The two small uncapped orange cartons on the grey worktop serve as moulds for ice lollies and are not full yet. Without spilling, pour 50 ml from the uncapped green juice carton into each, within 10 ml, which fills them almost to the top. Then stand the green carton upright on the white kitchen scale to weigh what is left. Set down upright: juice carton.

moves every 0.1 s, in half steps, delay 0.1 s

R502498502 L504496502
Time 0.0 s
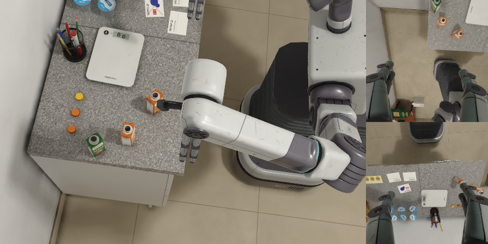C569 R529752445500600500488500401126t500425646i512574647m488574647e590718516 L522732335500600500512500599126t500575645i512426647m488426647e605714311

L504496500
L502498492502500502500
R504496502 L500500480504500506500
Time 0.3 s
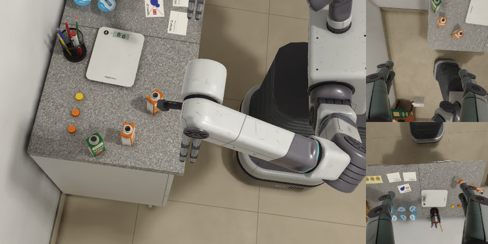C569 R529752445500600500488500401126t500425646i512574647m488574647e590718516 L522732335500600500512500599126t500575645i512426647m488426647e605714311

L500502462508500508500
L500504446512498510500e512520472
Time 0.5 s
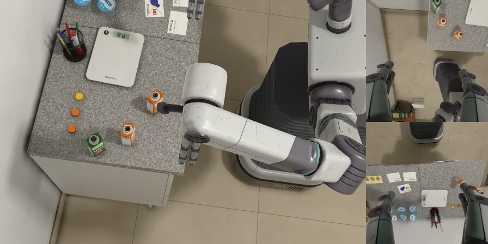C569 R529752445500600500488500401126t500425646i512574647m488574647e590718516 L522733332498600502512498599126t500575645i512426647m488426647e606716308

L498510432516498514500e518526466
L495516422518500518500e522536458
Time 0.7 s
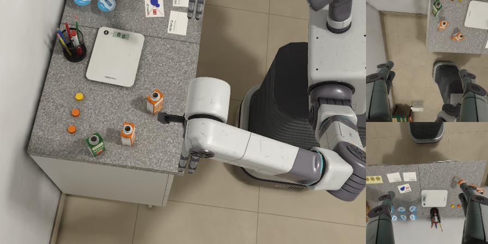C569 R529752445500600500488500401126t500425646i512574647m488574647e590718516 L521733327495600506511495599126t500575645i512426647m488426647e607718306

L493526414520500520500e522548450
L491534406522500522500e524556446
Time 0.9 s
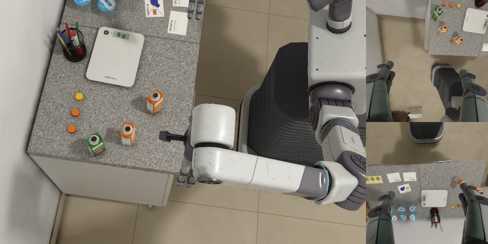C569 R529752445500600500488500401126t500425646i512574647m488574647e590718516 L520736317487598514512487598126t500575645i512426647m488426647e612724298

L489546404522500524500e522566446
L485560404524502526500e520578446
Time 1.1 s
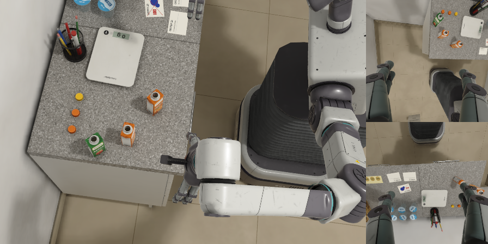C569 R529752445500600500488500401126t500425646i512574647m488574647e590718516 L519740307479595523514480597126t500575645i512426647m488426647e615731292

L479572412524504526500e514586450
L473582422524504528500e508594454
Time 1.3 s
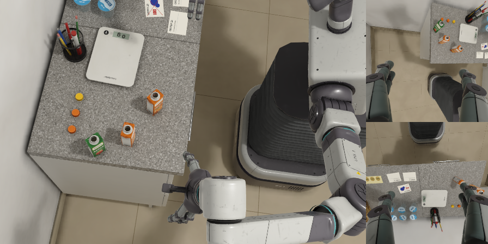C569 R529752445500600500488500401126t500425646i512574647m488574647e590718516 L517745299473592529516474595126t500575645i512426647m488426647e616736289

L466594436522506528500e502602460
L458602456520508528500e490606468
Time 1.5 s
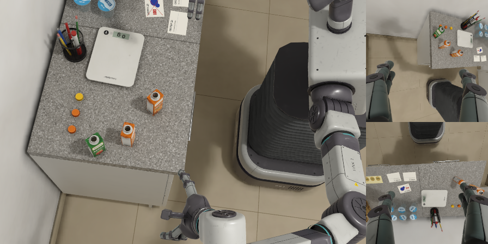C569 R529752445500600500488500401126t500425646i512574647m488574647e590718516 L513756289463584540521466592126t500575645i512426647m488426647e618751282

L448608476520510530500e484608476
L442608498518512530500e472608486
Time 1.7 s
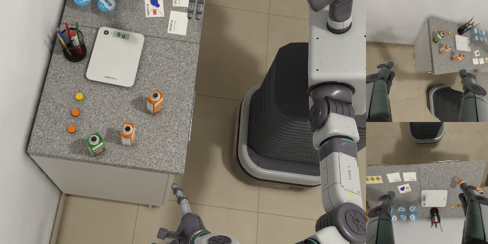C569 R529752445500600500488500401126t500425646i512574647m488574647e590718516 L507767285456576547528462588126t500575645i512426647m488426647e617763279

L438602520512516530500
L434596544506520530500e460596506
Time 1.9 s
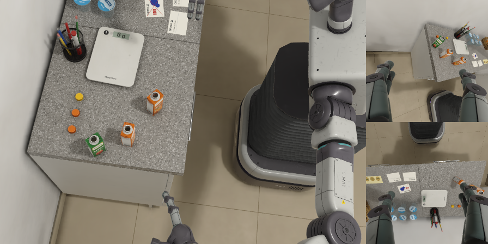C569 R529752445500600500488500401126t500425646i512574647m488574647e590718516 L502776285452570553534460585126t500575645i512426647m488426647e615769279

L432592566502524532500e450598514
L431576582498528532500e440586522
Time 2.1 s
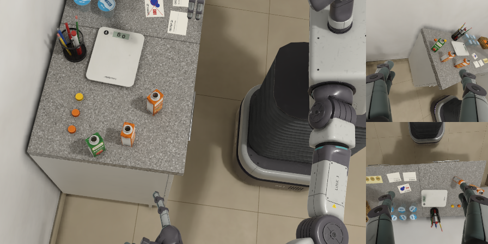C569 R529752445500600500488500401126t500425646i512574647m488574647e590718516 L494786289449563558545461581126t500575645i512426647m488426647e611778279

L433558594496530534500e436574528
L437544602494530532500e434562534
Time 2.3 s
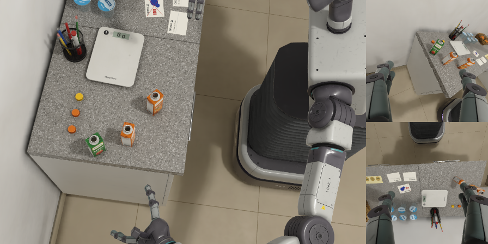C569 R529752445500600500488500401126t500425646i512574647m488574647e590718516 L485797299449556565560469574126t500575645i512426647m488426647e603790282

L443534606492528530500e434552536
L449520602490526530500e440540536
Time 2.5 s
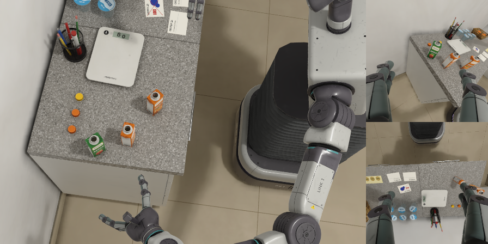C569 R529752445500600500488500401126t500425646i512574647m488574647e590718516 L478801310450552569571478567126t500575645i512426647m488426647e597795286

L461512588490522526500e448532534
L469504578492518522500e454524530
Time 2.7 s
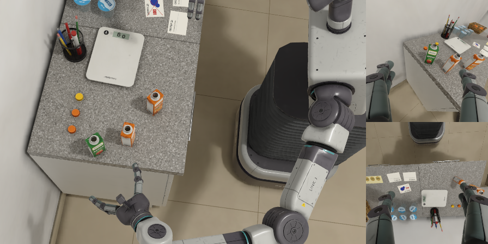C569 R529752445500600500488500401126t500425646i512574647m488574647e590718516 L474803318451550571577486563126t500575645i512426647m488426647e594797288

L476500562494514516500e462516526
L484498546496510512500e470512520
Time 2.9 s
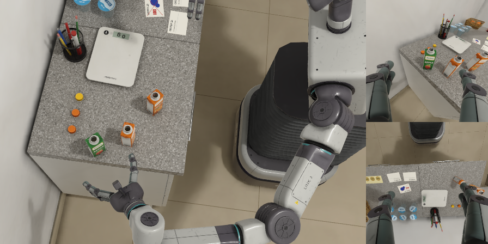C569 R529752445500600500488500401126t500425646i512574647m488574647e590718516 L470804326452548573582494557126t500575645i512426647m488426647e590799290

L494496526498506508500e482506514
hold
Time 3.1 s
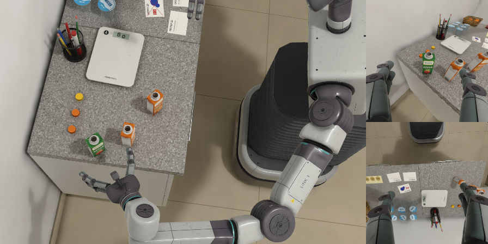C569 R529752445500600500488500401126t500425646i512574647m488574647e590718516 L468804332453547575584499554126t500575645i512426647m488426647e587800292

hold
hold
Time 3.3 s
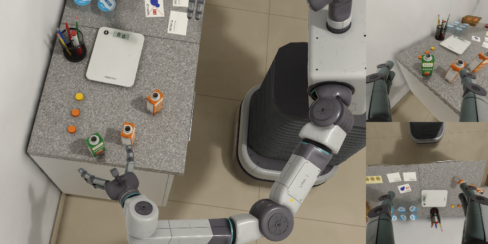C569 R529752445500600500488500401126t500425646i512574647m488574647e590717516 L468804333453547575585500553126t500575645i512426647m488426647e587800292

hold
hold
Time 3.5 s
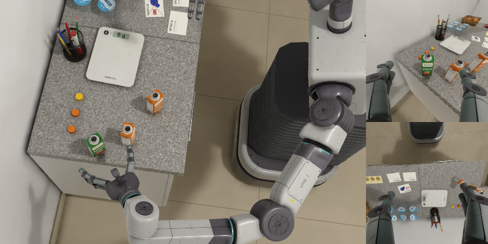C569 R529752445500600500488500401126t500425646i512574647m488574647e590718516 L468804333453547575585500553126t500575645i512426647m488426647e587800292

L502496502
L504494502
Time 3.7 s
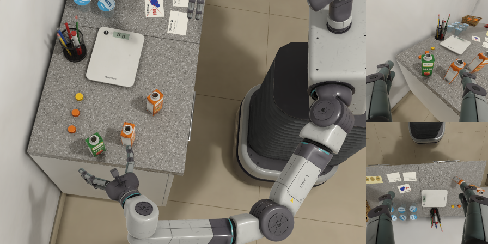C569 R529752445500600500488500401126t500425646i512574647m488574647e590718516 L468804333453547575585500553126t500575645i512426647m488426647e587800292

L506492504
hold
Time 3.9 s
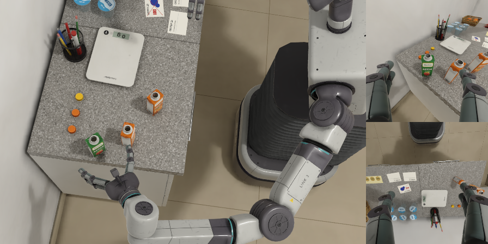C569 R529752445500600500488500401126t500425646i512574647m488574647e590718516 L468804333453547575585500553126t500575645i512426647m488426647e587800292

L504494502
hold
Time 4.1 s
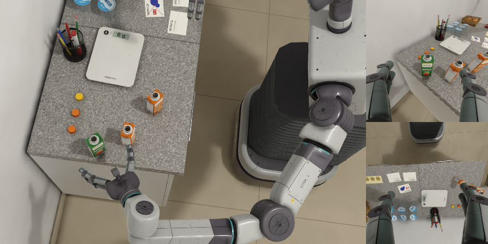C569 R529752445500600500488500401126t500425646i512574647m488574647e590718516 L468804333453547575585500553126t500575645i512426647m488426647e587800292

hold
L502504504t500496500i500504500m500504500
L500510508t500490500i500510500m500510500
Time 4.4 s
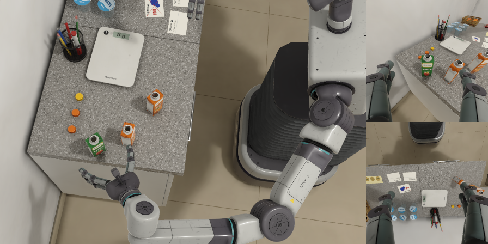C569 R529752445500600500488500401126t500425646i512574647m488574647e590718516 L468804333453547575585500553126t500574646i512427647m488427647e587800292

L496520512t500488500i500512500m500512500
L494524512t500490500i500511500m500511500
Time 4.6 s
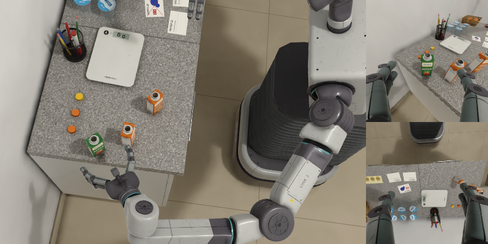C569 R529752445500600500488500401126t500425646i512574647m488574647e590718516 L468806334453547575585500553118t500568646i512433647m488433647e587800292

L494530514t500492500i500511500m500511500
L494532514t500494500i500511500m500511500
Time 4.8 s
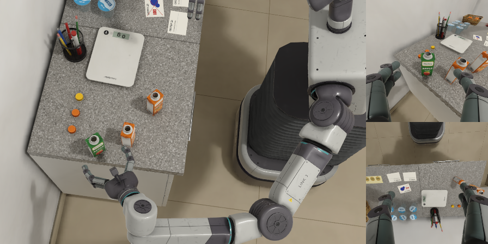C569 R529752445500600500488500401126t500425646i512574647m488574647e590718516 L467809335453547575585500553105t500562646i512440647m488440647e587802293

L492534514t500494500i500511500m500511500
L490532514t500494500i500511500m500511500
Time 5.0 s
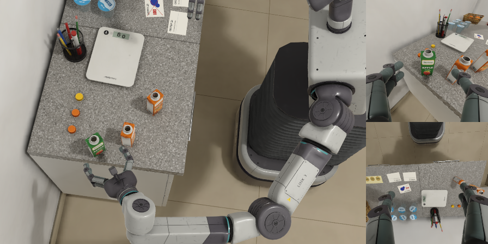C569 R529752445500600500488500401126t500425646i512574647m488574647e590718516 L466813336453547575585500553095t500558646i512447647m488447647e586803294

L490532514t500493500i500511500m500511500
L492530514t500492500i500511500m500511500
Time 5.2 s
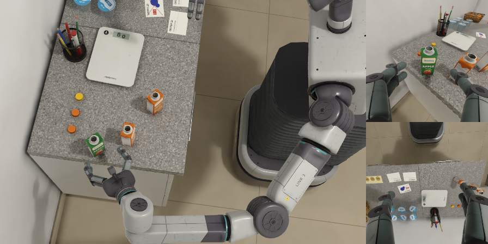C569 R529752445500600500488500401126t500425646i512574647m488574647e590718516 L464816338453547575585500553085t500555646i512453647m488453647e586805295

L492528516t500492500i500505500m500505500
L490526516t500491500i500504500m500504500
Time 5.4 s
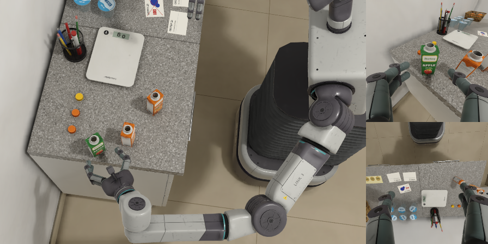C569 R529752445500600500488500401126t500425646i512574647m488574647e590718516 L463820339453547575585500553074t500550646i512459647m488459647e585806296

L490524516t500491500
L492522520t500501500i500503500m500503500
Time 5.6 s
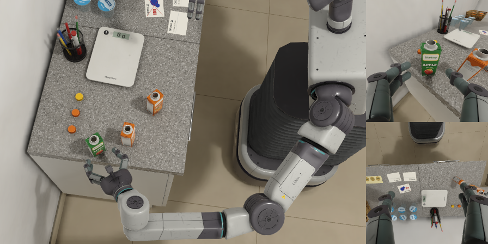C569 R529752445500600500488500401126t500425646i512574647m488574647e590718516 L462823340453547575585500553068t500545646i512460647m488460647e584808298

L492520520t500494499i500509499m500509499
L492520520t500497500i500501500m500501500
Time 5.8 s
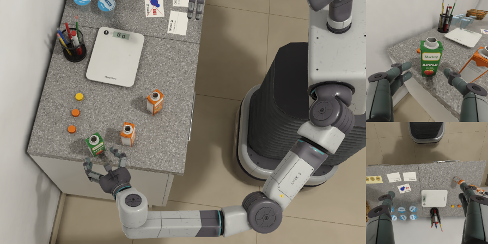C569 R529752445500600500488500401126t500425646i512574647m488574647e590718516 L461826342453547575585500553065t500544646i512462647m488462647e583809299

L492516520t500492499i500504499m500504499
L492512520t500499500i500496500m500496500
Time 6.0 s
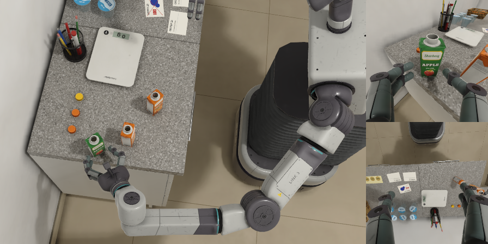C569 R529752445500600500488500401126t500425646i512574647m488574647e590718516 L460828344453547575585500553058t500540646i512465647m488465647e582810300

L494510520i500497500m500497500
L494508518
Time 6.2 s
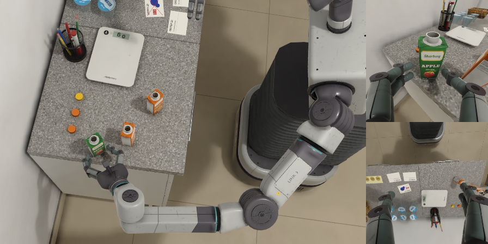C569 R529752445500600500488500401126t500425646i512574647m488574647e590718516 L459830346453547575585500553056t500538645i512464646m488464646e581811302

L496508518
L496506516
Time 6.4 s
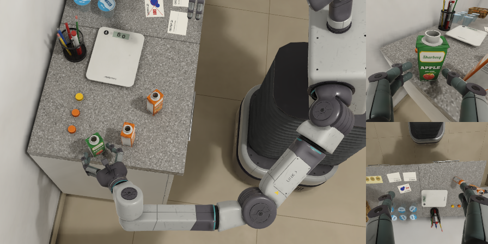C569 R529752445500600500488500401126t500425646i512574647m488574647e590718516 L458831348453547575585500553059t500539646i512462646m488462646e580812303

L498506516
L500504516
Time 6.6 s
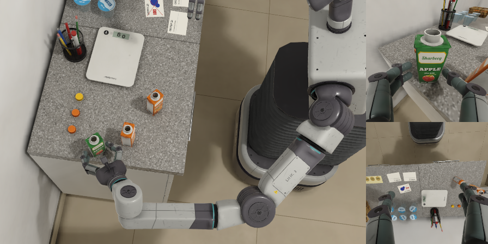C569 R529752445500600500488500401126t500425646i512574647m488574647e590718516 L457832349453547575585500553060t500539646i512462646m488462646e579812304

L500502514
L500500512
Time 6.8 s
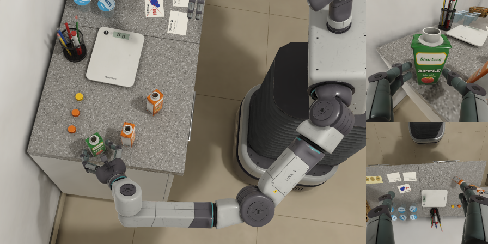C569 R529752445500600500488500401126t500425646i512574647m488574647e590718516 L457833351453547575585500553060t500539646i512462646m488462646e579813304

L500500510
L502500510
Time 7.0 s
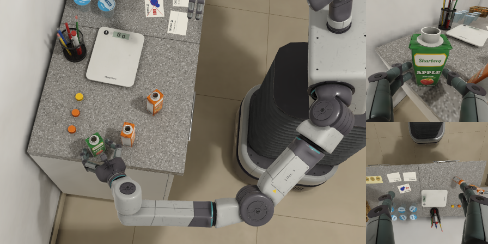C569 R529752445500600500488500401126t500425646i512574647m488574647e590718516 L457834352453547575585500553060t500539646i512462646m488462646e579813305

hold
hold
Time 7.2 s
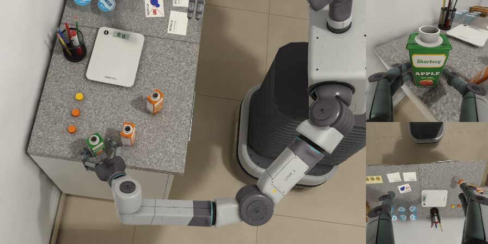C569 R529752445500600500488500401126t500425646i512574647m488574647e590718516 L457834353453547575585500553060t500539646i512462646m488462646e579813305

Lt500497500i500503500m500503500
Lt500495500i500505500m500505500
Lt500495500
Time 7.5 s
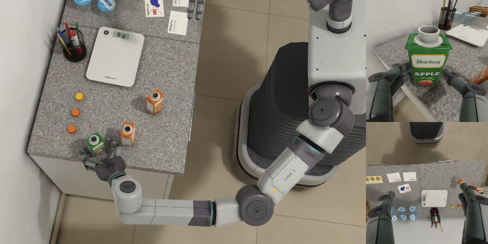C569 R529752445500600500488500401126t500425646i512574647m488574647e590718516 L457834353453547575585500553058t500538646i512463647m488463647e579813305

Lt500495500i500505500m500505500
Lt500495500i500505500m500505500
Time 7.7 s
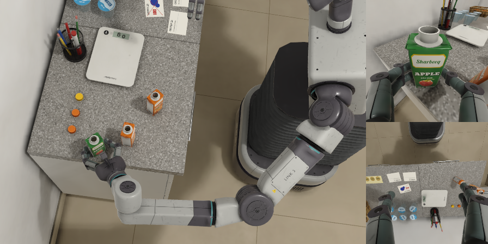C569 R529752445500600500488500401126t500425646i512574647m488574647e590718516 L457834353453547575585500553051t500535646i512466647m488466647e579813305

Lt500495500i500505500m500505500
Lt500495500i500499500m500505500
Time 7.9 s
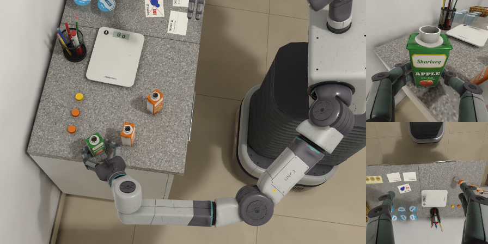C569 R529752445500600500488500401126t500425646i512574647m488574647e590718516 L456834353453547575585500553046t500532646i512469647m488469647e579813305

Lt500499500i500501500m500501500
Lt500491498i500507499m500506499
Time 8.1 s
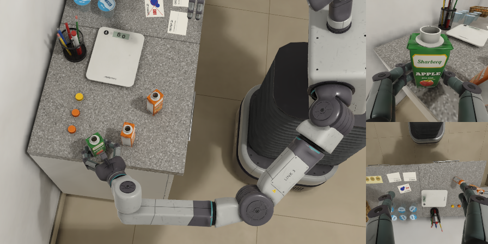C569 R529752445500600500488500401126t500425646i512574647m488574647e590718516 L456834353453547575585500553045t500531646i512468647m488470647e579813305

Lt500483495i500514497m500513497
Lt500477492i500518495m500518495
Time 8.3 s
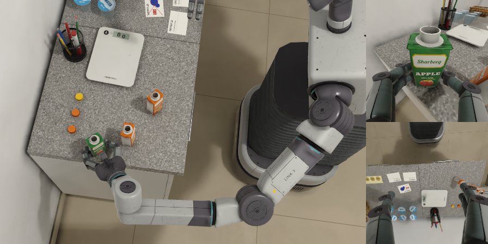C569 R529752445500600500488500401126t500425646i512574647m488574647e590718516 L457834353453547575585500553043t500530646i512470647m488470647e579813305

hold
Lt500478493i500518496m500518495
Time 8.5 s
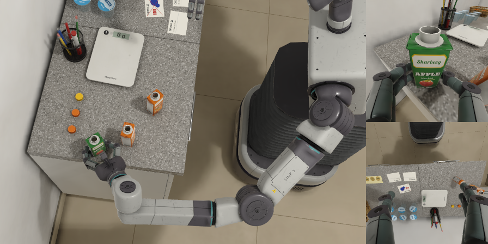C569 R529752445500600500488500401126t500425646i512574647m488574647e590718516 L457834353453547575585500553042t500529645i512470646m488470647e579813305

hold
hold
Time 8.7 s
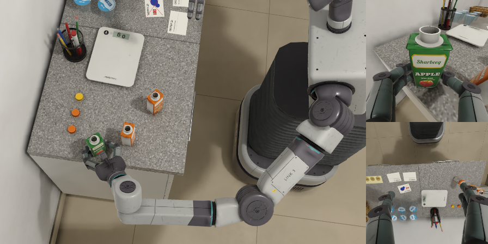C569 R529752445500600500488500401126t500425646i512574647m488574647e590718516 L457834353453547575585500553041t500529645i512470646m488470646e579813305

L502480502
L502462502
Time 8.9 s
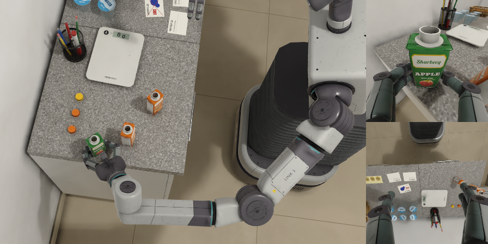C569 R529752445500600500488500401126t500425646i512574647m488574647e590718516 L457834353453547575585500553041t500529645i512470647m488470646e579813305

L502438500502502498500
L504426500504502494500
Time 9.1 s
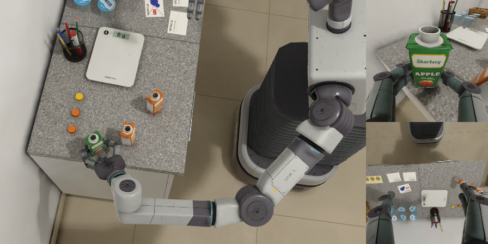C569 R529752445500600500488500401126t500425646i512574647m488574647e590718516 L456830353453547575585500553041t500529645i512470647m488470646e578812305

L502406500508502488500
L504394502510504484500
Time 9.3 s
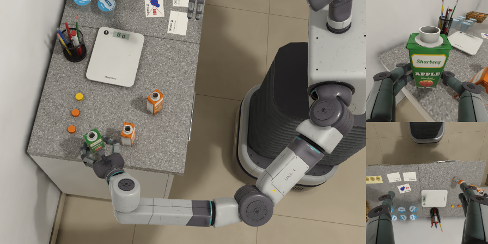C569 R529752445500600500488500401126t500425646i512574647m488574647e590718516 L456819353456547577585494552041t500529645i512470647m488470646e576808304

L510388504512506480500
L522394510512506478500
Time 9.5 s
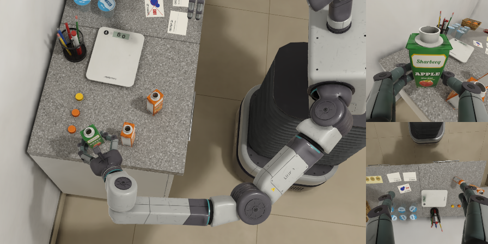C569 R529752445500600500488500401126t500425646i512574647m488574647e590718516 L457811353459546579585489551041t500529645i512470647m488470646e574805305

L546406516514506476500
L570426524514506476500
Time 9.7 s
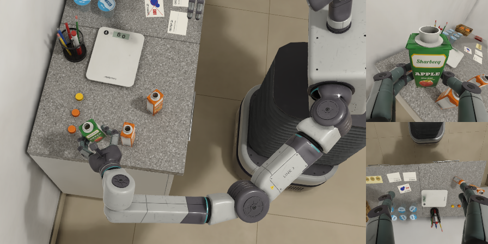C569 R529752445500600500488500401126t500425646i512574647m488574647e590718516 L461799354467546582585476548041t500529645i512470647m488470646e571799305

L588454529514506476500
L600474535514506474500
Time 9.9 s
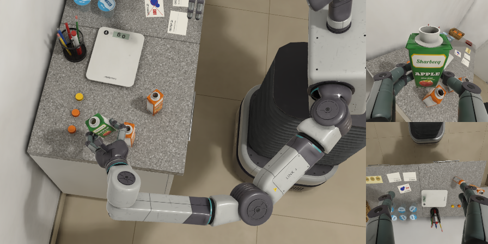C569 R529752445500600500488500401126t500425646i512574647m488574647e590718516 L467794356471545584584469545041t500529645i512470647m488470646e573799303

L602492537514506472500
L604498537514508474500e554508462
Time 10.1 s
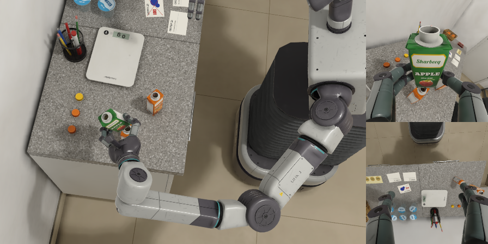C569 R529752445500600500488500401126t500425646i512574647m488574647e590718516 L480793361478543588580457542041t500529645i512470647m488470646e581801297

L602510535514508474500
L596524533514506474500
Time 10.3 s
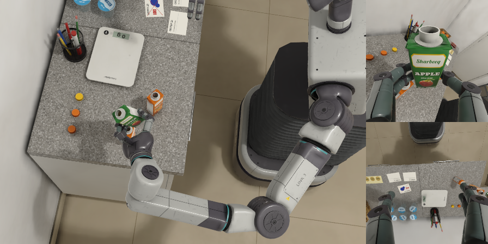C569 R529752445500600500488500401126t500425646i512574647m488574647e590718516 L491794365484541590577448537041t500529645i512470647m488470646e588801292

L580548529512506476500
L562570522510506480500
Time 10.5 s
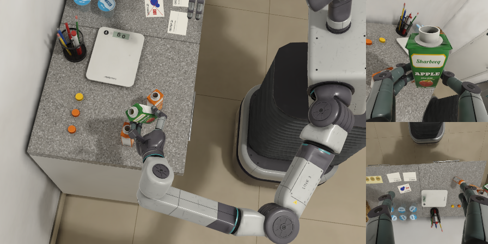C569 R529752445500600500488500401126t500425646i512574647m488574647e590718516 L498796367488538592573441535041t500529645i512470647m488470646e591801290

L538580514510506482500
L520574506508504486500
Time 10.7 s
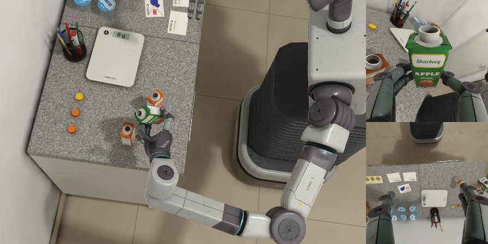C569 R529752445500600500488500401126t500425646i512574647m488574647e590718516 L503805369492536593569435531041t500529645i512470647m488470646e596802288

L508556504
L504538502500502496500
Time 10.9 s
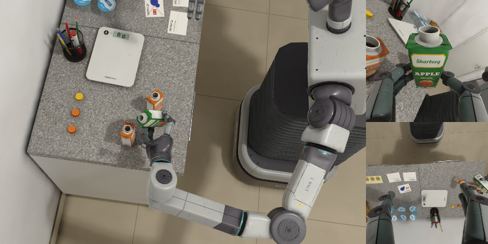C569 R529752445500600500488500401126t500425646i512574647m488574647e590718516 L505812369495534594566431529041t500529645i512470647m488470646e598804288

L502518502
L502504500500500500500
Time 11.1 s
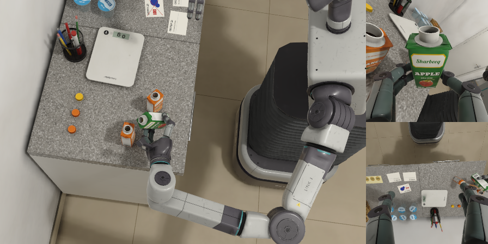C569 R529752445500600500488500401126t500425646i512574647m488574647e590718516 L505816370496534594566430528041t500529645i512470647m488470646e598806289

hold
hold
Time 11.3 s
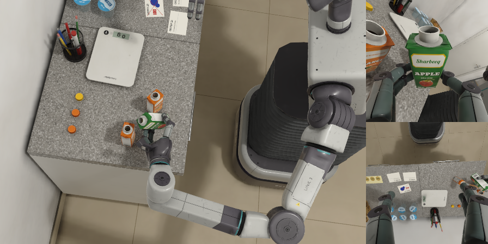C569 R529752445500600500488500401126t500425646i512574647m488574647e590718516 L505817369496534594566430528041t500529645i512470647m488470646e598806289

hold
hold
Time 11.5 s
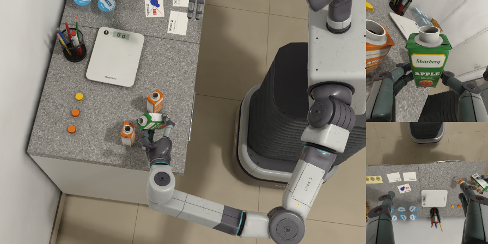C569 R529752445500600500488500401126t500425646i512574647m488574647e590718516 L505817369496534594566430528041t500529645i512470647m488470646e598806289

hold
hold
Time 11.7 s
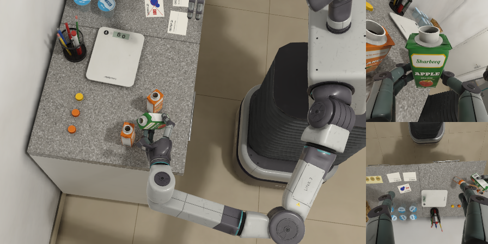C569 R529752445500600500488500401126t500425646i512574647m488574647e590718516 L505817369496534594566430528041t500529645i512470647m488470646e598806289

hold
hold
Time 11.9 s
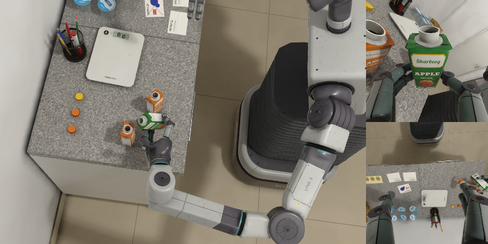C569 R529752445500600500488500401126t500425646i512574647m488574647e590718516 L505817369496534594566430528041t500529645i512470647m488470646e598806289

hold
L500496504504500492500
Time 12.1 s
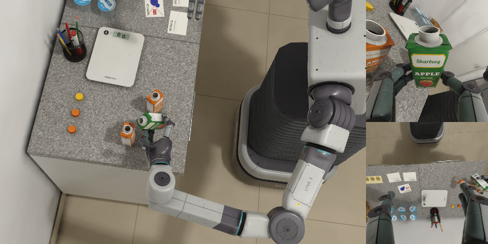C569 R529752445500600500488500401126t500425646i512574647m488574647e590718516 L505817369496534594566430528041t500529645i512470647m488470646e598806289

L496498506508500484500
L490500506510500478500
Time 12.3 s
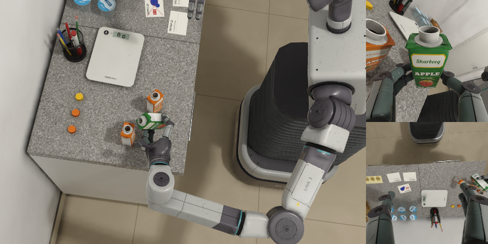C569 R529752445500600500488500401126t500425646i512574647m488574647e590718516 L504817370497532595563427527041t500529645i512470647m488470646e598807289

L486502504512498472500
L488498502514498470500
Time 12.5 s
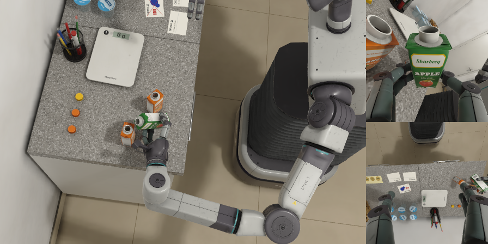C569 R529752445500600500488500401126t500425646i512574647m488574647e590718516 L502817370500527596554419523041t500529645i512470647m488470646e594810292

L494494502514500470500
L498486502514500470500e480508514
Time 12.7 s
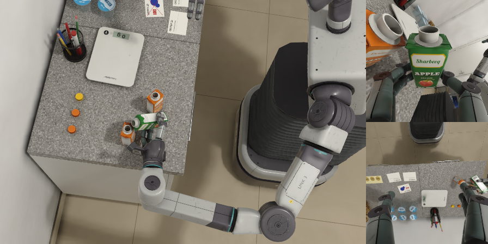C569 R529752445500600500488500401126t500425646i512574647m488574647e590718516 L501817370502524597547414520041t500529645i512470647m488470647e594811293

L502484502512500470500
L504486502510500476500
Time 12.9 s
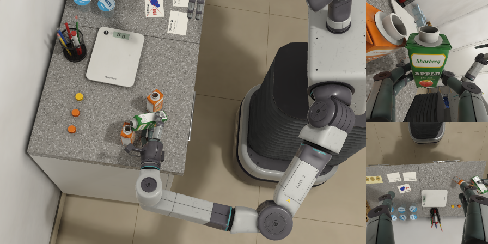C569 R529752445500600500488500401126t500425646i512574647m488574647e590718516 L501816370505517598535407515041t500529645i512470647m488470646e592811294

L504486502508500482500
L502490502506500488500
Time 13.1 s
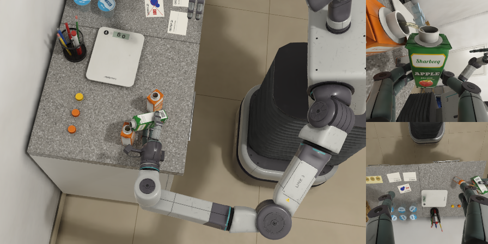C569 R529752445500600500488500401126t500425646i512574647m488574647e590718516 L501815370506515599529405512041t500529645i512470647m488470646e591812294

L502492502502500494500
L502494502502500496500
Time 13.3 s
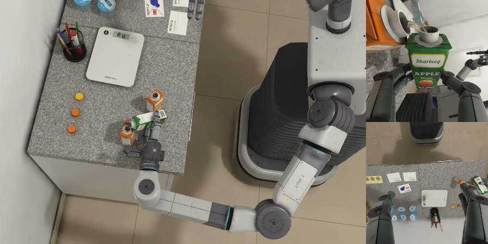C569 R529752445500600500488500401126t500425646i512574647m488574647e590718516 L501814370506513599525404511041t500529645i512470647m488470646e591812295

L502494502502500496500
L504494502502500496500
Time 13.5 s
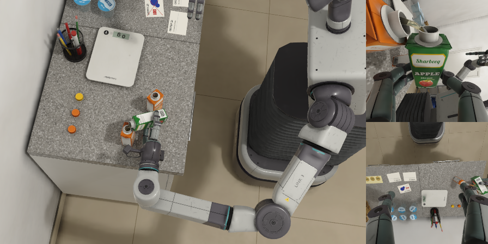C569 R529752445500600500488500401126t500425646i512574647m488574647e590718516 L501814371507512599524403510041t500529645i512470647m488470646e591812295

L504492500502500496500
hold
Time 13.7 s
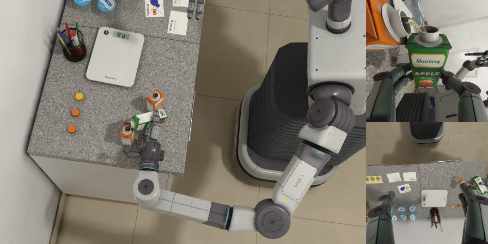C569 R529752445500600500488500401126t500425646i512574647m488574647e590718516 L501814371507511599522403509041t500529645i512470647m488470646e591812295

L502494500500500498500
L502494502500498496500
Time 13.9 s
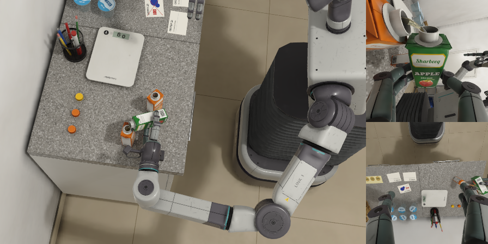C569 R529752445500600500488500401126t500425646i512574647m488574647e590718516 L501814370507511599521403509041t500529645i512470647m488470646e591812295

L502494502502498496500
L504494502502500498500
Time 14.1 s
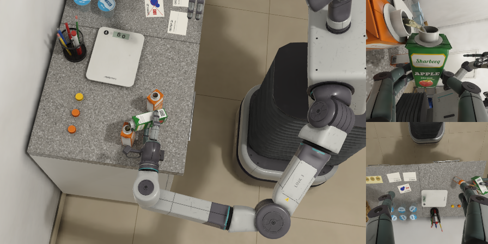C569 R529752445500600500488500401126t500425646i512574647m488574647e590718516 L501813370506510599519402509041t500529645i512470647m488470646e591812295

L504494502502500498500
hold
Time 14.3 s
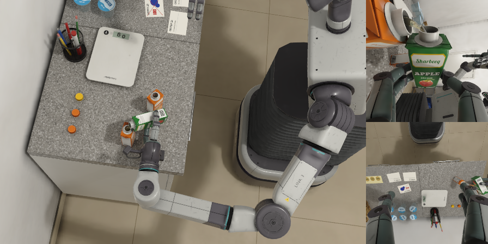C569 R529752445500600500488500401126t500425646i512574647m488574647e590718516 L501813371507509599519402508041t500529645i512470647m488470646e591813295

L502494502500500498500
L502494502500500498500
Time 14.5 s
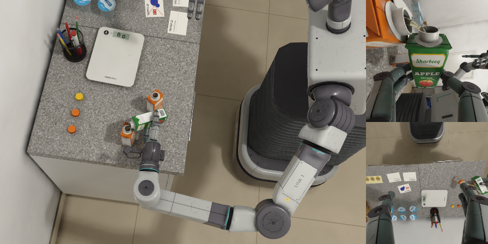C569 R529752445500600500488500401126t500425646i512574647m488574647e590718516 L501813371506509599518402508041t500529645i512470647m488470646e591813295

L502494502502500498500
L504494500502500498500
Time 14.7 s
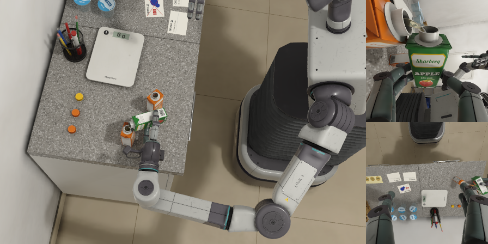C569 R529752445500600500488500401126t500425646i512574647m488574647e590718516 L501813371507509599517402507041t500529645i512470647m488470646e591813295

L504494500502500496500
hold
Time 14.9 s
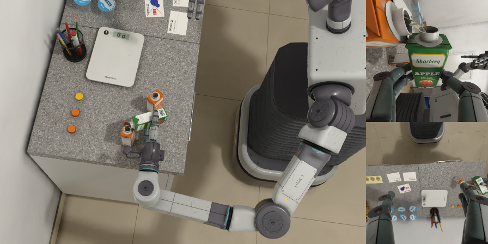C569 R529752445500600500488500401126t500425646i512574647m488574647e590718516 L501813370507507599515401506041t500529645i512470647m488470646e591813295

L502496502500500498500
L502494502500500498500
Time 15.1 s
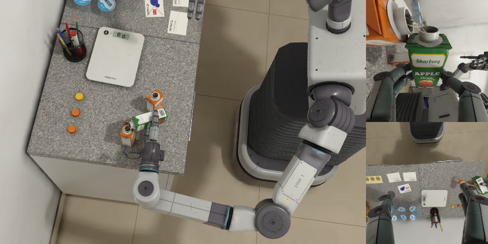C569 R529752445500600500488500401126t500425646i512574647m488574647e590718516 L501813370507507600515401506041t500529645i512470647m488470646e591813295

hold
L504494502502500498500
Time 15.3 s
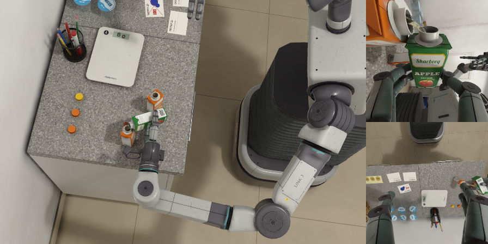C569 R529752445500600500488500401126t500425646i512574647m488574647e590718516 L501813370507507600514401506041t500529645i512470647m488470646e591813295

hold
L502494502502500498500
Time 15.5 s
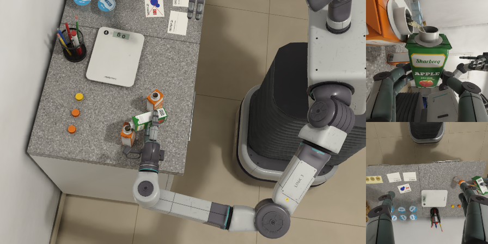C569 R529752445500600500488500401126t500425646i512574647m488574647e590718516 L501813370507506600513401505041t500529645i512470647m488470646e591813295

L502494502500500496500
L502494502500500496500
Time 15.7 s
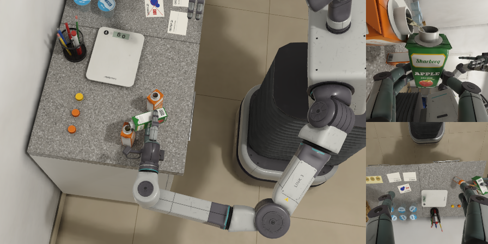C569 R529752445500600500488500401126t500425646i512574647m488574647e590718516 L501812370507506600512401505041t500529645i512470647m488470646e591813295

hold
L504494500502500498500
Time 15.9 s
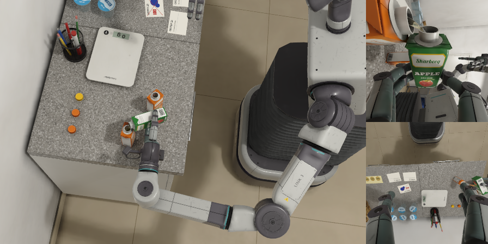C569 R529752445500600500488500401126t500425646i512574647m488574647e590718516 L501812371507506600510401505041t500529645i512470647m488470646e591813295

L504494500
L502494502502500498500
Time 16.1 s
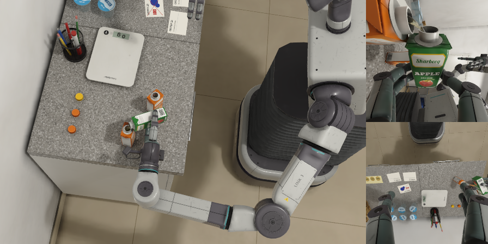C569 R529752445500600500488500401126t500425646i512574647m488574647e590718516 L501812370507505600510401504041t500529645i512470647m488470646e591813296

L502494502500500500500
L502502502494500512500
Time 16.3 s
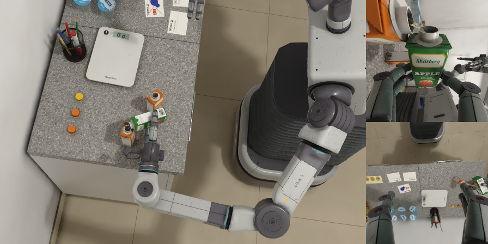C569 R529752445500600500488500401126t500425646i512574647m488574647e590718516 L501812370507504600509400504041t500529645i512470647m488470646e591813296

L502508502488500528500
L504510502484500536500
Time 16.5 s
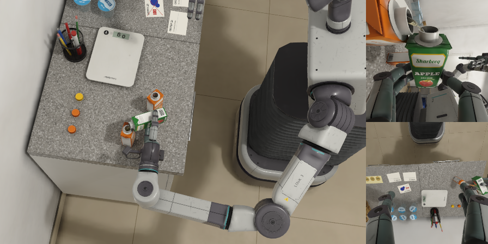C569 R529752445500600500488500401126t500425646i512574647m488574647e590718516 L501813370507509599518402507041t500529645i512470647m488470646e591813295

L504510502482500538500
L506504502484500536500
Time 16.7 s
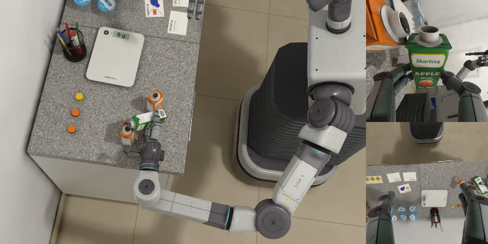C569 R529752445500600500488500401126t500425646i512574647m488574647e590718516 L501814371506514599528405512041t500529645i512470647m488470646e591813295

L508494504486500534500
L516482506488500528500
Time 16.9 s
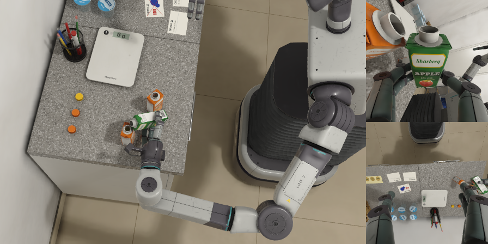C569 R529752445500600500488500401126t500425646i512574647m488574647e590718516 L501815371503520598539410517041t500529645i512470647m488470646e592812294

L524478510490500522500
L520482508494500512500
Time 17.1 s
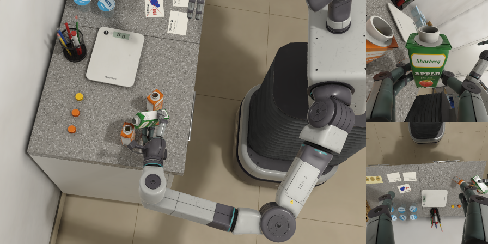C569 R529752445500600500488500401126t500425646i512574647m488574647e590718516 L504813372501525597549416521041t500529645i512470647m488470646e595809291

hold
hold
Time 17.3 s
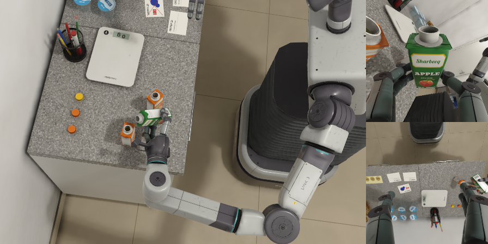C569 R529752445500600500488500401126t500425646i512574647m488574647e590718516 L504812372500526597551417522041t500529645i512470647m488470646e595808291

hold
hold
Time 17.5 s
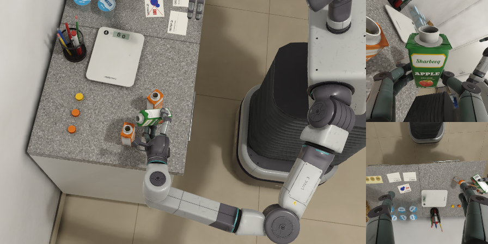C569 R529752445500600500488500401126t500425646i512574647m488574647e590718516 L504813372500526597551417522041t500529645i512470647m488470646e595808291

hold
hold
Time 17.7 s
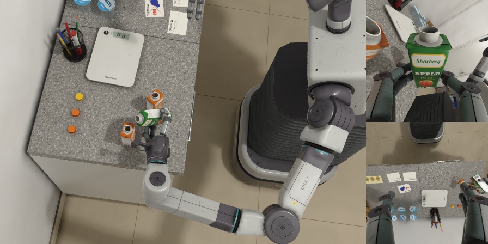C569 R529752445500600500488500401126t500425646i512574647m488574647e590718516 L504813372500526597551417522041t500529645i512470647m488470646e595808291

hold
hold
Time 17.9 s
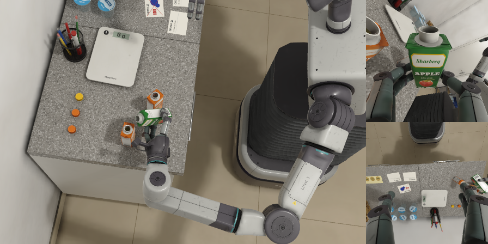C569 R529752445500600500488500401126t500425646i512574647m488574647e590718516 L504812372500526597551417522041t500529645i512470647m488470646e595808291

hold
hold
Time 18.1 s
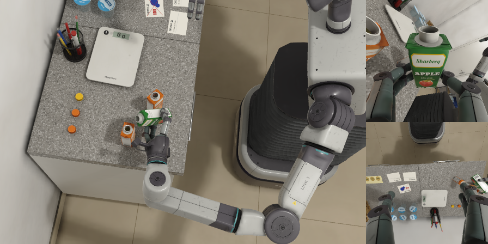C569 R529752445500600500488500401126t500425646i512574647m488574647e590718516 L504813372500526597551417522041t500529645i512470647m488470646e595808291

hold
hold
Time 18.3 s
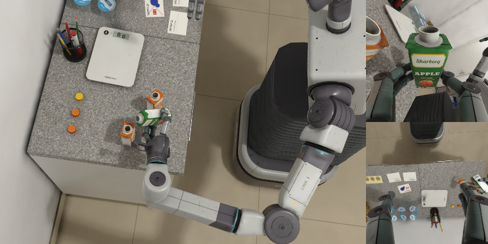C569 R529752445500600500488500401126t500425646i512574647m488574647e590718516 L504813372500526597551417522041t500529645i512470647m488470646e595808291

hold
L504482502
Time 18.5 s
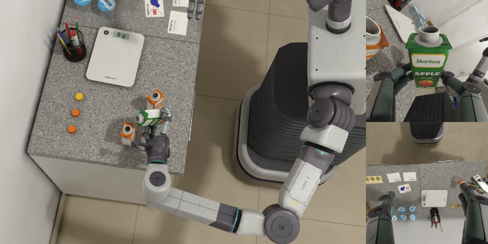C569 R529752445500600500488500401126t500425646i512574647m488574647e590718516 L504813372500526597551417522041t500529645i512470647m488470646e595808291

L506468506
L516458520500500500500
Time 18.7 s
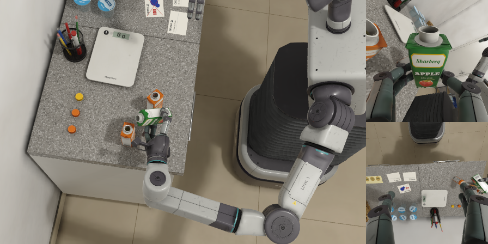C569 R529752445500600500488500401126t500425646i512574647m488574647e590718516 L504811372501525597551417522041t500529645i512470647m488470646e595808291

L530458536500500498500e502486494
L546466558502500496500e510488492
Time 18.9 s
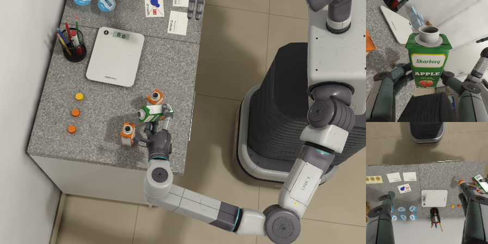C569 R529752445500600500488500401126t500425646i512574647m488574647e590718516 L507806376501526597550416522041t500529645i512470647m488470646e596806290

L559478574502500496500e514494492
L565494580502500496500
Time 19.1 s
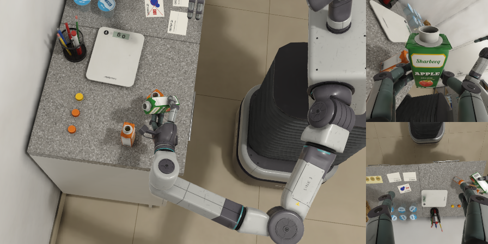C569 R529752445500600500488500401126t500425646i512574647m488574647e590718516 L511804381501525597549415521041t500529645i512470647m488470646e597805289

L563502578502500496500
L552516568504500496500
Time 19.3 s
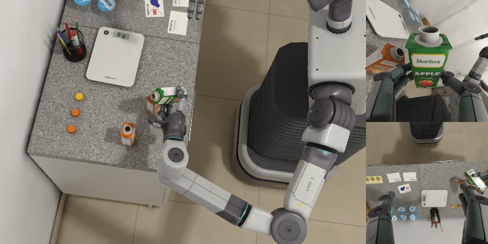C569 R529752445500600500488500401126t500425646i512574647m488574647e590718516 L519804391502524597547414521041t500529645i512470647m488470646e600805288

L540526550502500496500
L526532530
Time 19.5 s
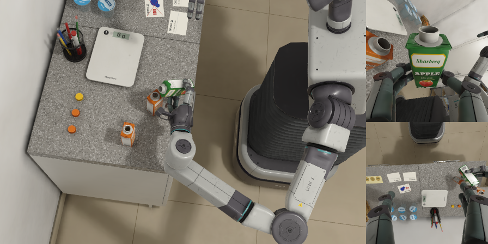C569 R529752445500600500488500401126t500425646i512574647m488574647e590718516 L523806396502523597547414520041t500529645i512470647m488470646e600806288

L512530512
L504518504
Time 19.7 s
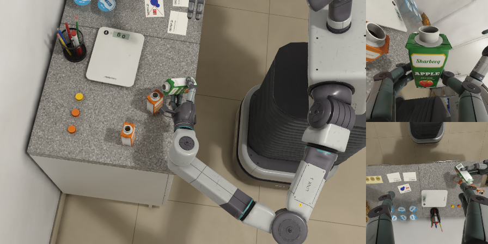C569 R529752445500600500488500401126t500425646i512574647m488574647e590718516 L525810398502523597546413520041t500529645i512470647m488470646e601807288

hold
hold
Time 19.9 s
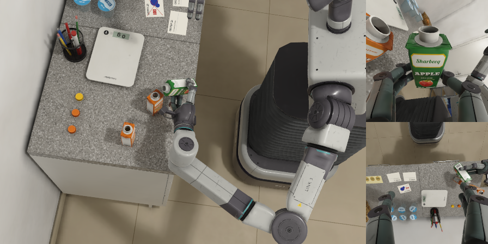C569 R529752445500600500488500401126t500425646i512574647m488574647e590718516 L525812398502523597546413520041t500529645i512470647m488470646e601808288

hold
hold
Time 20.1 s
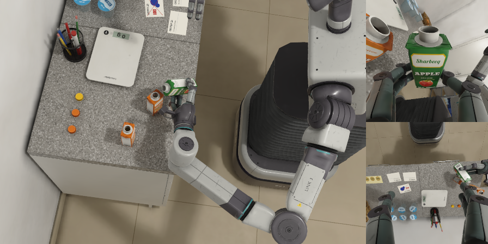C569 R529752445500600500488500401126t500425646i512574647m488574647e590718516 L525812398502523597546413520041t500529645i512470647m488470646e601808288

hold
hold
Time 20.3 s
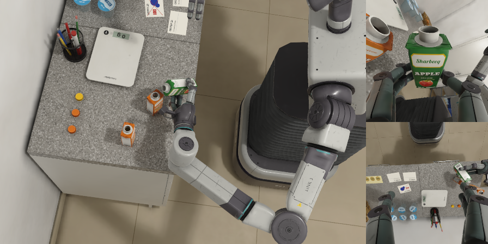C569 R529752445500600500488500401126t500425646i512574647m488574647e590718516 L525812398502523597546413520041t500529645i512470647m488470646e601808288

hold
hold
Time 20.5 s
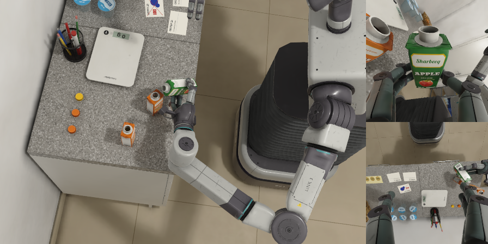C569 R529752445500600500488500401126t500425646i512574647m488574647e590718516 L525812398502523597546413520041t500529645i512470647m488470646e601808288

hold
L502498502504500492500
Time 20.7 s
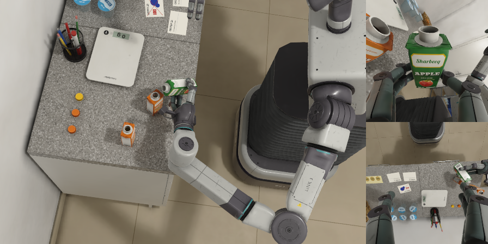C569 R529752445500600500488500401126t500425646i512574647m488574647e590718516 L525812398502523597546413520041t500529645i512470647m488470646e601808288

L500498502508500484500
L496502504510500476500
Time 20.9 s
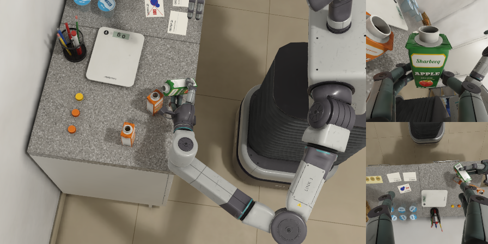C569 R529752445500600500488500401126t500425646i512574647m488574647e590718516 L524812398503521598542411518041t500529645i512470647m488470646e601808288

L494504506512500474500
L492504506512500472500
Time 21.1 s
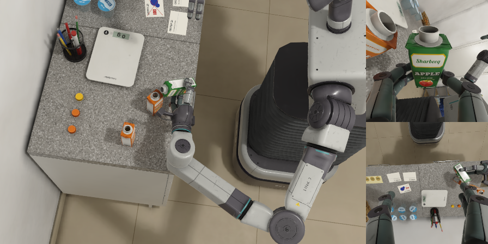C569 R529752445500600500488500401126t500425646i512574647m488574647e590718516 L523813399505516599532406514041t500529645i512470647m488470646e600811290

L494500506512500472500
L498494504512500472500
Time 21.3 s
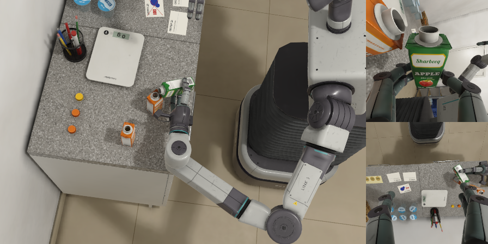C569 R529752445500600500488500401126t500425646i512574647m488574647e590718516 L523813399506513599525404511041t500529645i512470647m488470646e600813291

L500488502512500472500
L500486500510500478500e494506506
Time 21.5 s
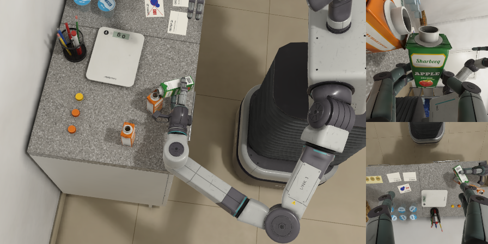C569 R529752445500600500488500401126t500425646i512574647m488574647e590718516 L522812399508506600512401505041t500529645i512470647m488470646e599815292

L500488500506500486500e494502504
L502490500504500492500e496502504
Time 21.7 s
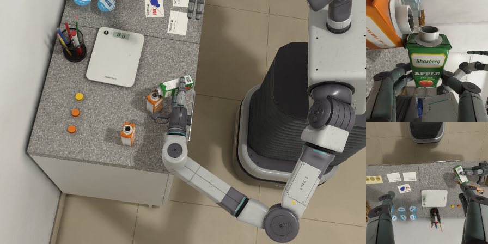C569 R529752445500600500488500401126t500425646i512574647m488574647e590718516 L522811399508503600506400503041t500529645i512470647m488470646e599815292

L502494502502500496500
L502494502502500496500
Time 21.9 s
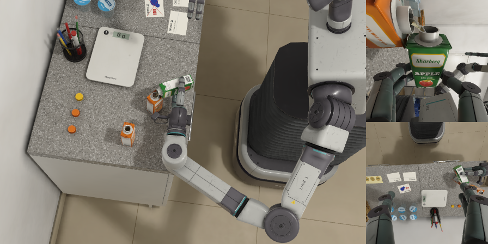C569 R529752445500600500488500401126t500425646i512574647m488574647e590718516 L522811399508502600504400502041t500529645i512470647m488470646e599815292

hold
L502494502502500498500
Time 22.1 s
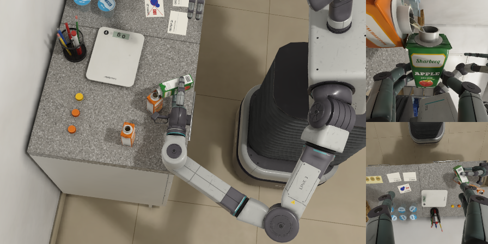C569 R529752445500600500488500401126t500425646i512574647m488574647e590718516 L522811399508501600503400501041t500529645i512470647m488470646e599815293

L502494502500500498500
L504494500500500498500
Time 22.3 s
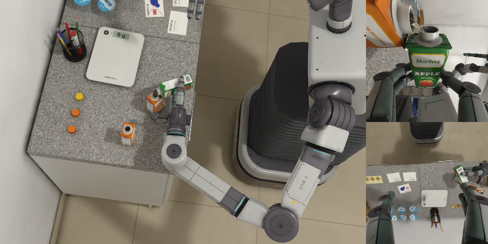C569 R529752445500600500488500401126t500425646i512574647m488574647e590718516 L522811399508501600502400500041t500529645i512470647m488470646e599815293

L504494500500500498500
L502496502502500496500
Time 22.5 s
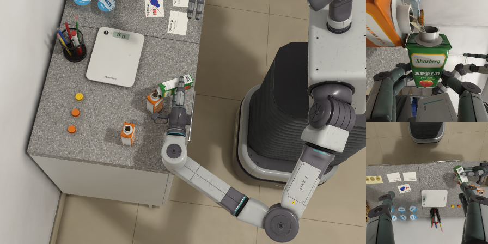C569 R529752445500600500488500401126t500425646i512574647m488574647e590718516 L522810399508501600501400501041t500529645i512470647m488470646e599815292

L502496502
L502496500502500498500
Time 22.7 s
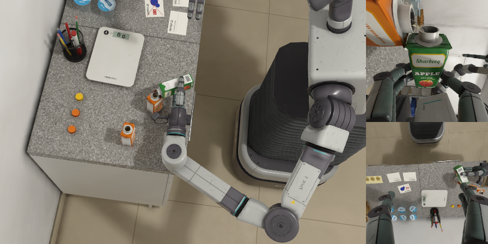C569 R529752445500600500488500401126t500425646i512574647m488574647e590718516 L522810399508500600499400500041t500529645i512470647m488470646e599815293

L502494500502500498500
L502494502
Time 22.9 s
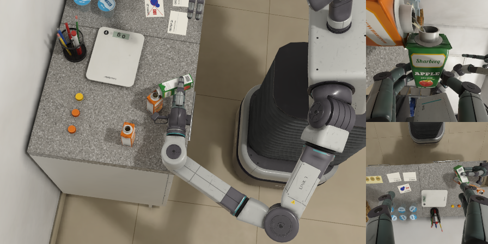C569 R529752445500600500488500401126t500425646i512574647m488574647e590718516 L522810399508499600499400499041t500529645i512470647m488470646e599815293

L502494502500500496500
hold
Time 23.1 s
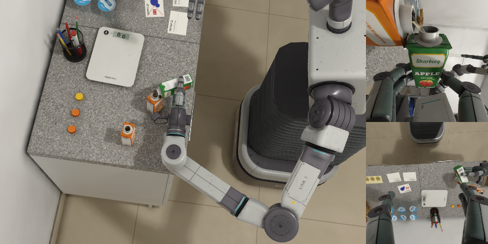C569 R529752445500600500488500401126t500425646i512574647m488574647e590718516 L522810399508499600497400499041t500529645i512470647m488470646e599815293

L502494500502500496500
hold
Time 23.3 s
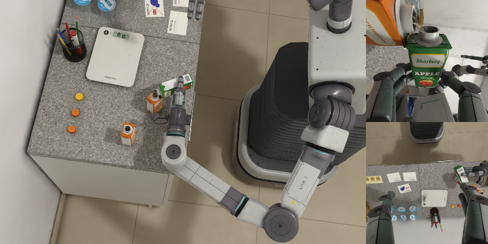C569 R529752445500600500488500401126t500425646i512574647m488574647e590718516 L522810399508499600497400499041t500529645i512470647m488470646e599815293

L502494502502500498500
L502494502500500498500
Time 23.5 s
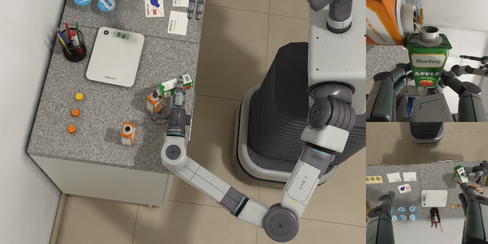C569 R529752445500600500488500401126t500425646i512574647m488574647e590718516 L522810399508497600495400498041t500529645i512470647m488470646e599816293

L502496502500500496500
hold
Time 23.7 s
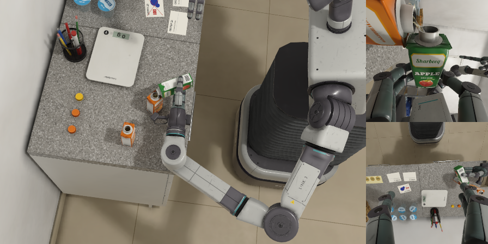C569 R529752445500600500488500401126t500425646i512574647m488574647e590718516 L522809399508497600494400498041t500529645i512470647m488470646e599816293

L504494500502498498500
L502494500502498498500
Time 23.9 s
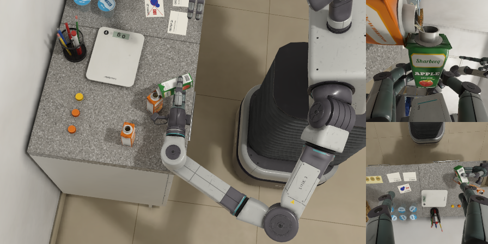C569 R529752445500600500488500401126t500425646i512574647m488574647e590718516 L522809399508497600493400497041t500529645i512470647m488470646e599816293

L502494502502500496500
hold
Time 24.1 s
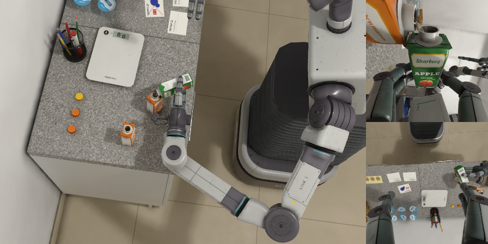C569 R529752445500600500488500401126t500425646i512574647m488574647e590718516 L522809399507496600492400497041t500529645i512470647m488470646e600816293

L502494502500500498500
L502494500500500498500
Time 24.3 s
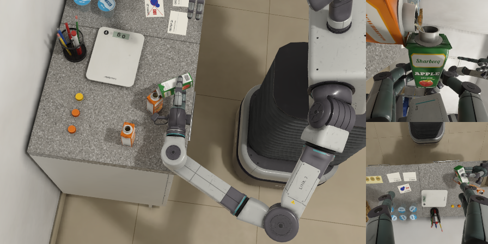C569 R529752445500600500488500401126t500425646i512574647m488574647e590718516 L522809399508495600491400496041t500529645i512470647m488470646e599816293

L502494500502500498500
L502494500502500498500
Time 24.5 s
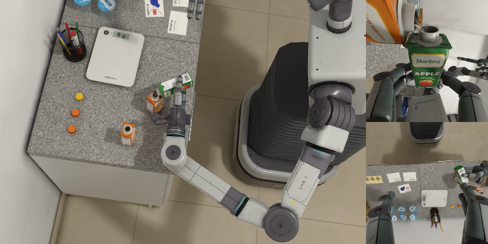C569 R529752445500600500488500401126t500425646i512574647m488574647e590718516 L521808399508495600490401496041t500529645i512470647m488470646e599816293

L502496502502500496500
L502494502
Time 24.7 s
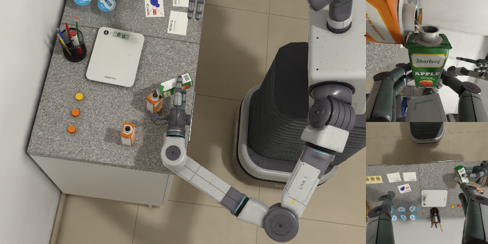C569 R529752445500600500488500401126t500425646i512574647m488574647e590718516 L521808399507494600489401495041t500529645i512470647m488470646e599816293

L504496502500500500500
L504502502494500514500
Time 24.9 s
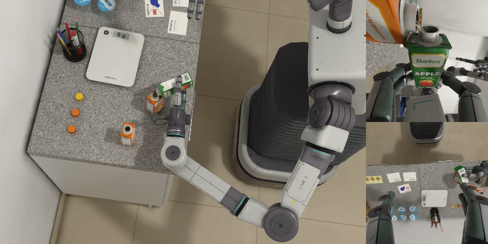C569 R529752445500600500488500401126t500425646i512574647m488574647e590718516 L521808399507494600488401495041t500529645i512470647m488470646e599816293

L506512502488500528500
L506516502484500536500
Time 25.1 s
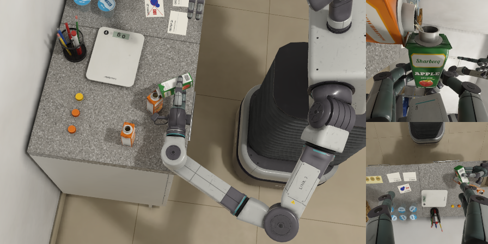C569 R529752445500600500488500401126t500425646i512574647m488574647e590718516 L522809399508497600494400497041t500529645i512470647m488470646e599816293

L506514502484500536500
L508502504484500536500
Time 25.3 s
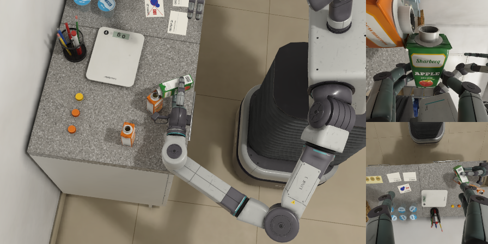C569 R529752445500600500488500401126t500425646i512574647m488574647e590718516 L522812399508505600510401504041t500529645i512470647m488470646e599815292

L512490506484500534500
L516476506486500528500
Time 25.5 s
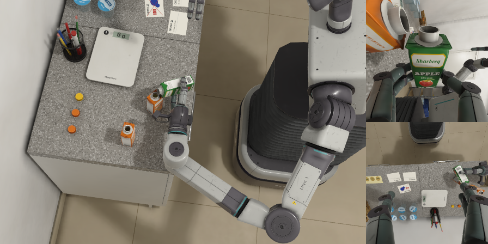C569 R529752445500600500488500401126t500425646i512574647m488574647e590718516 L523812400507511599522403509041t500529645i512470647m488470646e599813291

L516472506490500522500
L510480504494500512500
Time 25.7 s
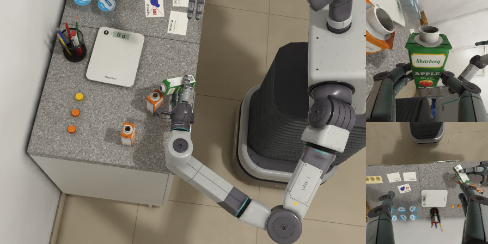C569 R529752445500600500488500401126t500425646i512574647m488574647e590718516 L524810400506515599529405513041t500529645i512470647m488470646e600812291

hold
L504496502
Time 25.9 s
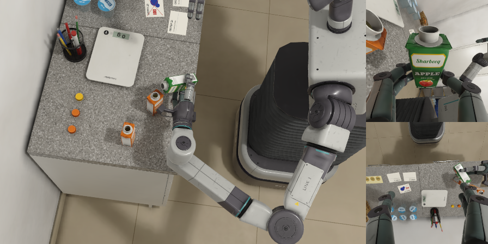C569 R529752445500600500488500401126t500425646i512574647m488574647e590718516 L525808400505517598532406514041t500529645i512470647m488470646e600810290

L504496502
hold
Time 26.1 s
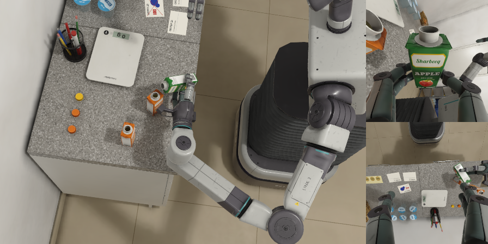C569 R529752445500600500488500401126t500425646i512574647m488574647e590718516 L525808400505517598532406514041t500529645i512470647m488470646e600810290

hold
L502480502500498504500
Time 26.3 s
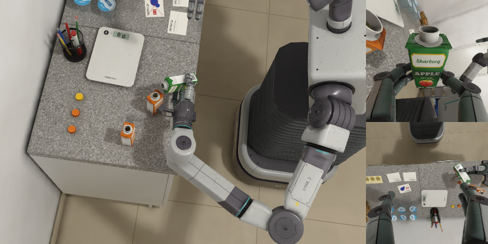C569 R529752445500600500488500401126t500425646i512574647m488574647e590718516 L525808400505517598532406514041t500529645i512470647m488470646e600810290

L500464504498496506500e492486496
L488450510494492510500
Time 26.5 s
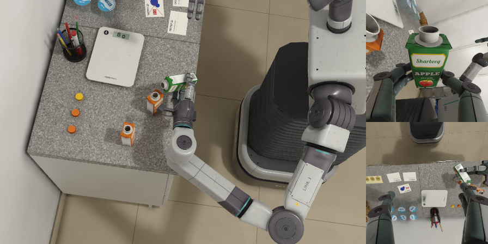C569 R529752445500600500488500401126t500425646i512574647m488574647e590718516 L525806401504516599533407514041t500529645i512470647m488470646e600810290

L472448518492490516500
L456454530490486522500
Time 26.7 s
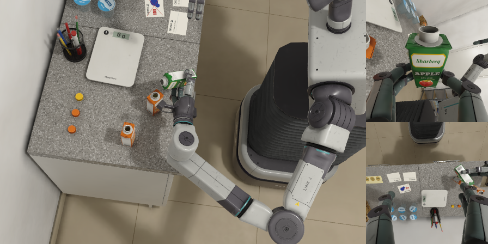C569 R529752445500600500488500401126t500425646i512574647m488574647e590718516 L523801402500519598536409518041t500529645i512470647m488470646e599807289

L442468540488482524500
L432480544484478526500
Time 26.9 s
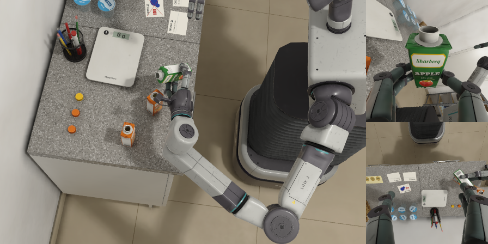C569 R529752445500600500488500401126t500425646i512574647m488574647e590718516 L517798405494522597543413523041t500529645i512470647m488470646e595807291

L432488544482478528500
L436492542480478528500
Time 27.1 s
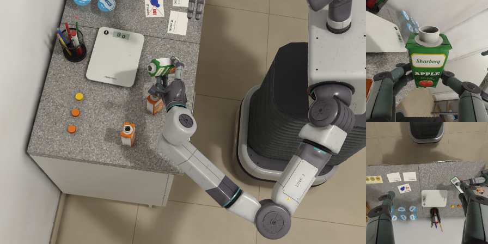C569 R529752445500600500488500401126t500425646i512574647m488574647e590718516 L508796411482528594550420533041t500529645i512470647m488470646e586807295

L438494542480478528500
L438496540478478526500
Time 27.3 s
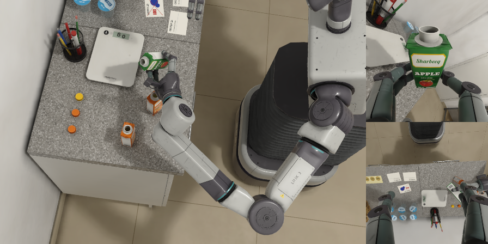C569 R529752445500600500488500401126t500425646i512574647m488574647e590718516 L503796414474531591553426540041t500529645i512470647m488470646e584806297

L440496540476476526500
L442496538476476524500
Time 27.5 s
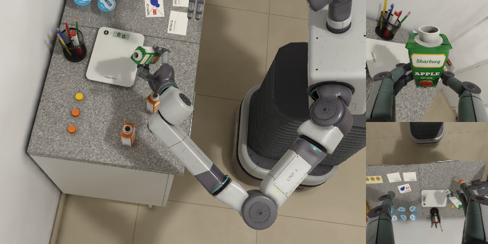C569 R529752445500600500488500401126t500425646i512574647m488574647e590718516 L494796419461536585557437553041t500529645i512470647m488470646e576803302

L444496540476478524500
L442498540474478522500
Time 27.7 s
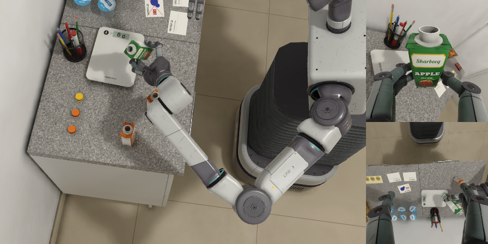C569 R529752445500600500488500401126t500425646i512574647m488574647e590718516 L487796423452539578558447562041t500529645i512470647m488470646e571799306

L442502540474478520500
L440508540472478520500e446470556
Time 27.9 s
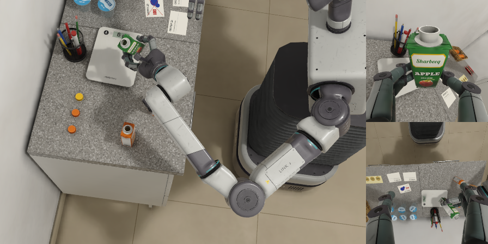C569 R529752445500600500488500401126t500425646i512574647m488574647e590718516 L481797427443542571556457571041t500529645i512470647m488470646e565797310

L444520540472478520500
L450538536472476520500
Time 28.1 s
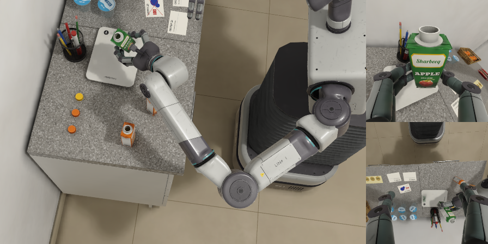C569 R529752445500600500488500401126t500425646i512574647m488574647e590718516 L476798430437544565554465576041t500529645i512470647m488470646e563795313

L460560530470476518500
L476574520470478516500
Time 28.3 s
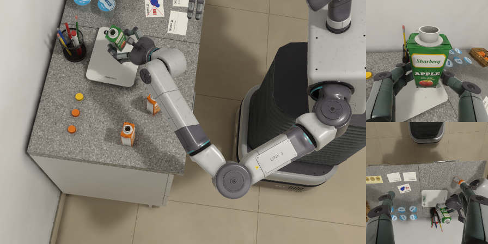C569 R529752445500600500488500401126t500425646i512574647m488574647e590718516 L469805434427545552548480585041t500529645i512470647m488470646e557794322

L488584512472480514500
L498586506476482510500
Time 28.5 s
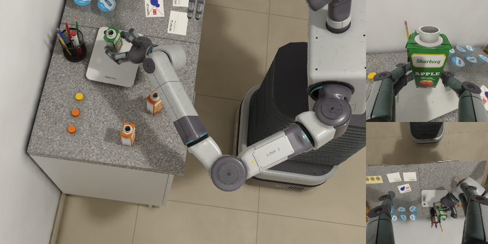C569 R529752445500600500488500401126t500425646i512574647m488574647e590718516 L467813435422546542543491590041t500529645i512470647m488470646e555796326

L502576504482486506500
L504562502490492504500
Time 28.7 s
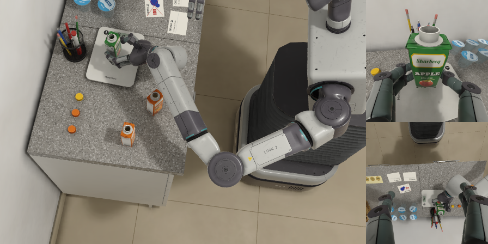C569 R529752445500600500488500401126t500425646i512574647m488574647e590718516 L467822435418546535539498592041t500529645i512470647m488470646e555799329

L504548500
L504530500
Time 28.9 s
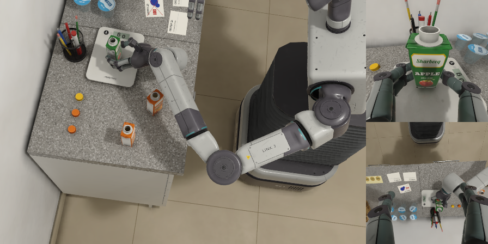C569 R529752445500600500488500401126t500425646i512574647m488574647e590718516 L467826435418546533537500593041t500529645i512470647m488470646e555800329

L504516500
L502504500
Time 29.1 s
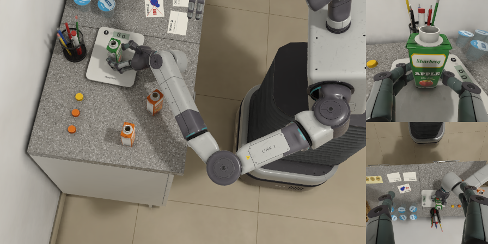C569 R529752445500600500488500401126t500425646i512574647m488574647e590718516 L467829435418546533537500593041t500529645i512470647m488470646e555802330

hold
hold
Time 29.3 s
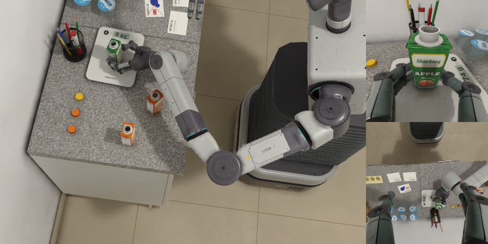C569 R529752445500600500488500401126t500425646i512574647m488574647e590718516 L467830435418546533537500593041t500529645i512470647m488470646e555802330

hold
Lt500483495i500514497m500514497
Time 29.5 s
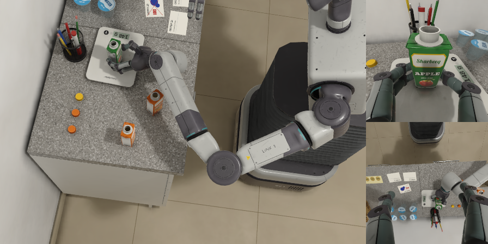C569 R529752445500600500488500401126t500425646i512574647m488574647e590718516 L467830435418546533537500593041t500529645i512470647m488470646e555802330

Lt500494499i500505499m500505499
Lt500501500i500499500m500499500
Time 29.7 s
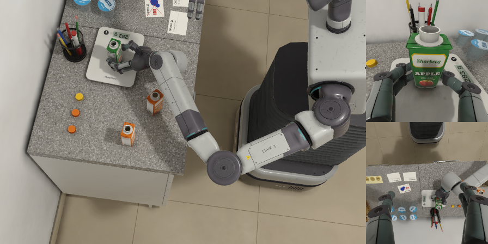C569 R529752445500600500488500401126t500425646i512574647m488574647e590718516 L467830435418546533537500593042t500529645i512470647m488470647e555802330

Lt500501500m500499500
Lt500502500i500498500m500498500
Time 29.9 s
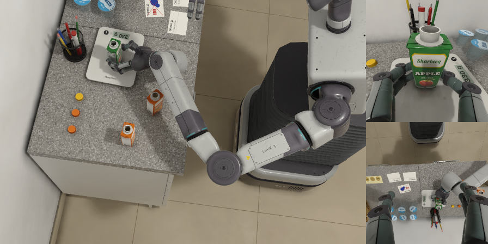C569 R529752445500600500488500401126t500425646i512574647m488574647e590718516 L467830435418546533537500593044t500530645i512469647m488469647e555802330

Lt500502500i500498500m500498500
Lt500506500i500494500m500494500
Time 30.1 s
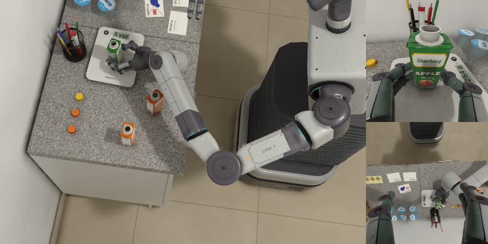C569 R529752445500600500488500401126t500425646i512574647m488574647e590718516 L467830435418546533537500593047t500532645i512468647m488468647e555802330

Lt500509500i500493500m500492500
Lt500507500m500494500
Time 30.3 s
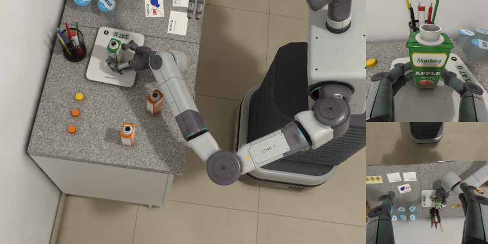C569 R529752445500600500488500401126t500425646i512574647m488574647e590718516 L467830435418546533537500593052t500534645i512465647m488465647e555802330

hold
hold
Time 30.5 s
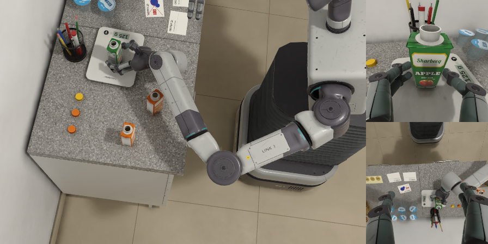C569 R529752445500600500488500401126t500425646i512574647m488574647e590718516 L467830435418546533537500593061t500539645i512462647m488461647e555802330

hold
L504496500t500503500i500497500m500497500
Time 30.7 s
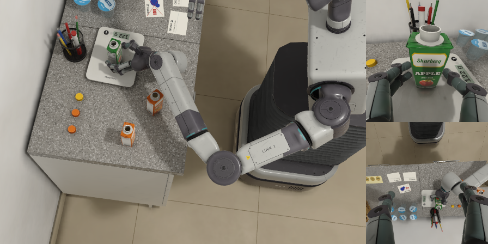C569 R529752445500600500488500401126t500425646i512574647m488574647e590718516 L467830435418546533537500593062t500540645i512461647m488461647e555802330

L512492496
L524484492
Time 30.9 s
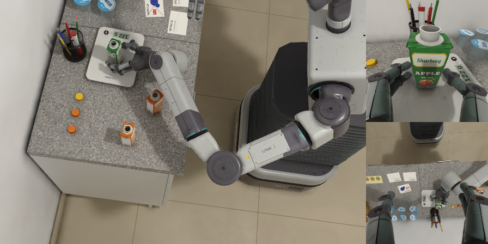C569 R529752445500600500488500401126t500425646i512574647m488574647e590718516 L468830435418546533537500593064t500541645i512460647m488460647e555802330

L536476488t500504500i500497500m500497500
L544470484t500503500
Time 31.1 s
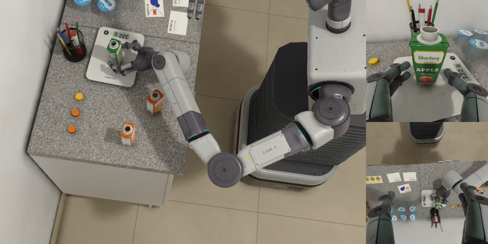C569 R529752445500600500488500401126t500425646i512574647m488574647e590718516 L471828434418546533537500593067t500543645i512458647m488458647e556802327

L550460482t500505500i500495500m500495500
L556448480t500502500i500497500m500497500e510476470
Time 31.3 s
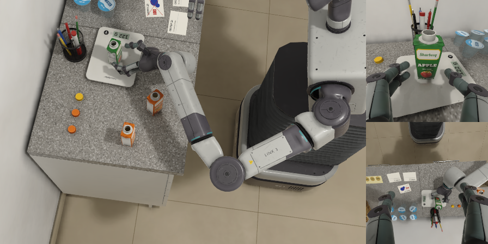C569 R529752445500600500488500401126t500425646i512574647m488574647e590718516 L475825432418546533537500593070t500545645i512457647m488457647e557801325

L552440482t500505500i500494500m500495500
L548436484t500502500i500497500m500497500
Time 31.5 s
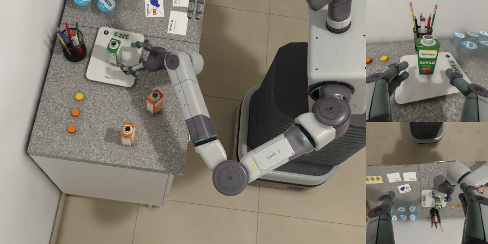C569 R529752445500600500488500401126t500425646i512574647m488574647e590718516 L482818429418546533537500593076t500547645i512454647m488454647e559797320

L538444486t500504500i500496500m500496500
L530448490
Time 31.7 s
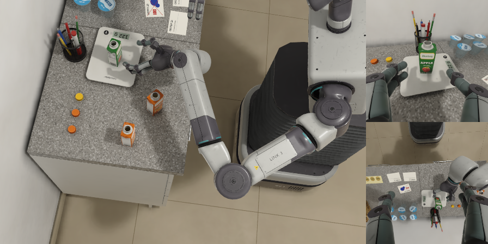C569 R529752445500600500488500401126t500425646i512574647m488574647e590718516 L485814428418546533537500593079t500548645i512452647m488453647e559796319

L520462494
L516472496
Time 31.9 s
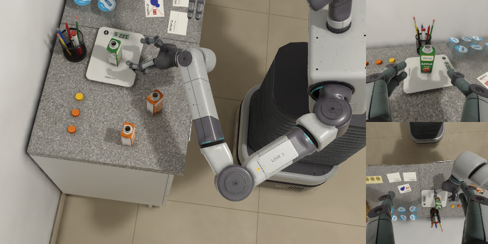C569 R529752445500600500488500401126t500425646i512574647m488574647e590718516 L488809427418546533537500593082t500550646i512451647m488451647e560794317

L508482496
L504492500
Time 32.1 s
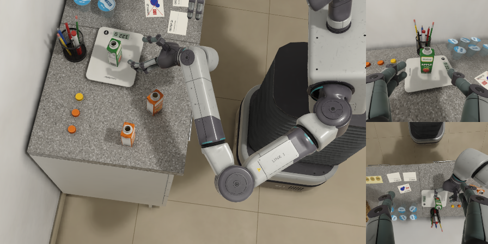C569 R529752445500600500488500401126t500425646i512574647m488574647e590718516 L489807426418546533537500593083t500551646i512451647m488451647e560793316

hold
hold
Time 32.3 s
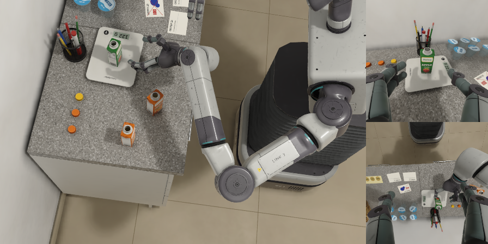C569 R529752445500600500488500401126t500425646i512574647m488574647e590718516 L489806426418546533537500593083t500551646i512451647m488451647e560793316

hold
hold
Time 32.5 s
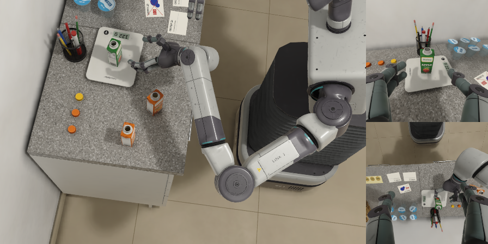C569 R529752445500600500488500401126t500425646i512574647m488574647e590718516 L489807426418546533537500593083t500551646i512451647m488451647e560793316

hold
L502498502
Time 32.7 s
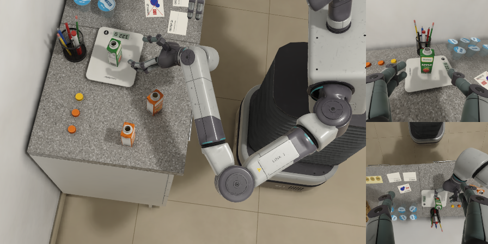C569 R529752445500600500488500401126t500425646i512574647m488574647e590718516 L489807426418546533537500593083t500551646i512451647m488451647e560793316

hold
hold
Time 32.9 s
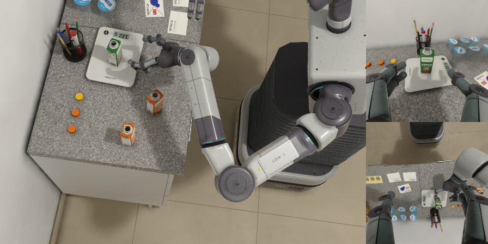C569 R529752445500600500488500401126t500425646i512574647m488574647e590718516 L489807426418546533537500593083t500551646i512451647m488451647e560793316

hold
hold
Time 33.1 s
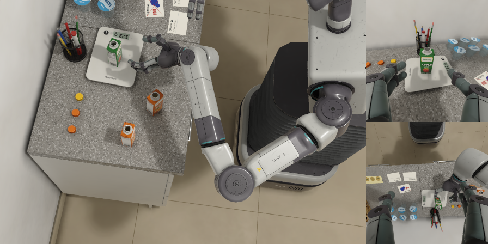C569 R529752445500600500488500401126t500425646i512574647m488574647e590718516 L489807427418546533537500593083t500551646i512451647m488451647e560793317

hold
hold
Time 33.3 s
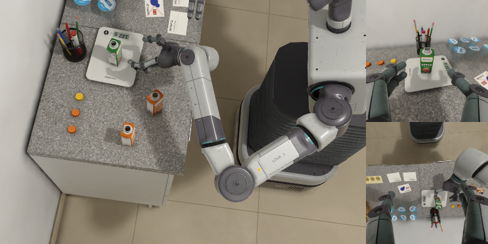C569 R529752445500600500488500401126t500425646i512574647m488574647e590718516 L489807427418546533537500593083t500551646i512451647m488451647e560793317

hold
hold
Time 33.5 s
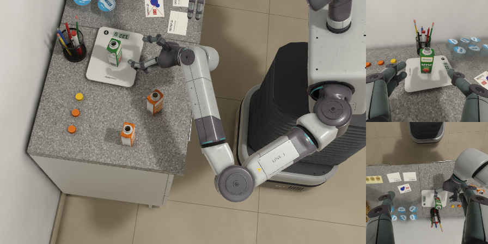C569 R529752445500600500488500401126t500425646i512574647m488574647e590718516 L489807427418546533537500593083t500551646i512451647m488451647e560793317

hold
hold
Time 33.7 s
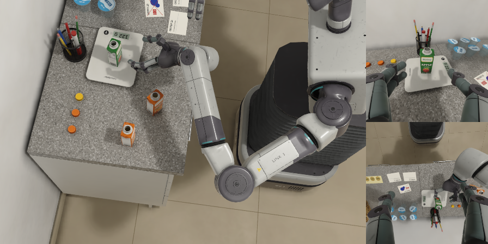C569 R529752445500600500488500401126t500425646i512574647m488574647e590718516 L489807427418546533537500593083t500551646i512451647m488451647e560793317

hold
hold
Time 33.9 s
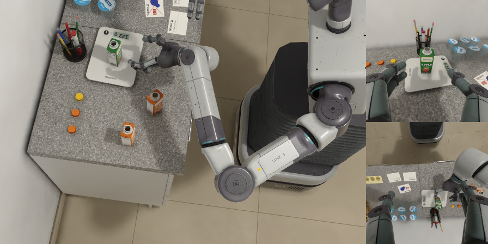C569 R529752445500600500488500401126t500425646i512574647m488574647e590718516 L489807427418546533537500593083t500551646i512451647m488451647e560793317

hold
hold
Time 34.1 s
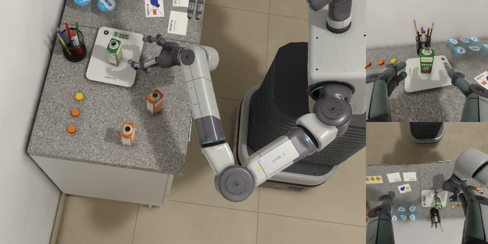C569 R529752445500600500488500401126t500425646i512574647m488574647e590718516 L489807427418546533537500593083t500551646i512451647m488451647e560793317

hold
hold
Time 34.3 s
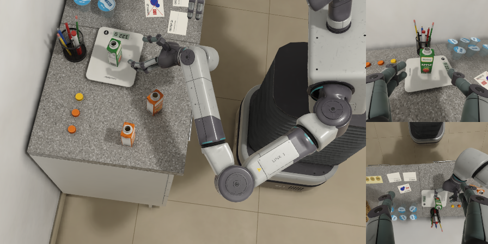C569 R529752445500600500488500401126t500425646i512574647m488574647e590718516 L489807427418546533537500593083t500551646i512451647m488451647e560793317

done
